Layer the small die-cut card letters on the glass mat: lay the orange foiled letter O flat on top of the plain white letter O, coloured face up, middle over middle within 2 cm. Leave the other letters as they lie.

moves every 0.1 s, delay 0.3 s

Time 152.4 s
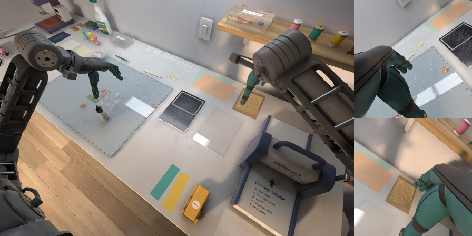C557 R560594338499600500555501583096t515488623i521606624m504606625r487607622e586564236 L434603352500600501444500417096t515512623i521394624m504394625r487393622e369606279

hold
B500500502
B500500509
B500500518
B500500528
B500500537
B500500546
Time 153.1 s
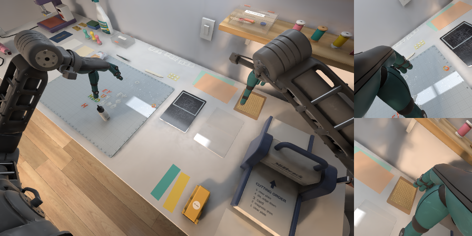C557 R559594339499600500555501584096t515488623i521606624m504606625r487607622e586564236 L433603352500600501445500417096t515512623i521394624m504394625r487393622e369606279

B500500554
B500500561
B500500567
B500500572
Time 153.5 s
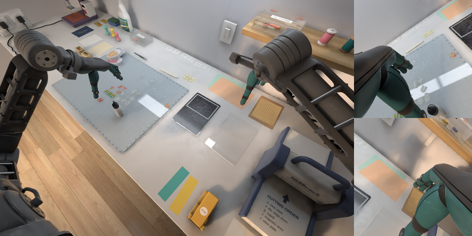C556 R558592341499600500555501583096t515488623i521606624m504606625r487607622e584562239 L432600355500600501444501417096t515512623i521394624m504394625r487393622e367603282

B500500576
B500500580
B500500583
B500500585
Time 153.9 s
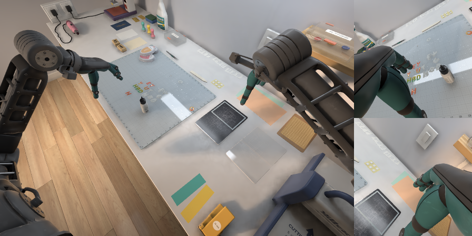C557 R561591337499600500555501583096t515488623i521606624m504606625r487607622e587561235 L435599351500600501444501417096t515512623i521394624m504394625r487393622e370603278

B500500585
B500500584
B500500582
B500500579
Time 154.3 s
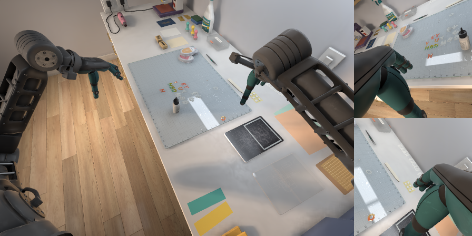C557 R558595345499600500553501585096t515488623i521606624m504606625r487607622e587565241 L432603356500600501446501416096t515512623i521394624m504394625r487393622e371607285

B500500576
B500500571
B500500565
B500500558
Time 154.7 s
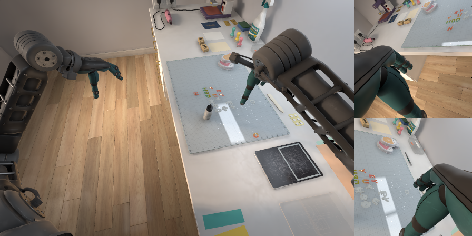C557 R556598342499600500554501584096t515488623i521606624m504606625r487607622e584568237 L429606353500600501445501416096t515512623i521394624m504394625r487393622e368610282

B500500551
B500500543
B500500534
B500500525
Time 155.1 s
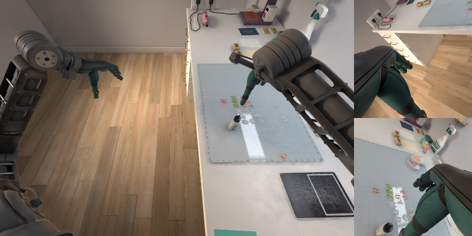C558 R561595337499600500555501583096t515488623i521606624m504606625r487607622e587565235 L435603351500600501444501417096t515512623i521394624m504394625r487393622e370607278

B500500516
hold
hold
hold
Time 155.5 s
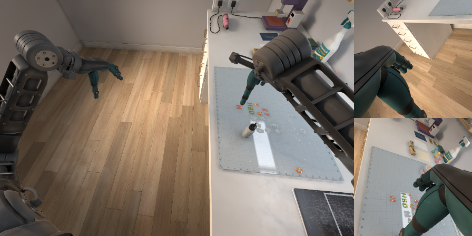C557 R558592334499600500555501583096t515488623i521606624m504606625r487607622e584562231 L432601347500600501444501417096t515512623i521394624m504394625r487393622e368604274

Rt505503501i500503499 B500500501
Rt534524502i501513494m500508499r500503499
Rt557554489i503522488m500522494r499512496
Rt554581469i505532477m500536486r497525488
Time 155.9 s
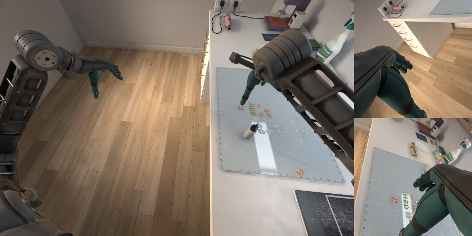C557 R560593338499600500558501581096t515488623i521606624m504606625r487607622e582563235 L435601356500600501441501419096t515512623i521394624m504394625r487393622e367605285

Rt518590453i505526479m500533484r496528483
Rt487569460i503515486m501522486
Ri501506493m501512489r498510492
Rt489510496i500501499m500504495
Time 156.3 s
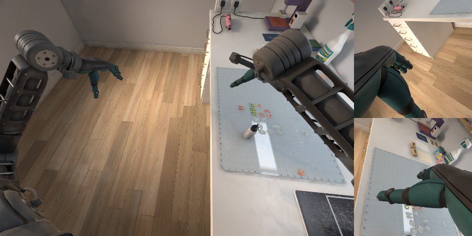C557 R560593338499600500558501581068t578550607i525631610m504635617r486624615e583563235 L435601356500600501441500419096t515512623i521394624m504394625r487393622e367605285

Rt494498506i501498502m500477515r500491507
Rt492489513i502487511m500420517r503447518
Rt483484516i503477516m501393480r506406493
Rt477482513m501417443r506412453
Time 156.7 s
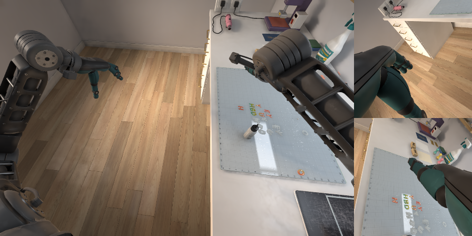C557 R560593338499600500558501581028t560601576i526638603m504651605r483639603e582563235 L435601356500600501441500419096t515512623i521394624m504394625r487393622e367605285

Rt481489506i501488507r504450439
Rt489496500
Rt497498499i500499500m500501493
Rt500496501m500500497r500501496
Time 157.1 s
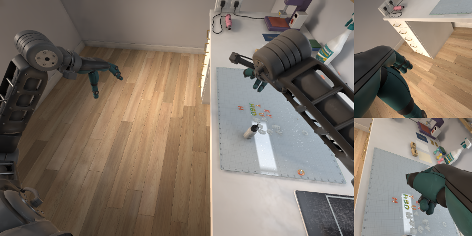C557 R560593338499600500558501581000t540584594i529613621m505540580r490540586e583563235 L435601356500600501441500419096t515512623i521394624m504394625r487393622e367605285

Rt507492506
Rt499494507m500500499
Rt491497506
Rt490499503
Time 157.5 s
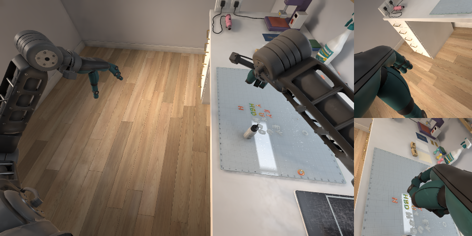C557 R560593338499600500558501581000t534580594i528608623m505540564r490538559e583563235 L435601356500600501441500419096t515512623i521394624m504394625r487393622e367605285

Rt491500501
Rt495501500
hold
hold
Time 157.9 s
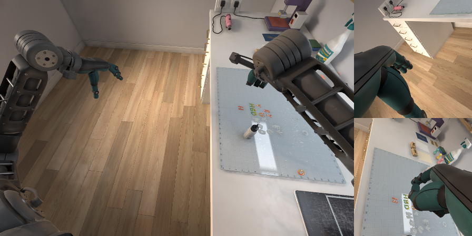C557 R560593338499600500558501581000t528575601i528607624m505540564r490538559e583563235 L435601356500600501441500419096t515512623i521394624m504394625r487393622e367605285

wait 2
R504501495500501499500
R509502488499501498500
R517504478499502497500
R523505471499503496500
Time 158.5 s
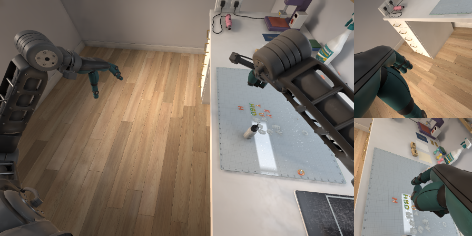C557 R560593338499600500558501581000t523576601i528607624m505540564r490538559e583563235 L435601356500600501441500419096t515512623i521394624m504394625r487393622e367605285

R528507465499504495500
R530507462498504494500
R531508460498505494500
R531508460498505494500
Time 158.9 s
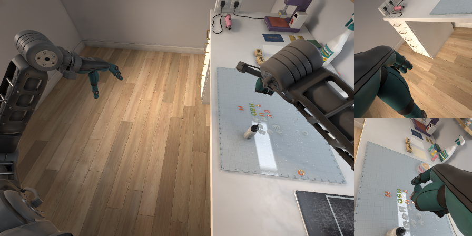C557 R567594329503600499560499580000t523576601i528607624m505540564r490538559e589564228 L435601356500600501441501419096t515512623i521394624m504394625r487393622e367605285

R531509460498505495500
R531509460498504495500
R532510460498504494500
R532512461498505494500
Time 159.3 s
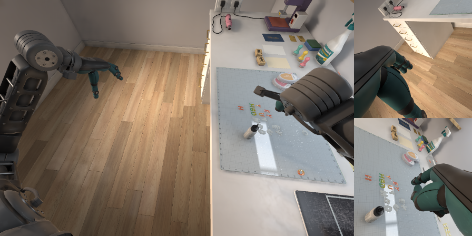C557 R579598313512599497565495576000t523576601i528607624m505540564r490538559e600564215 L435601356500600501441501419096t515512623i521394624m504394625r487393622e367605285

R531515462498505494500
R530518462498505494500
R528523463498504494500
R527528466498504494500
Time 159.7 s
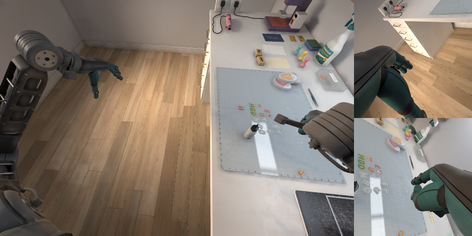C557 R591601298519598494569491572000t523576601i528607624m505540564r490538559e607566199 L435601356500600501441501419096t515512623i521394624m504394625r487393622e367605285

R523536471498505494500
R519543476498505494500
R514549482498504494500
R510551487498504494500
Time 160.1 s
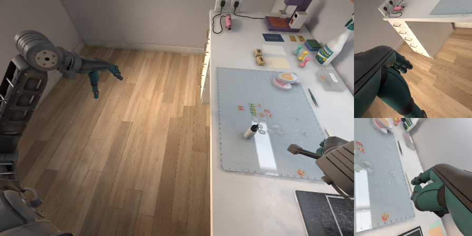C557 R604611280528596490573486567000t523576601i528607624m505540564r490538559e610569184 L435601356500600500441501419096t515512623i521394624m504394625r487393622e367605285

R507548490499504494500
R506543493499504495500
R504533494499503496500
R503522496
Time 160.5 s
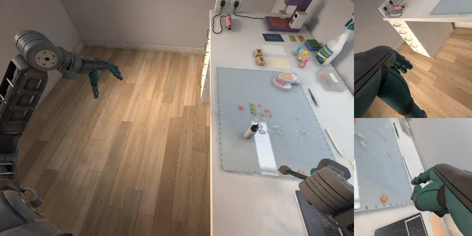C557 R611628272534593485575483563000t523576601i528607624m505540564r490538559e610576179 L435601356500600501441500419096t515512623i521394624m504394625r487393622e367605285

R501511498500501499500
R501504500
hold
hold
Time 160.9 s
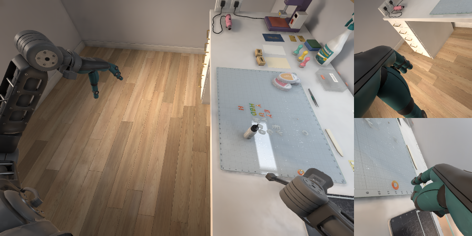C557 R613644268539590482577479560000t523576601i528607624m505540564r490538559e610581181 L435601356500600501441500419096t515512623i521394624m504394625r487393622e367605285

R499506502
R498512504i501504498
R497515505
R498513503
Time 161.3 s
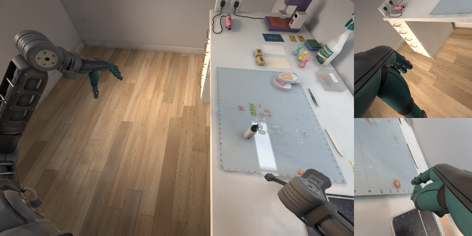C557 R613646268539590482578478559000t523576601i528608624m505540564r490538559e610582181 L435601356500600501441500419096t515512623i521394624m504394625r487393622e367605285

R500511501
R500508500
R499506500
R499504500
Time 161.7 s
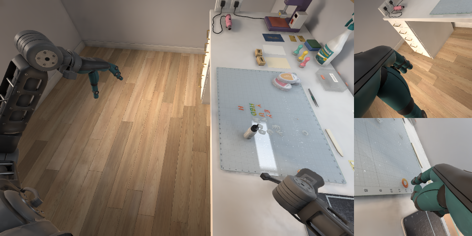C557 R612650270539590481578478559000t523576601i529607624m505540564r490538559e609584184 L435601356500600501441500419096t515512623i521394624m504394625r487393622e367605285

R499504499
R498504499
hold
hold
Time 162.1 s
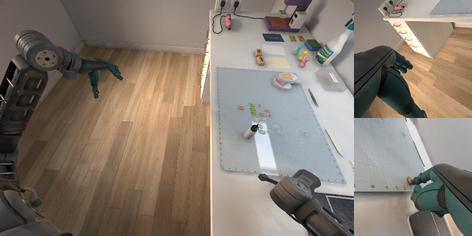C557 R612654270539590482578478559000t523576601i528608623m505540564r490538559e609585184 L435601356500600501441500419096t515512623i521394624m504394625r487393622e367605285

hold
R501502501
R503502503
R505502507
R507502510
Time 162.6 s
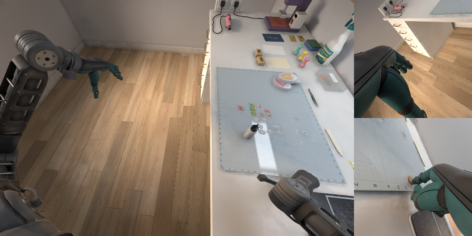C557 R612654270540590482578478559000t523576601i528609623m505540564r490538559e608585184 L435601356500600501441500419096t515512623i521394624m504394625r487393622e367605285

R510501513
R512501516
R514502519
R516502521
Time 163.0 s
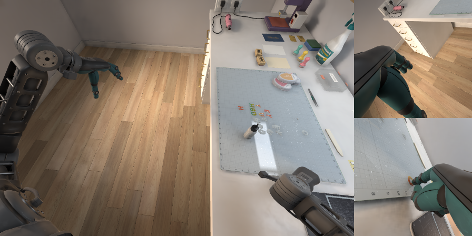C557 R614654273540590482578477559000t523576601i527609623m505540564r490538559e608586186 L435601356500600501441500419096t515512623i521394624m504394625r487393622e367605285

R516501523
R516501523
R516501523
R516501522
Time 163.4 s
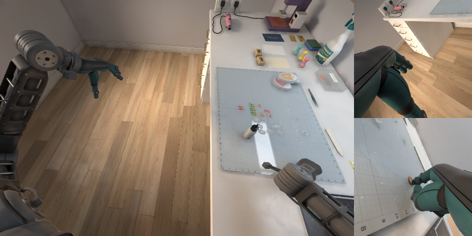C557 R620654281540590482578477559000t523576601i527609623m505540564r490538559e607586191 L435601356500600501441500419096t515512623i521394624m504394625r487393622e367605285

R514502520
R512502518
R509502516
R507501513
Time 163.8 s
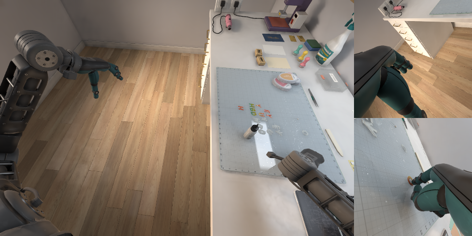C557 R627654290539590482578478559000t523576601i527609623m505540564r490538559e605586198 L435601356500600501441500419096t515512623i521394624m504394625r487393622e367605285

R505501510i502503498
R504502506i502503498
R501502503499499500500
R500502501
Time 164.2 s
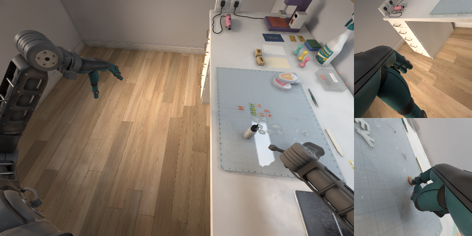C557 R631654296539590482578478559000t523576601i527609623m505540564r490538559e603586203 L435601356500600501441500419096t515512623i521394624m504394625r487393622e367605285

Ri502503498
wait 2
R501502502
R502502504
R503502506
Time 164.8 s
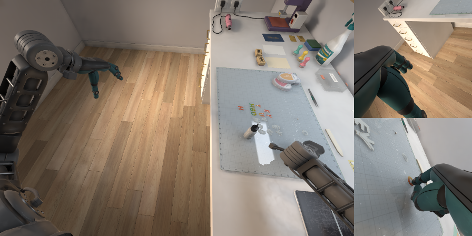C557 R632654297540590482577477559000t523576601i527608623m505540564r490538559e603586205 L435601356500600501441500419096t515512623i521394624m504394625r487393622e367605285

R504502508
R503502507
R502502505500500502500
R502503503505500505500
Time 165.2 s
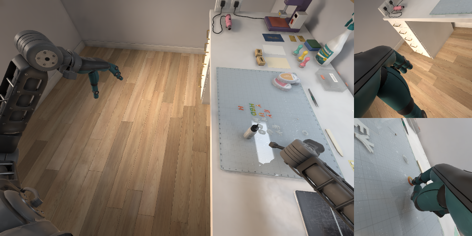C557 R632654299540590482577477559000t523576601i527608623m505540564r490538559e602587206 L435601356500600501441500419096t515512623i521394624m504394625r487393622e367605285

R503503501510500509500
R503503499512500511500
R503503499512499512500
R503504500513499512500
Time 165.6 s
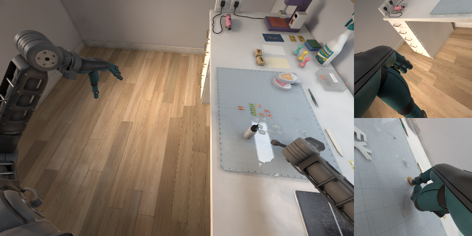C557 R634655302537592487578477558000t523576601i527608623m505540564r490538559e602587207 L435601356500600501441500419096t515512623i521394624m504394625r487393622e367605285

R503504500513500512500
R502504500513500512500
R502504500513500512500
R502504501513500511500
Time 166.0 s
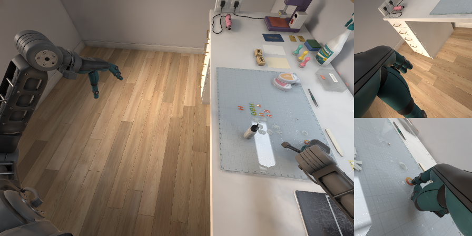C557 R634655302522597506581478554000t523576601i528609623m505540564r490538559e605588199 L435601356500600501441501419096t515512623i521394624m504394625r487393622e367605285

R502504501512500511500
R502504501507500508500
R502504502
R501503502500500501500
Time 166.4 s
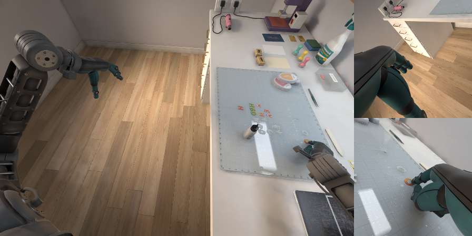C557 R635655303510597523584480550000t523576601i528609623m505540564r490538559e606589191 L435601356500600501441501419096t515512623i521394624m504394625r487393622e367605285

hold
hold
R500504500505499506500
R501504501510499510500
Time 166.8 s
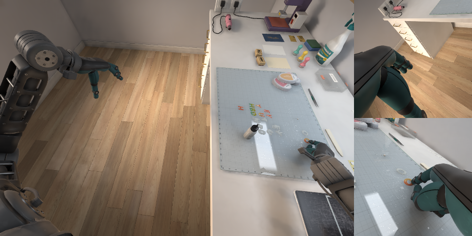C557 R635656305505595530585481549000t523576601i529609623m505540564r490538559e606590190 L435601356500600501441501419096t515512623i521394624m504394625r487393622e367605285

R502504500508500508500
R501503501
hold
R500503501
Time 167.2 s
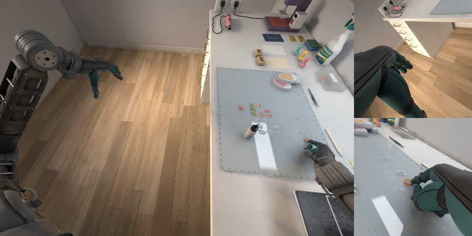C557 R635656305497592539586482548000t523576601i529609623m505540564r490538559e607591187 L435601356500600501441500419096t515512623i521394624m504394625r487393622e367605285

hold
hold
R500504500505500505500
R501504500510500509500
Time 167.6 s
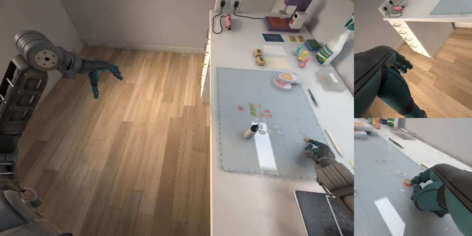C557 R636656306497591540587483547000t523576601i529609623m505540564r490538559e606592187 L435601356500600501441500419096t515512623i521394624m504394625r487393622e367605285

R502504500508500508500
hold
R500503502
R500503501
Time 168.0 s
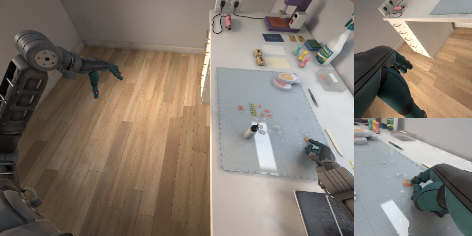C557 R636656306492588547587484546000t523576601i530609623m505540564r490538559e606593185 L435601356500600501441501419096t515512623i521394624m504394625r487393622e367605285

hold
hold
hold
R500503501500500502500
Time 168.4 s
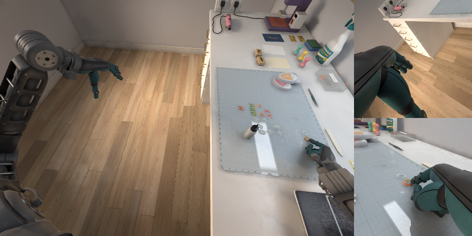C557 R636656307489586550588484545000t523576601i530609623m505540564r490538559e606594185 L435601356500600501441500419096t515512623i521394624m504394625r487393622e367605285

R501503502502500503500
R502503503503500504500
R502503504503500504500
R501503505
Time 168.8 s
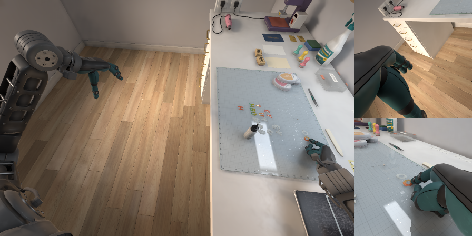C557 R636656307489585551588485545000t523576601i530609623m505540564r490538559e606594185 L435601356500600501441500419096t515512623i521394624m504394625r487393622e367605285

R501504505
Ri500503498
R500504502
hold
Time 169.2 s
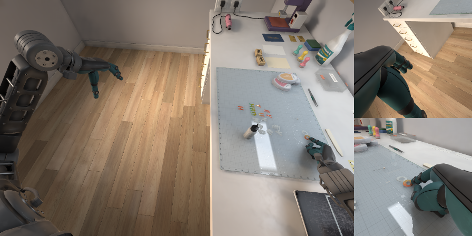C557 R637656309486583554589486544000t523576601i529609623m505540564r490538559e606595185 L435601356500600501441500419096t515512623i521394624m504394625r487393622e367605285

hold
hold
hold
R500503501499499502500
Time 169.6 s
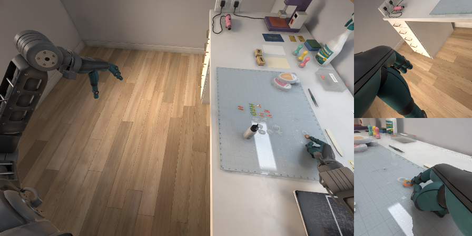C557 R638656310486583554589486544000t523576601i530609623m505540564r490538558e606594187 L435601356500600501441500419096t515512623i521394624m504394625r487393622e367605285

R500502502498499503500
R501502504498500503500
R501502505499500503500i499503498
R501503505
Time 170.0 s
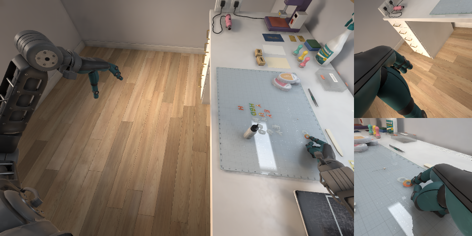C557 R638656310486583554588486545000t523576601i530609623m505540564r490538558e606594187 L435601356500600501441500419096t515512623i521394624m504394625r487393622e367605285

R501503505
R501503504
R500503504498500500500
R499502503493500496500
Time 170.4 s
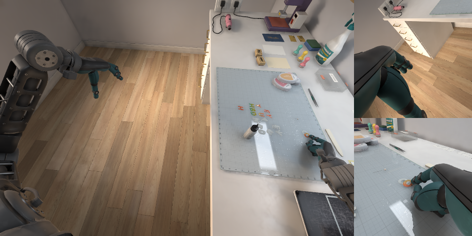C557 R638656312483583553589489545000t523576601i530609623m505540564r490538559e605593189 L435601356500600501441500419096t515512623i521394624m504394625r487393622e367605285

R499501503487500491500
R498501502484500489500
R497501502483500488500
R497501500485500490500i500502499
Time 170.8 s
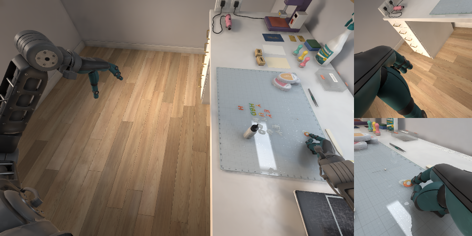C557 R639656313486585551588488545000t523576601i530609623m505540564r490538559e605593192 L435601356500600501441500419096t515512623i521394624m504394625r487393622e367605285

R498501500488500492500
R499501500492500496500
R500500500i500501499
R500498500498500500500i500501499
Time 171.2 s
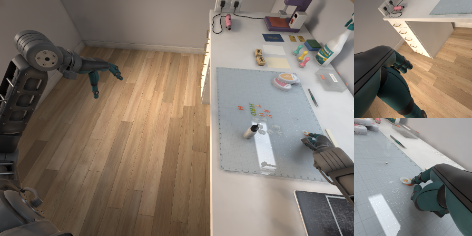C557 R639655313501595530586484548000t523576601i529610622m505540564r490538559e604589198 L435601356500600501441500419096t515512623i521394624m504394625r487393622e367605285

R500497500
R500494500
R500491500i500503498
R500492500
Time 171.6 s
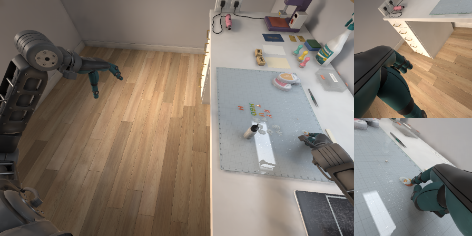C557 R639655313504597525586484549000t523576601i529609623m505540564r490538559e604588201 L435601356500600501441500419096t515512623i521394624m504394625r487393622e367605285

hold
hold
hold
R501498500495499495500
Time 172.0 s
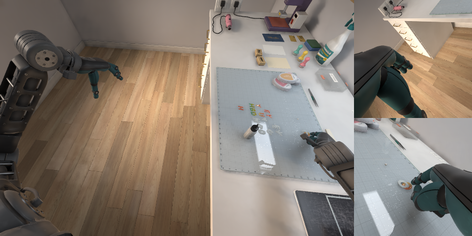C557 R639652313504597524586484549000t523576601i528607624m505540564r490538559e604587201 L435601356500600501441500419096t515512623i521394624m504394625r487393622e367605285

R501496500490497490500
R500494500488496488500
R500495499487496488500
R501495499487496488500
R500495500487496488500
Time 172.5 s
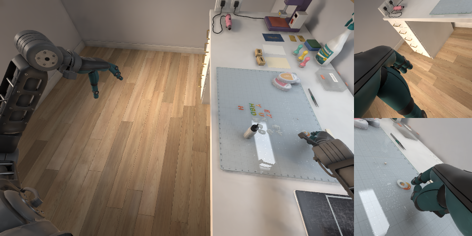C557 R640651313510598518584482552000t523576601i528607624m505540564r490538559e604586203 L435601356500600501441500419096t515512623i521394624m504394625r487393622e367605285

R500495500487497488500
R500494500487497488500
R501495499487496488500
R501494499488496488500
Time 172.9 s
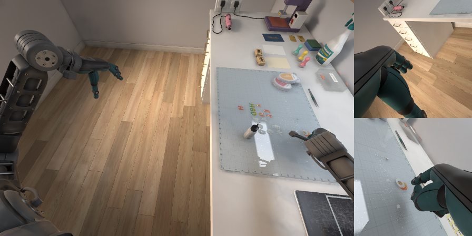C557 R641649311526597500577479560000t523576601i528607624m505540564r490538559e602583208 L435601356500600501441500419096t515512623i521394624m504394625r487393622e367605285

R500497500493498493500
R500499500497499497500
hold
R499500500500500500500
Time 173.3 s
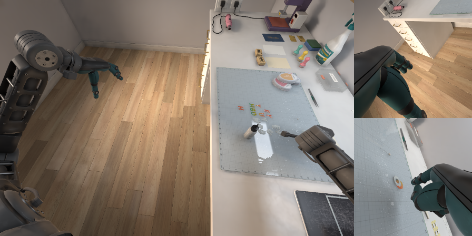C557 R641647311540591486571479567000t523576601i528607624m505540564r490538559e599581213 L435601356500600501441500419096t515512623i521394624m504394625r487393622e367605285

hold
R498500501 B500499499
R497500502
R496500503 B502498498
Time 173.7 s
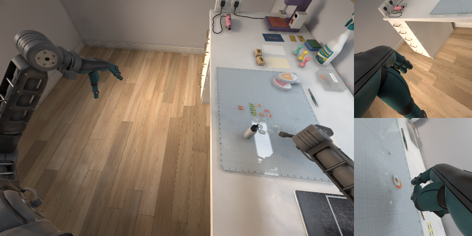C557 R641646310545588483569479569000t523576601i528607624m505540564r490538559e599581214 L435601356500600501441500419096t515512623i521394624m504394625r487393622e367605285

R494500504500499500500 B502497497
R492500506 B502495496
R490500504500499500500 B503494496
R488501506500499500500 B504493495
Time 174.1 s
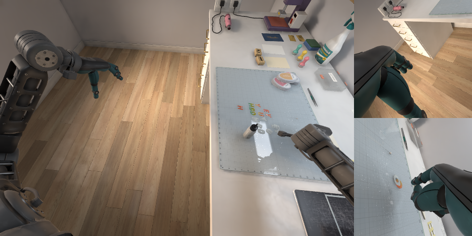C557 R641646311544588483569479569000t523576601i528607624m505540564r490538559e599581215 L435601356500600500441500419096t515512623i521394624m504394625r487393622e367605285

R487499509 B504492494
R485500509500499500500 B505492493
R483500509500498500500 B505491492
R481500511500498500500 B505490492
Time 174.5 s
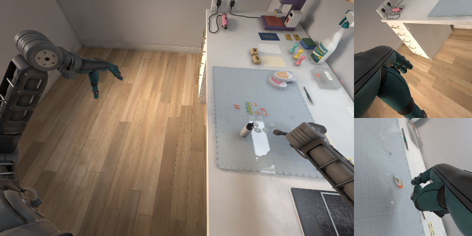C558 R637647316545588485566479572000t523576601i528607624m505540564r490538559e601582218 L434603353500600501443500418096t515512623i521394624m504394625r487393622e369606281

R480500510500498500500 B506489492
R479500510500498500500 B507489491
R477500512500498500500 B507488490
R476500512500498500500 B507487489
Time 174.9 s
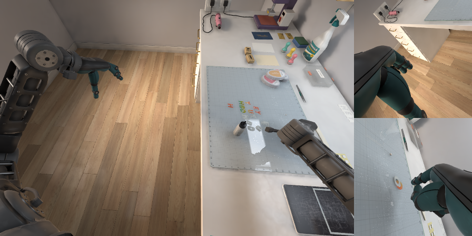C556 R633644321546588486563479575000t523576601i528607624m505540564r490538559e603579222 L437600351500600501445500417096t515512623i521394624m504394625r487393622e372603278

R475501511500498500500 B508486489
R475500511500498500500 B509486489
R473499513500497500500 B509486489
R472500512 B509486488
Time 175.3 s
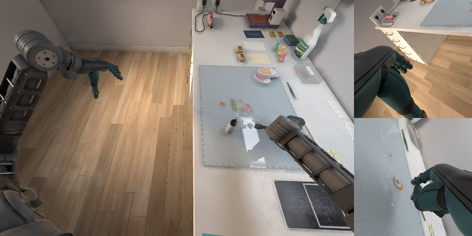C556 R620646324546588487562479575000t523576601i528608624m505540564r490538559e594581225 L434601353500600501443500418096t515512623i521394624m504394625r487393622e368604281

R471501511500498500500 B509486488
R471500511500497500500 B509486488
R470499511500497500500 B510485488
R470500511500497500500 B510485488
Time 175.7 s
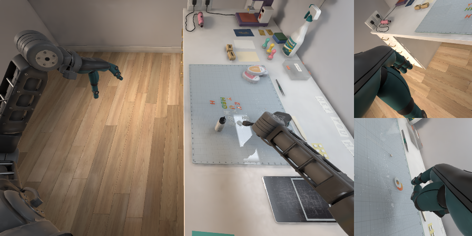C557 R614643330546588489559479578000t523576601i528608623m505540564r490538559e596579230 L439598352500600501444500417096t515512623i521394624m504394625r487393622e374601279

R470500510 B510485487
R470500509500498500500 B510486487
R469501509500497501500 B510486488
R471500509500497500500 B510486488
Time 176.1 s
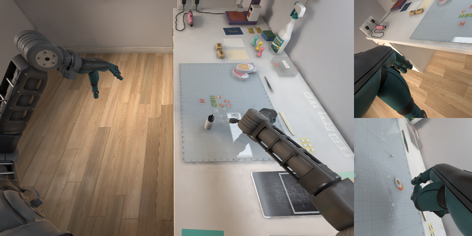C557 R599647333547588490558479579000t523576601i528608623m505540564r490538559e585583234 L435602355500600501442500418096t515512623i521394624m504394625r487393622e370605284

R472500508500498500500e485506509 B510486488
R472500507500498500500e486505508 B510487488
R472500507500497500500 B510488489
R473499507 B510488490
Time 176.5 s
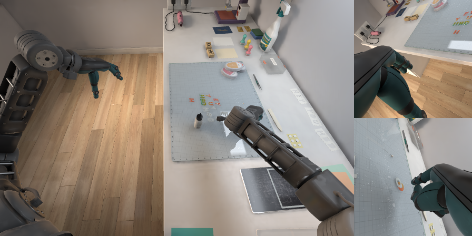C557 R587645337547588492554479581000t523576601i528608623m505540564r490538559e582582237 L437600353500600501443500418096t515512623i521394624m504394625r487393622e371604280

R475500506500498500500 B509488490
R476501505500498500500 B509489490
R477500504500498500500 B509490490
R478499505500498500500 B508490491
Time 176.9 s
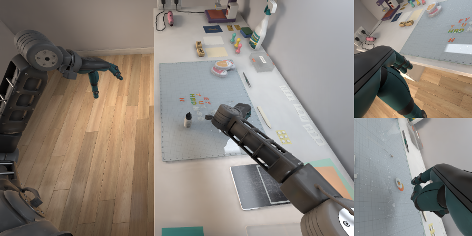C557 R576646339547588493552479583000t523576601i528608623m505540564r490538559e575584241 L436601353500600501443500418096t515512623i521394624m504394625r487393622e371605281

R480500504500498500500 B507491492
R482501501 B507492493
R482500502500499500500 B507493493
R484500503500498500500 B506493494
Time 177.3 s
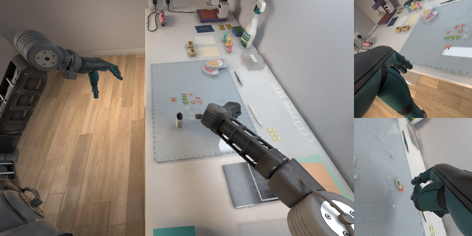C557 R565644343547588495549479585000t523576601i528608623m505540564r490538559e570583244 L437600353500600501443500418096t515512623i521394624m504394625r487393622e371603280

R487500502 B505494495
R490501500 B504495495
R490500501 B504496496
R492500502500499500500 B503497497
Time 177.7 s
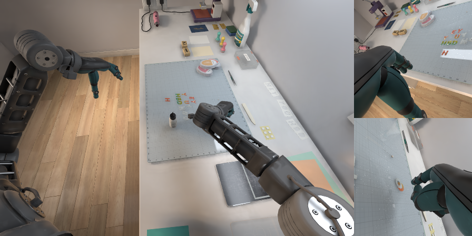C557 R557647346547588496547479586000t523576601i528608623m505540564r490538559e566585249 L435602355500600501444500417096t515512623i521394624m504394625r487393622e370606282

R495500502 B502498498
hold
R498500499
hold
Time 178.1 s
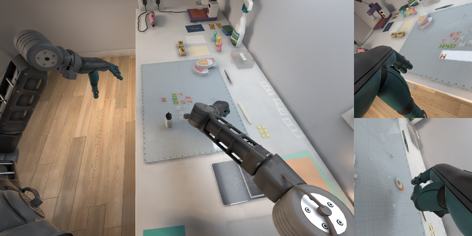C557 R553648345548588497545479587000t523576601i528608623m505540564r490538559e563586248 L435603352500600501444500417096t515512623i521394624m504394625r487393622e370607279

hold
hold
R500500500 Lt501500500i500499500
Lt520488503i501493497m500496500r500499500
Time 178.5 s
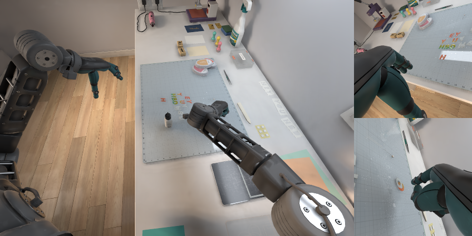C557 R551648345548588497544479587000t523576601i528608623m505540564r490538559e563586248 L435603352500600501444500417096t515512623i521394624m504394625r487393622e370607279

Lt550458495i502483492m500486497r499491497
Lt559428477i504468479m500466488r498484494
Lt536410458i505470478m500466485r496470483
Lt496420455m500470482
Lt479450470r497484488
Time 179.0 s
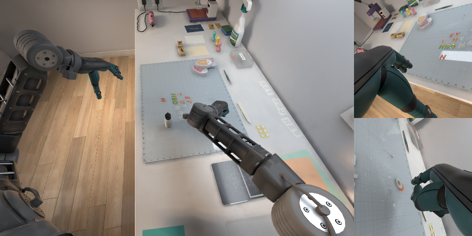C557 R552648345548588497544479587000t523576601i528608623m505540564r490538559e563586248 L435603352500600501444500417096t536501625i522389622m504389625r487391621e370607279

Lt483480489m501492492r499494494
Lt493497500i501500499m501509507r499500500
Lt494507510i502510508m500559522r501526515
Lt488514515i502521514m500602497r505579511
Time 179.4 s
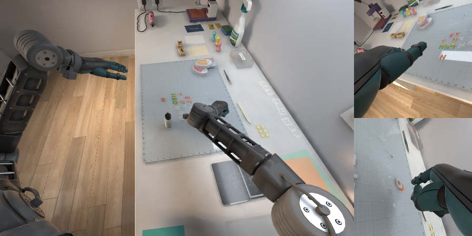C557 R552648345548588497544479587000t523576601i528608623m505540564r490538559e563586248 L435603352500600501444500417037t571410582i526363605m504352608r484363606e370607279

Lt479519515i502519512m501596455r507600472
Lt479516509i501513507m506554439r506572443
Lm503511461r504529448
Lt494503499i501502500m499501486
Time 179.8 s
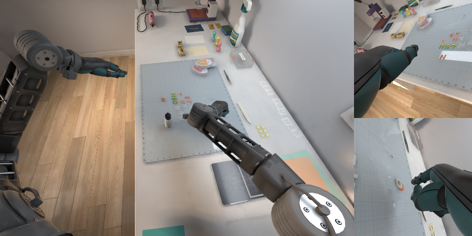C557 R552648345548588497544479587000t523576601i528608623m505540564r490538559e563586248 L435603352500600501444500417011t556402582i527370611m504382624r483374613e370607279

Lt499503501i501499499m499500496r500500494
Lt509504503r500499495
Lt504505506
Lt496504506
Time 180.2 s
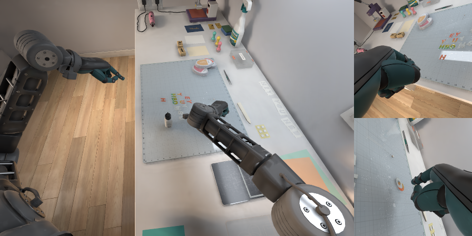C557 R551648345548588497544479587000t523576601i528608623m505540564r490538559e563586248 L435603352500600501444500417000t534420594i528391623m506459567r490463565e370607279

Lt490502504
Lt490500502
Lt492499500
Lt494499500
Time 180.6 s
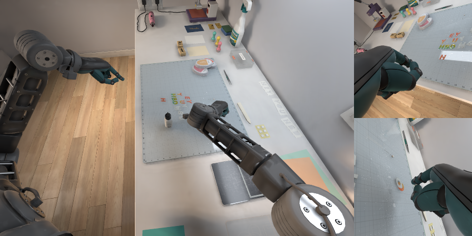C557 R552648345548588497544479587000t523576601i528609623m505540564r490538559e563586248 L435603352500600501444500417000t537425599i529394624m505460564r490462559e370607279

hold
hold
hold
hold
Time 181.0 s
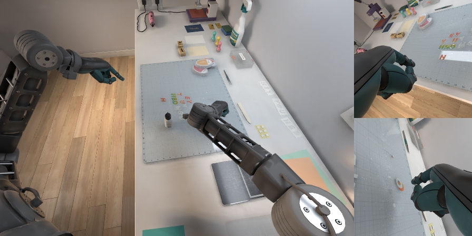C557 R552648345548588497544479587000t523576601i528609623m505540564r490538559e563586248 L435603352500600501444500417000t525424600i529394624m505460564r490462559e370607279

Le505506502
Le509511503
Le511514504
L503500500500501500500e510510505
L510501501500503500500e506503506
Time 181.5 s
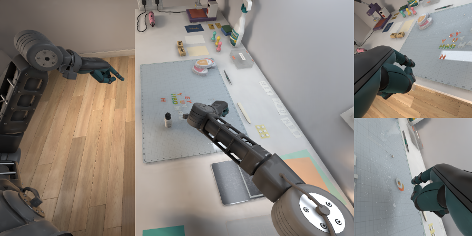C557 R551648345548588497544479587000t523576601i528609623m505540564r490538559e563586248 L435603352500600500444500417000t524424600i529394624m505460564r490462559e371607279

L518501503500505499500
L529502504500507499500
L540503505500510498500e505488519
L548504505500513498500e509486523
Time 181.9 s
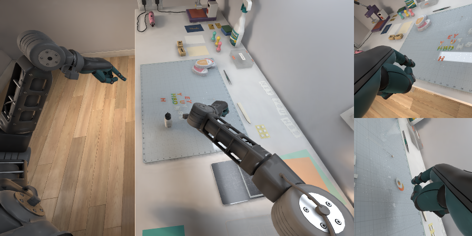C557 R552648345548588497544479587000t523576601i529609623m505540564r490538559e563586248 L438603353500600501442501419000t524424600i529394624m505460564r490462559e374611281

L552504506500514497500e511483526
Ri500502498 L553504507500514497500e514482527
L554505507500514497500e523491528
L555505507500514497500e534504528
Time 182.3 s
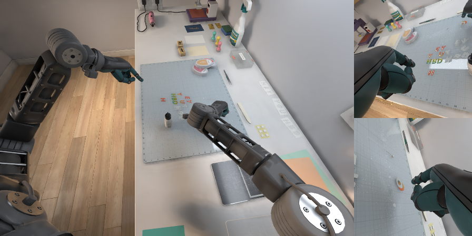C557 R552648345548588497544479587000t523576601i529609623m505540564r490538559e563586248 L455605355502600500430501429000t524424600i529394624m505460564r490462559e376606289

L556506507500514496500
L556506507500514496500
L556507507500514497500
L556509507500514498500
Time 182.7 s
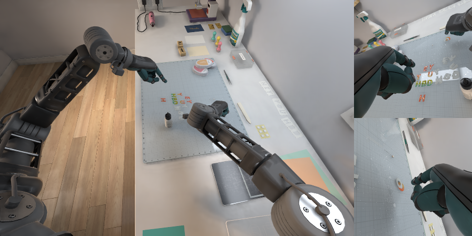C557 R552648345548588497544479587000t523576601i528607624m505540564r490538559e563586248 L477607358505600498417503444000t524424600i529394624m505460564r490462559e386602301

L556511507500514497500
L555515507500513497500
L553520507500513497500
L550526507500514497500
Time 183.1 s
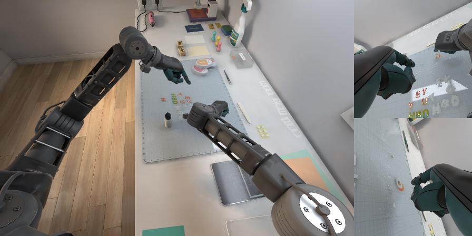C557 R552648345548588497544479587000t523576601i528607624m505540564r490538559e563586248 L501610361508600496408506462000t524424600i529394624m505460564r490462559e407607310

L545533508500514497500
L537542508500513497500i500496498
L530547507500513498500
L523547506501512498500
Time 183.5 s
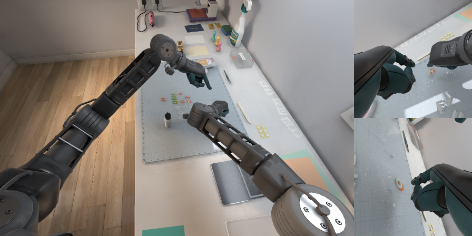C557 R552648345548588497544479587000t523576601i528607624m505540564r490538559e563586248 L522619364511599493402510481000t524424600i529393624m505460564r490462559e427609314

L518540505501510498500
L511531504500507498500
L507519502500504499500
L503508502
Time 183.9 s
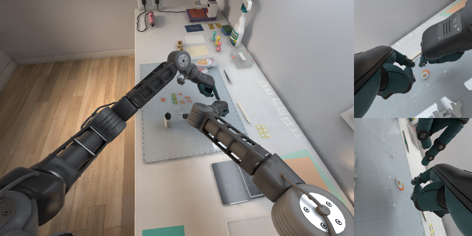C557 R552648345548588497544479587000t523576601i528607624m505540564r490538559e563586248 L535638367513599491401513499000t524424600i528394624m505460564r490462559e441610313

L501502501501501500500
hold
hold
R503506500e501507497 L500502500
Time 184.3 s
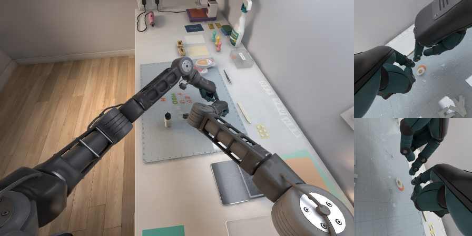C557 R552648345548588497544479587000t523576601i528607624m505540564r490538559e563586248 L537645368513599490401514504000t524424600i528394624m505460564r490462559e447610312

R505511499e501514496 L500505500
R505514499e500514496 L501509500
R503513499 L501511499
R501510500 L501511500
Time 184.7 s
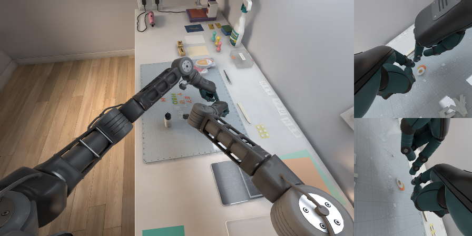C557 R552649345548588497545479587000t523576601i528607624m505540564r490538559e563587248 L537646368513599491401514505000t524424600i528394624m505460564r490462559e447610312

R500507500 L501510500
R500505500 L501508500
R499505499 L501506500
R498505498
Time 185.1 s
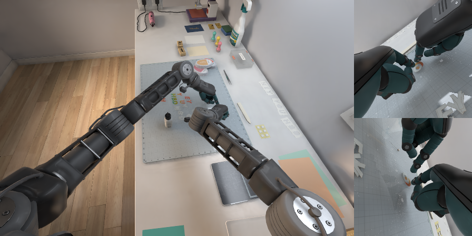C557 R553654345548588497545479587000t523576601i528607624m505540564r490538559e562592247 L538650368513599490401514505000t524424600i528394624m505460564r490462559e448611311

R498504498
hold
hold
hold
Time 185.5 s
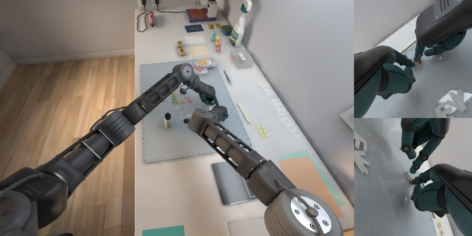C557 R553656345548588498545478587000t523576601i527609623m505540564r490538559e562593247 L538652368513599491401514505000t524424600i528394624m505460564r490462559e449612310

R500502499
hold
hold
hold
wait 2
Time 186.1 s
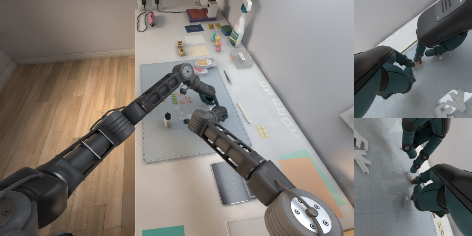C557 R553656344548588498544478587000t523576601i527610623m505540564r490538559e562593247 L538652368513599491401514505000t524424600i528393624m505460564r490462559e449612310

hold
hold
hold
hold
hold
hold
hold
hold
hold
hold
hold
hold
hold
hold
hold
hold
hold
hold
hold
hold
Ri502501499
Ri502501499
Ri502501499
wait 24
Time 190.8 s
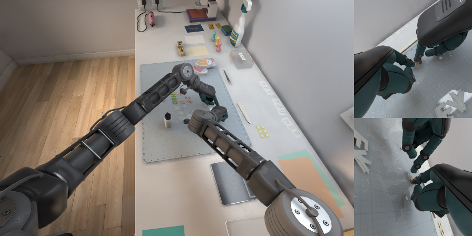C557 R553656344548588498544478587000t523576601i527610623m505540564r490538559e562593247 L538652368513599491401514505000t524424600i528393624m505460564r490462559e449612310

hold
hold
hold
hold
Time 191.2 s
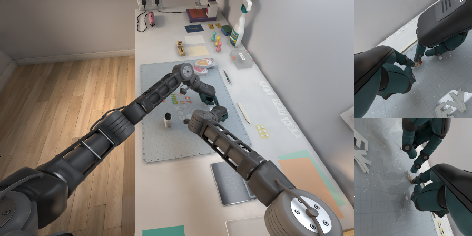C557 R553656344548588498544478587000t523576601i527610623m505540564r490538559e562593247 L538652368513599491401514505000t524424600i528393624m505460564r490462559e449612310

hold
hold
hold
hold
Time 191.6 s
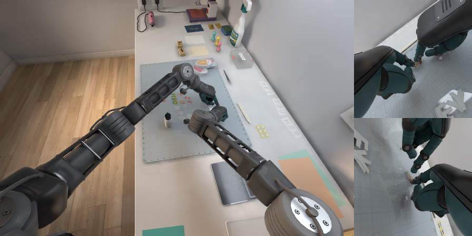C557 R553656344548588498544478587000t523576601i527610623m505540564r490538559e562593247 L538652368513599491401514505000t524424600i528393624m505460564r490462559e449612310

hold
hold
hold
hold
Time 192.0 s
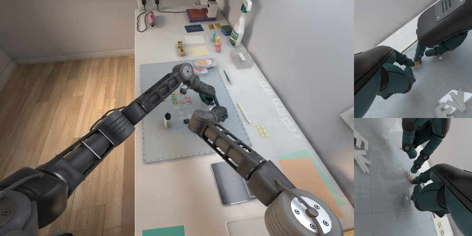C557 R553656344548588498544478587000t523576601i527610623m505540564r490538559e562593247 L538652368513599491401514505000t524424600i528392624m505460564r490462559e449612310

hold
hold
hold
hold
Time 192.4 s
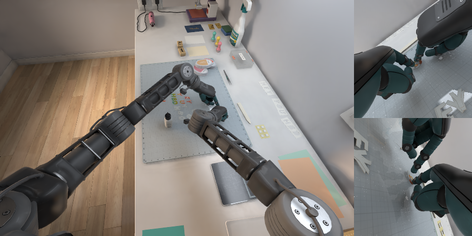C557 R553656344548588498544478587000t523576601i527610623m505540564r490538559e562593247 L538652368513599491401514505000t524424600i528392623m505460564r490462559e449612310

hold
hold
hold
hold
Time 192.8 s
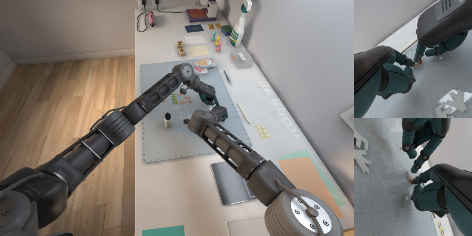C557 R553656344548588498544478587000t523576601i527610623m505540564r490538559e562593247 L538652368513599491401514505000t524424600i528392623m505460564r490462559e449612310

hold
hold
hold
hold
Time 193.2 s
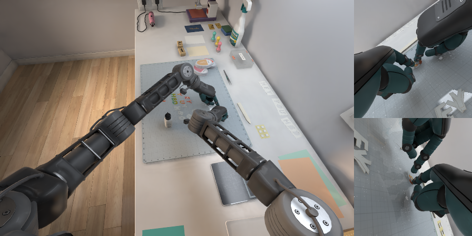C557 R553656344548588498544478587000t523576601i527610623m505540564r490538559e562593247 L538652368513599491401514505000t524424600i528392623m505460564r490462559e449612310

hold
hold
hold
hold
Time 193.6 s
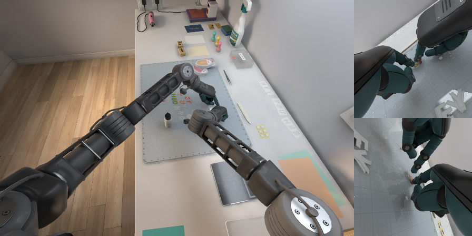C557 R553656344548588498544478587000t523576601i527610623m505540564r490538559e562593247 L538652368513599491401514505000t524424600i528392623m505460564r490462559e449612310

hold
hold
hold
hold
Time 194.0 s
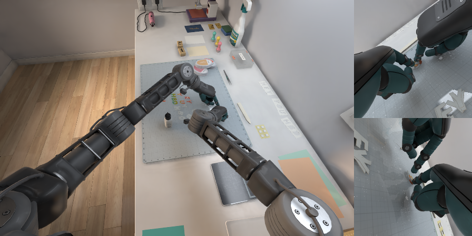C557 R553656344548588498544478587000t523576601i527610623m505540564r490538559e562593247 L538652368513599491401514505000t524424600i528392623m505460564r490462559e449612310

Li500498498
hold
Ri502501499
Li501497498
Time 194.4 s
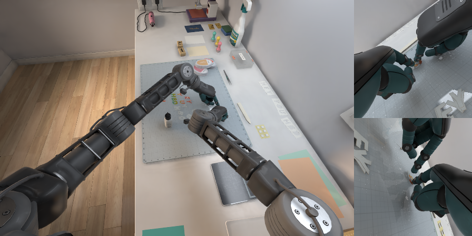C557 R553656344548588498544478587000t523576601i527610623m505540564r490538559e562593247 L538652368513599491401514505000t524424600i528392623m505460564r490462559e449612310

Li501496498
hold
L500501500
L500503500
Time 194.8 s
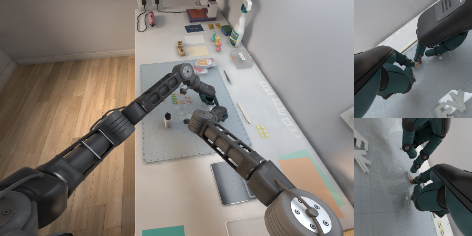C557 R553656344548588498544478587000t523576601i527610623m505540564r490538559e562593247 L538652368513599491401514505000t524424600i528393624m505460564r490462559e449612310

L500504499
L500504499
L500504499
L500504500
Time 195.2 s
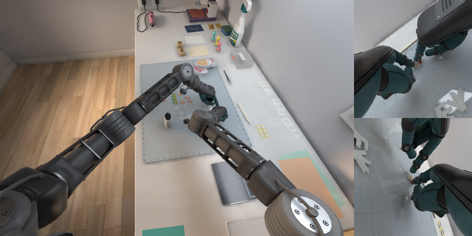C557 R553656345548588498544478587000t523576601i527610623m505540564r490538559e562593247 L538653368513599491401514505000t524424600i528393624m505460564r490462559e449612310

hold
hold
L500501499
hold
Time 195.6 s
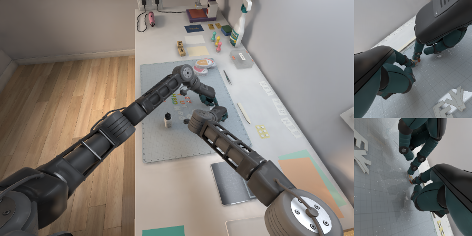C557 R553656345548588498544478587000t523576601i527610623m505540564r490538559e562593247 L538654368513599491401514505000t524424600i528393624m505460564r490462559e449612310

hold
hold
hold
L499501499
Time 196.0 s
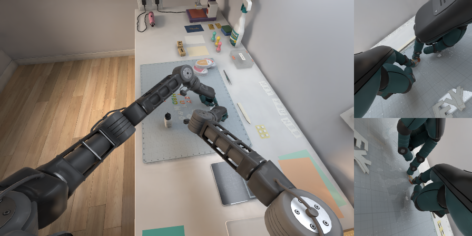C557 R553656345548588498544478587000t523576601i527610623m505540564r490538559e562593247 L538654368513599491401514505000t524424600i528393624m505460564r490462559e449612310

hold
hold
hold
L499502500
L499503500
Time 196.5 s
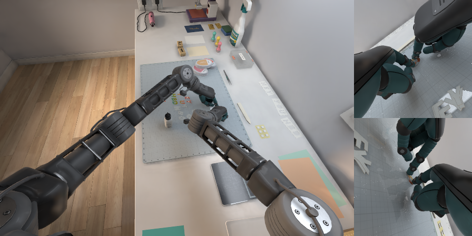C557 R553656345548588498544478587000t523576601i527610623m505540564r490538559e562593247 L538654368513599491401514505000t524424600i528393624m505460564r490462559e449613310

L499504499
R500503499 L498504499
R501503498 L498504499
L498504499
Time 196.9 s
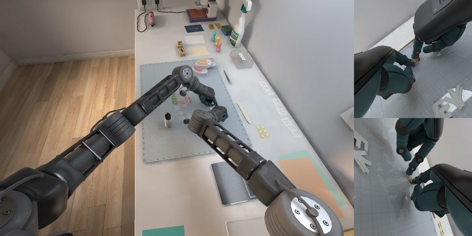C557 R553656345548588498544478587000t523576601i527610623m505540564r490538559e562593247 L538655368514599491401514505000t524424600i529392623m505460564r490462559e449613310

R502503498
R502503498i502501499
R502503497i502501499
R503503497i502501499
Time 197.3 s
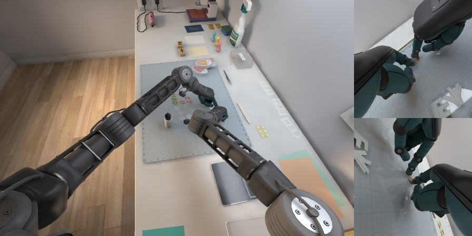C557 R553656344548588498544478587000t523576601i527610622m505540564r490538559e562593247 L538655368514599491401515505000t524424600i529391623m505460564r490462559e449613310

hold
Ri501501499 Li500499499
Li500499499
Li500499499
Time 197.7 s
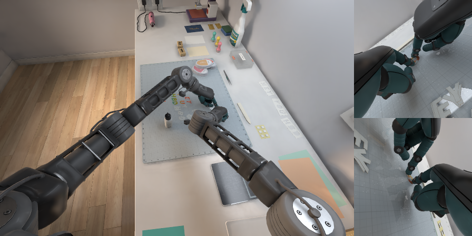C557 R553656344548588499544477587000t523576601i528611622m505540564r490538559e563593246 L538656368514599491401515505000t524424600i529391623m505460564r490462559e449613310

Li500499499
L499504499i500499499
R501503498 Li500499499
R501502499 L499505499i500499499
hold
L498506498
L498506498
hold
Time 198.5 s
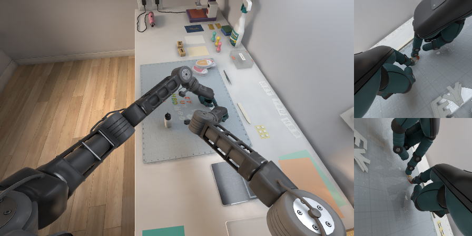C557 R553656344548588499544477587000t523576601i528611622m505540564r490538559e563593246 L537656368515598491401515505000t524424600i529390622m505460564r490462559e449613310

hold
R501503499497500498500 L499504498
R500503499496500496500 L500503498
R500503499496501495500 L500501498
R500502498496501495500 L501500498
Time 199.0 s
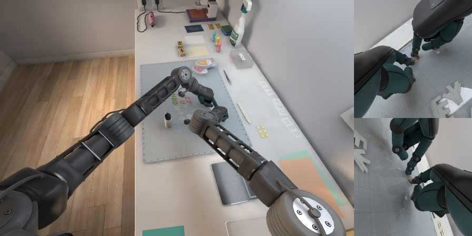C557 R553656344548588498544478587000t523576601i528610622m505540564r490538559e563593247 L537656368515598491401516505000t524424600i529389622m505460564r490462559e448614309

R501503498 L501500499
R502503498 L500499499
L500500499
R503503497
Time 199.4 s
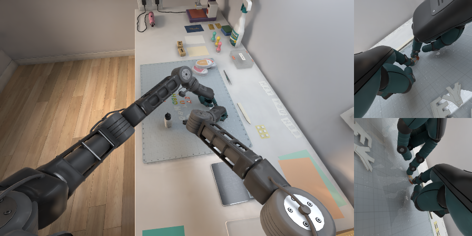C557 R553656344554584495543478588000t523576601i527610622m505540564r490538559e559593248 L537655368514598490401515505000t524424600i529390623m505460564r490462559e449613310

R504503497
R504503497
hold
hold
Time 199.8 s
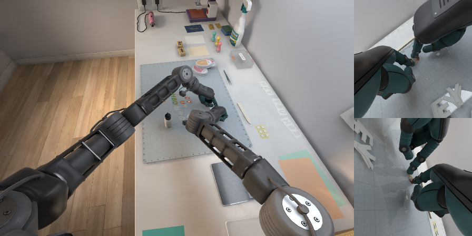C557 R553656344554584495542478588000t523576601i528611622m505540564r490538559e559593248 L538655368514599490401514505000t524424600i529391623m505460564r490462559e449613310

hold
L499502500
R502503499
L498502500
L498502500
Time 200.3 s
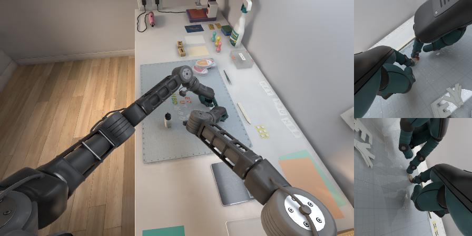C557 R554656344555584495542477588000t523576601i528611622m505540564r490538559e560593248 L538655368514599491401514505000t524424600i529391623m505460564r490462559e449613310

R501503498 L497502500
L498502500
hold
hold
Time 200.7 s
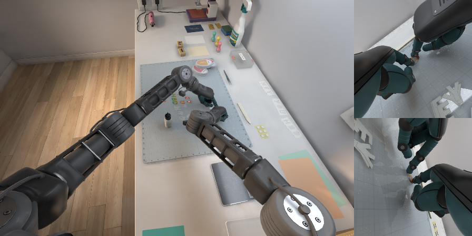C557 R554656344555584495542477588000t523576601i528611622m505540564r490538559e560593248 L537655368514599491401514505000t524424600i529390622m505460564r490462559e449613310

R502502500 L500501499
R501500501 L501500499
R501499501 L502499499
R501498501i501501499 L502497499
R501496501 L501496499
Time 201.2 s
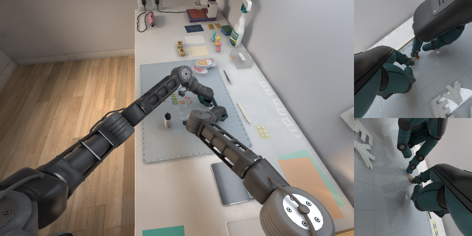C557 R554656344555584495542478588000t523576601i528611622m505540564r490538559e559593248 L537655368514599490401514505000t524424600i529390622m505460564r490462559e448613310

R501494501 L501494500
R500493501 L502492501
R500493503 L503491501
R500495504 L504494501
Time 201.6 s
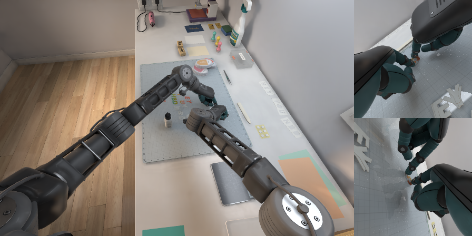C557 R554654345554584494543479588000t523576601i528608623m505540564r490538559e559592248 L537654368513599490401514505000t524424600i529393624m505460564r490462559e449613310

R499498504 L504497501
L503499501
R500500501
hold
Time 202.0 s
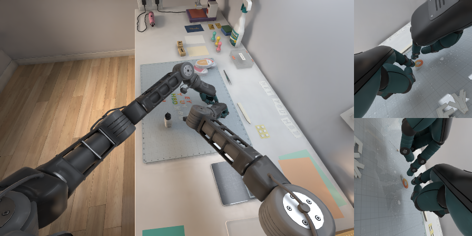C557 R554652346554584494543479588000t523576601i528608623m505540564r490538559e558591249 L539651369513599491401514505000t524424600i529393624m505460564r490462559e450611311

hold
R500494500501500502500 L500495500
R500487500503500505500 L500487500
R502479499505500508500 L500478501
R503473497506501510500 L499473503
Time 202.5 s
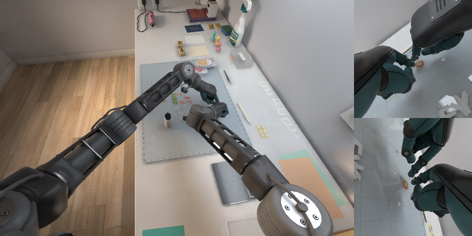C557 R554652347554584494543479588000t523576601i528608623m505540564r490538559e557591249 L539651369513599491401514505000t524424600i529393624m505460564r490462559e451611311

R504471493507501511500 L496470505
R504472491507500511500e533482488 L495470507
R504478490505500509500e527484489 L495477506
R504484493503500506500 L497484504
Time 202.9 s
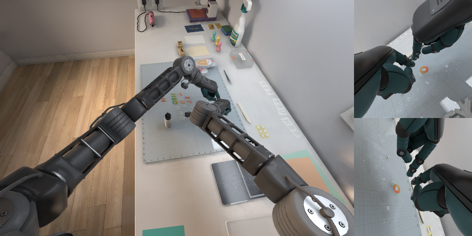C557 R554644346545589499545478586000t523576601i528608623m505540564r490538559e566587247 L539643369513599491401514505000t524424600i529393624m505460564r490462559e450609312

R502493496502500504500 L497492502
R500498499
hold
hold
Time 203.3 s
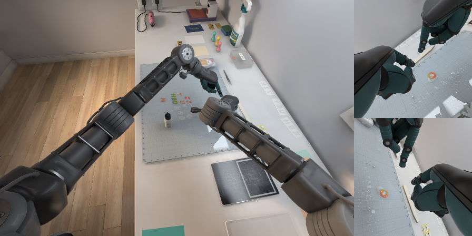C557 R555635343534594506548477585000t523576601i528608623m505540564r490538559e577581243 L537633371513599491401514505000t524424600i529393624m505460564r490462559e449605314

hold
L501500500
L501500501
hold
hold
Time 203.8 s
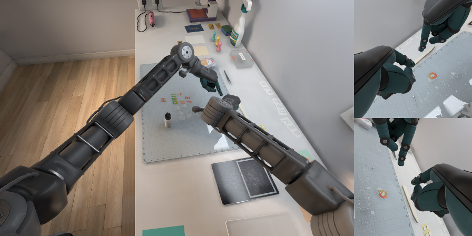C557 R555634343532594507549477584000t523576601i528608623m505540564r490538559e578581242 L537632372513599491401514505000t524424600i529393624m505460564r490462559e449604314

hold
R500498495501500501500t508502494i500502498 L494495501t508498494
R500495490502500504500i500502498 L488488502
R500491483504501507500t507502495i500503498 L479480505t507498495
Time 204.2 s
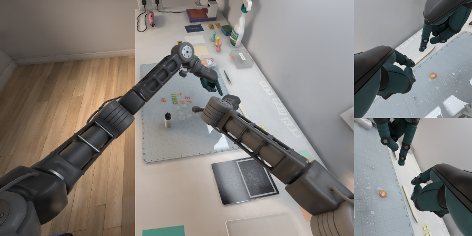C557 R555634343532594507549477584000t523576601i528608623m505540564r490538559e578581242 L537632372513599491401514505000t524424600i529393624m505460564r490462559e450604314

R500488478506500508500t503500498i501503498 L474477506t503499498
R500487476507500509500t502500499i501504497 L477479505
R500487476506500509500i501504497 L484485503
R500490480504500508500i500504497 L491492502
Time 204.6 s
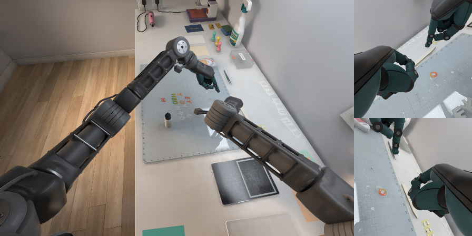C557 R555632338526596511551477583000t531578595i528606624m505540564r490538559e583580239 L531626373513599491401514505000t532422595i529393624m505460564r490462559e446604315

R500493486503500506500i500504497
R500497493i500504497
Ri501504497
Ri501504497
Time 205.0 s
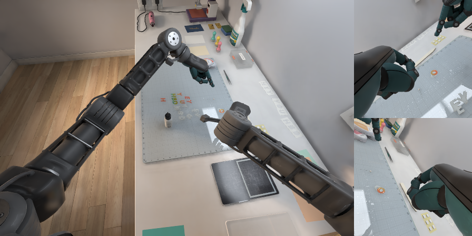C557 R554627329515597518553476582000t533578594i528606624m505540564r490538559e593580230 L525621374514599491401514505000t533422595i529393624m505460564r490462559e441602317

Ri501503498
Ri501504498
Rt500494508i499503498m500499504r500499501
Rt497472524i497502499m500500524r500495513
Rt491442532i494501500m499526553r499508544
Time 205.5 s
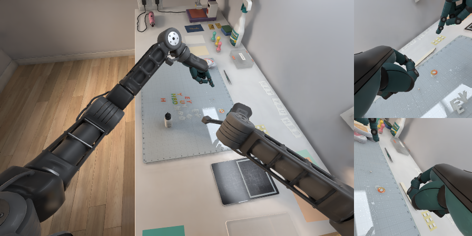C557 R554626328513597520553477581000t533578594i528607624m505540564r490538559e595580228 L525621374513599491401514505000t533422595i529393624m505460564r490462559e441602317

Rt486427523i494500500m499559556r498545561
Rt485435507m499558537r497570548
Rt489459497m499540511r498563520
Rm500520500r500529502
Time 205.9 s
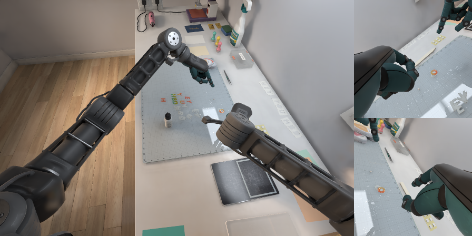C557 R554626328513597519553477581019t528542623i524606624m505547603r490535587e595580228 L525621374513599491401514505000t533422595i529393624m505460564r490462559e441602317

Rr500512498
Rr500504499
Lt500501502i500496498
Lt499514515i498498499m500502510r500502503
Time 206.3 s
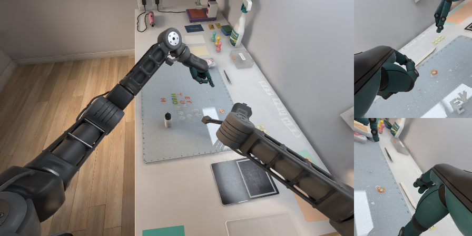C557 R554626328513597519553477581096t516490624i521606624m504600626r487603622e595580228 L525621374513599491401514505000t533422595i529393624m505460564r490462559e441602317

Lt495541529i495500500m500494536r500504521
Lt489569529i494501500m499464556r498478555
Lt487571516i495500500m499441549r497441559
Lt486556501m499446526r497428540
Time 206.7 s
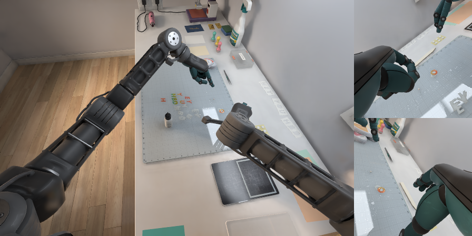C557 R554626328513597519553477581096t515488623i521606624m504606626r487607621e595580228 L525621374513599491401514505000t532428602i527394624m505461569r491463561e441602317

Lm500468506r499447510
Lm500483500
Lr500494498
Lt500501500
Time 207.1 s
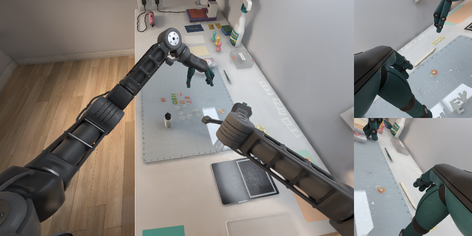C557 R554626328513597519553477581096t515488623i521606624m504606626r487607621e595580228 L525621374513599491401514505089t518504625i521395624m504406626r488406624e441602317

Lr500499500
hold
hold
hold
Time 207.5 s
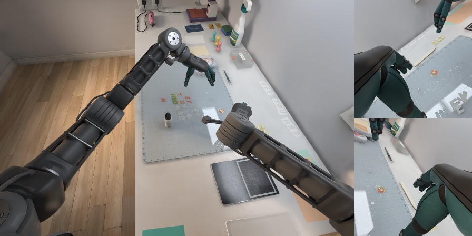C557 R554626328513597519553477581096t515488623i521606624m504606626r487607621e595580228 L525621374513599491401514505096t515512623i521394624m504394625r487394621e441602317

hold
hold
hold
hold
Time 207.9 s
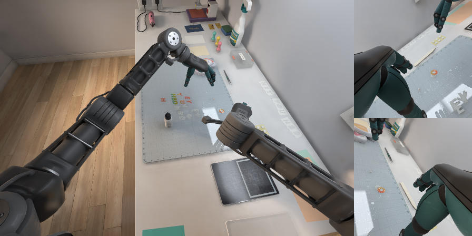C557 R554626328513597519553477581096t515488623i521606624m504606626r487607621e595580228 L525621374513599491401514505096t515512623i521394624m504394625r487393622e441602317

hold
hold
hold
hold
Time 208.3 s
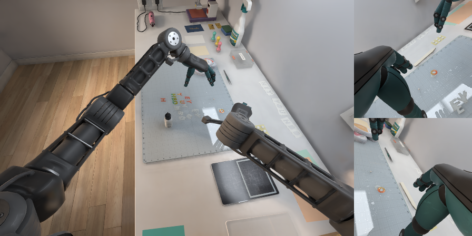C557 R554626328513597519553477581096t515488623i521606624m504606626r487607621e595580228 L525621374513599491401514505096t515512623i521394624m504394625r487393622e441602317

done
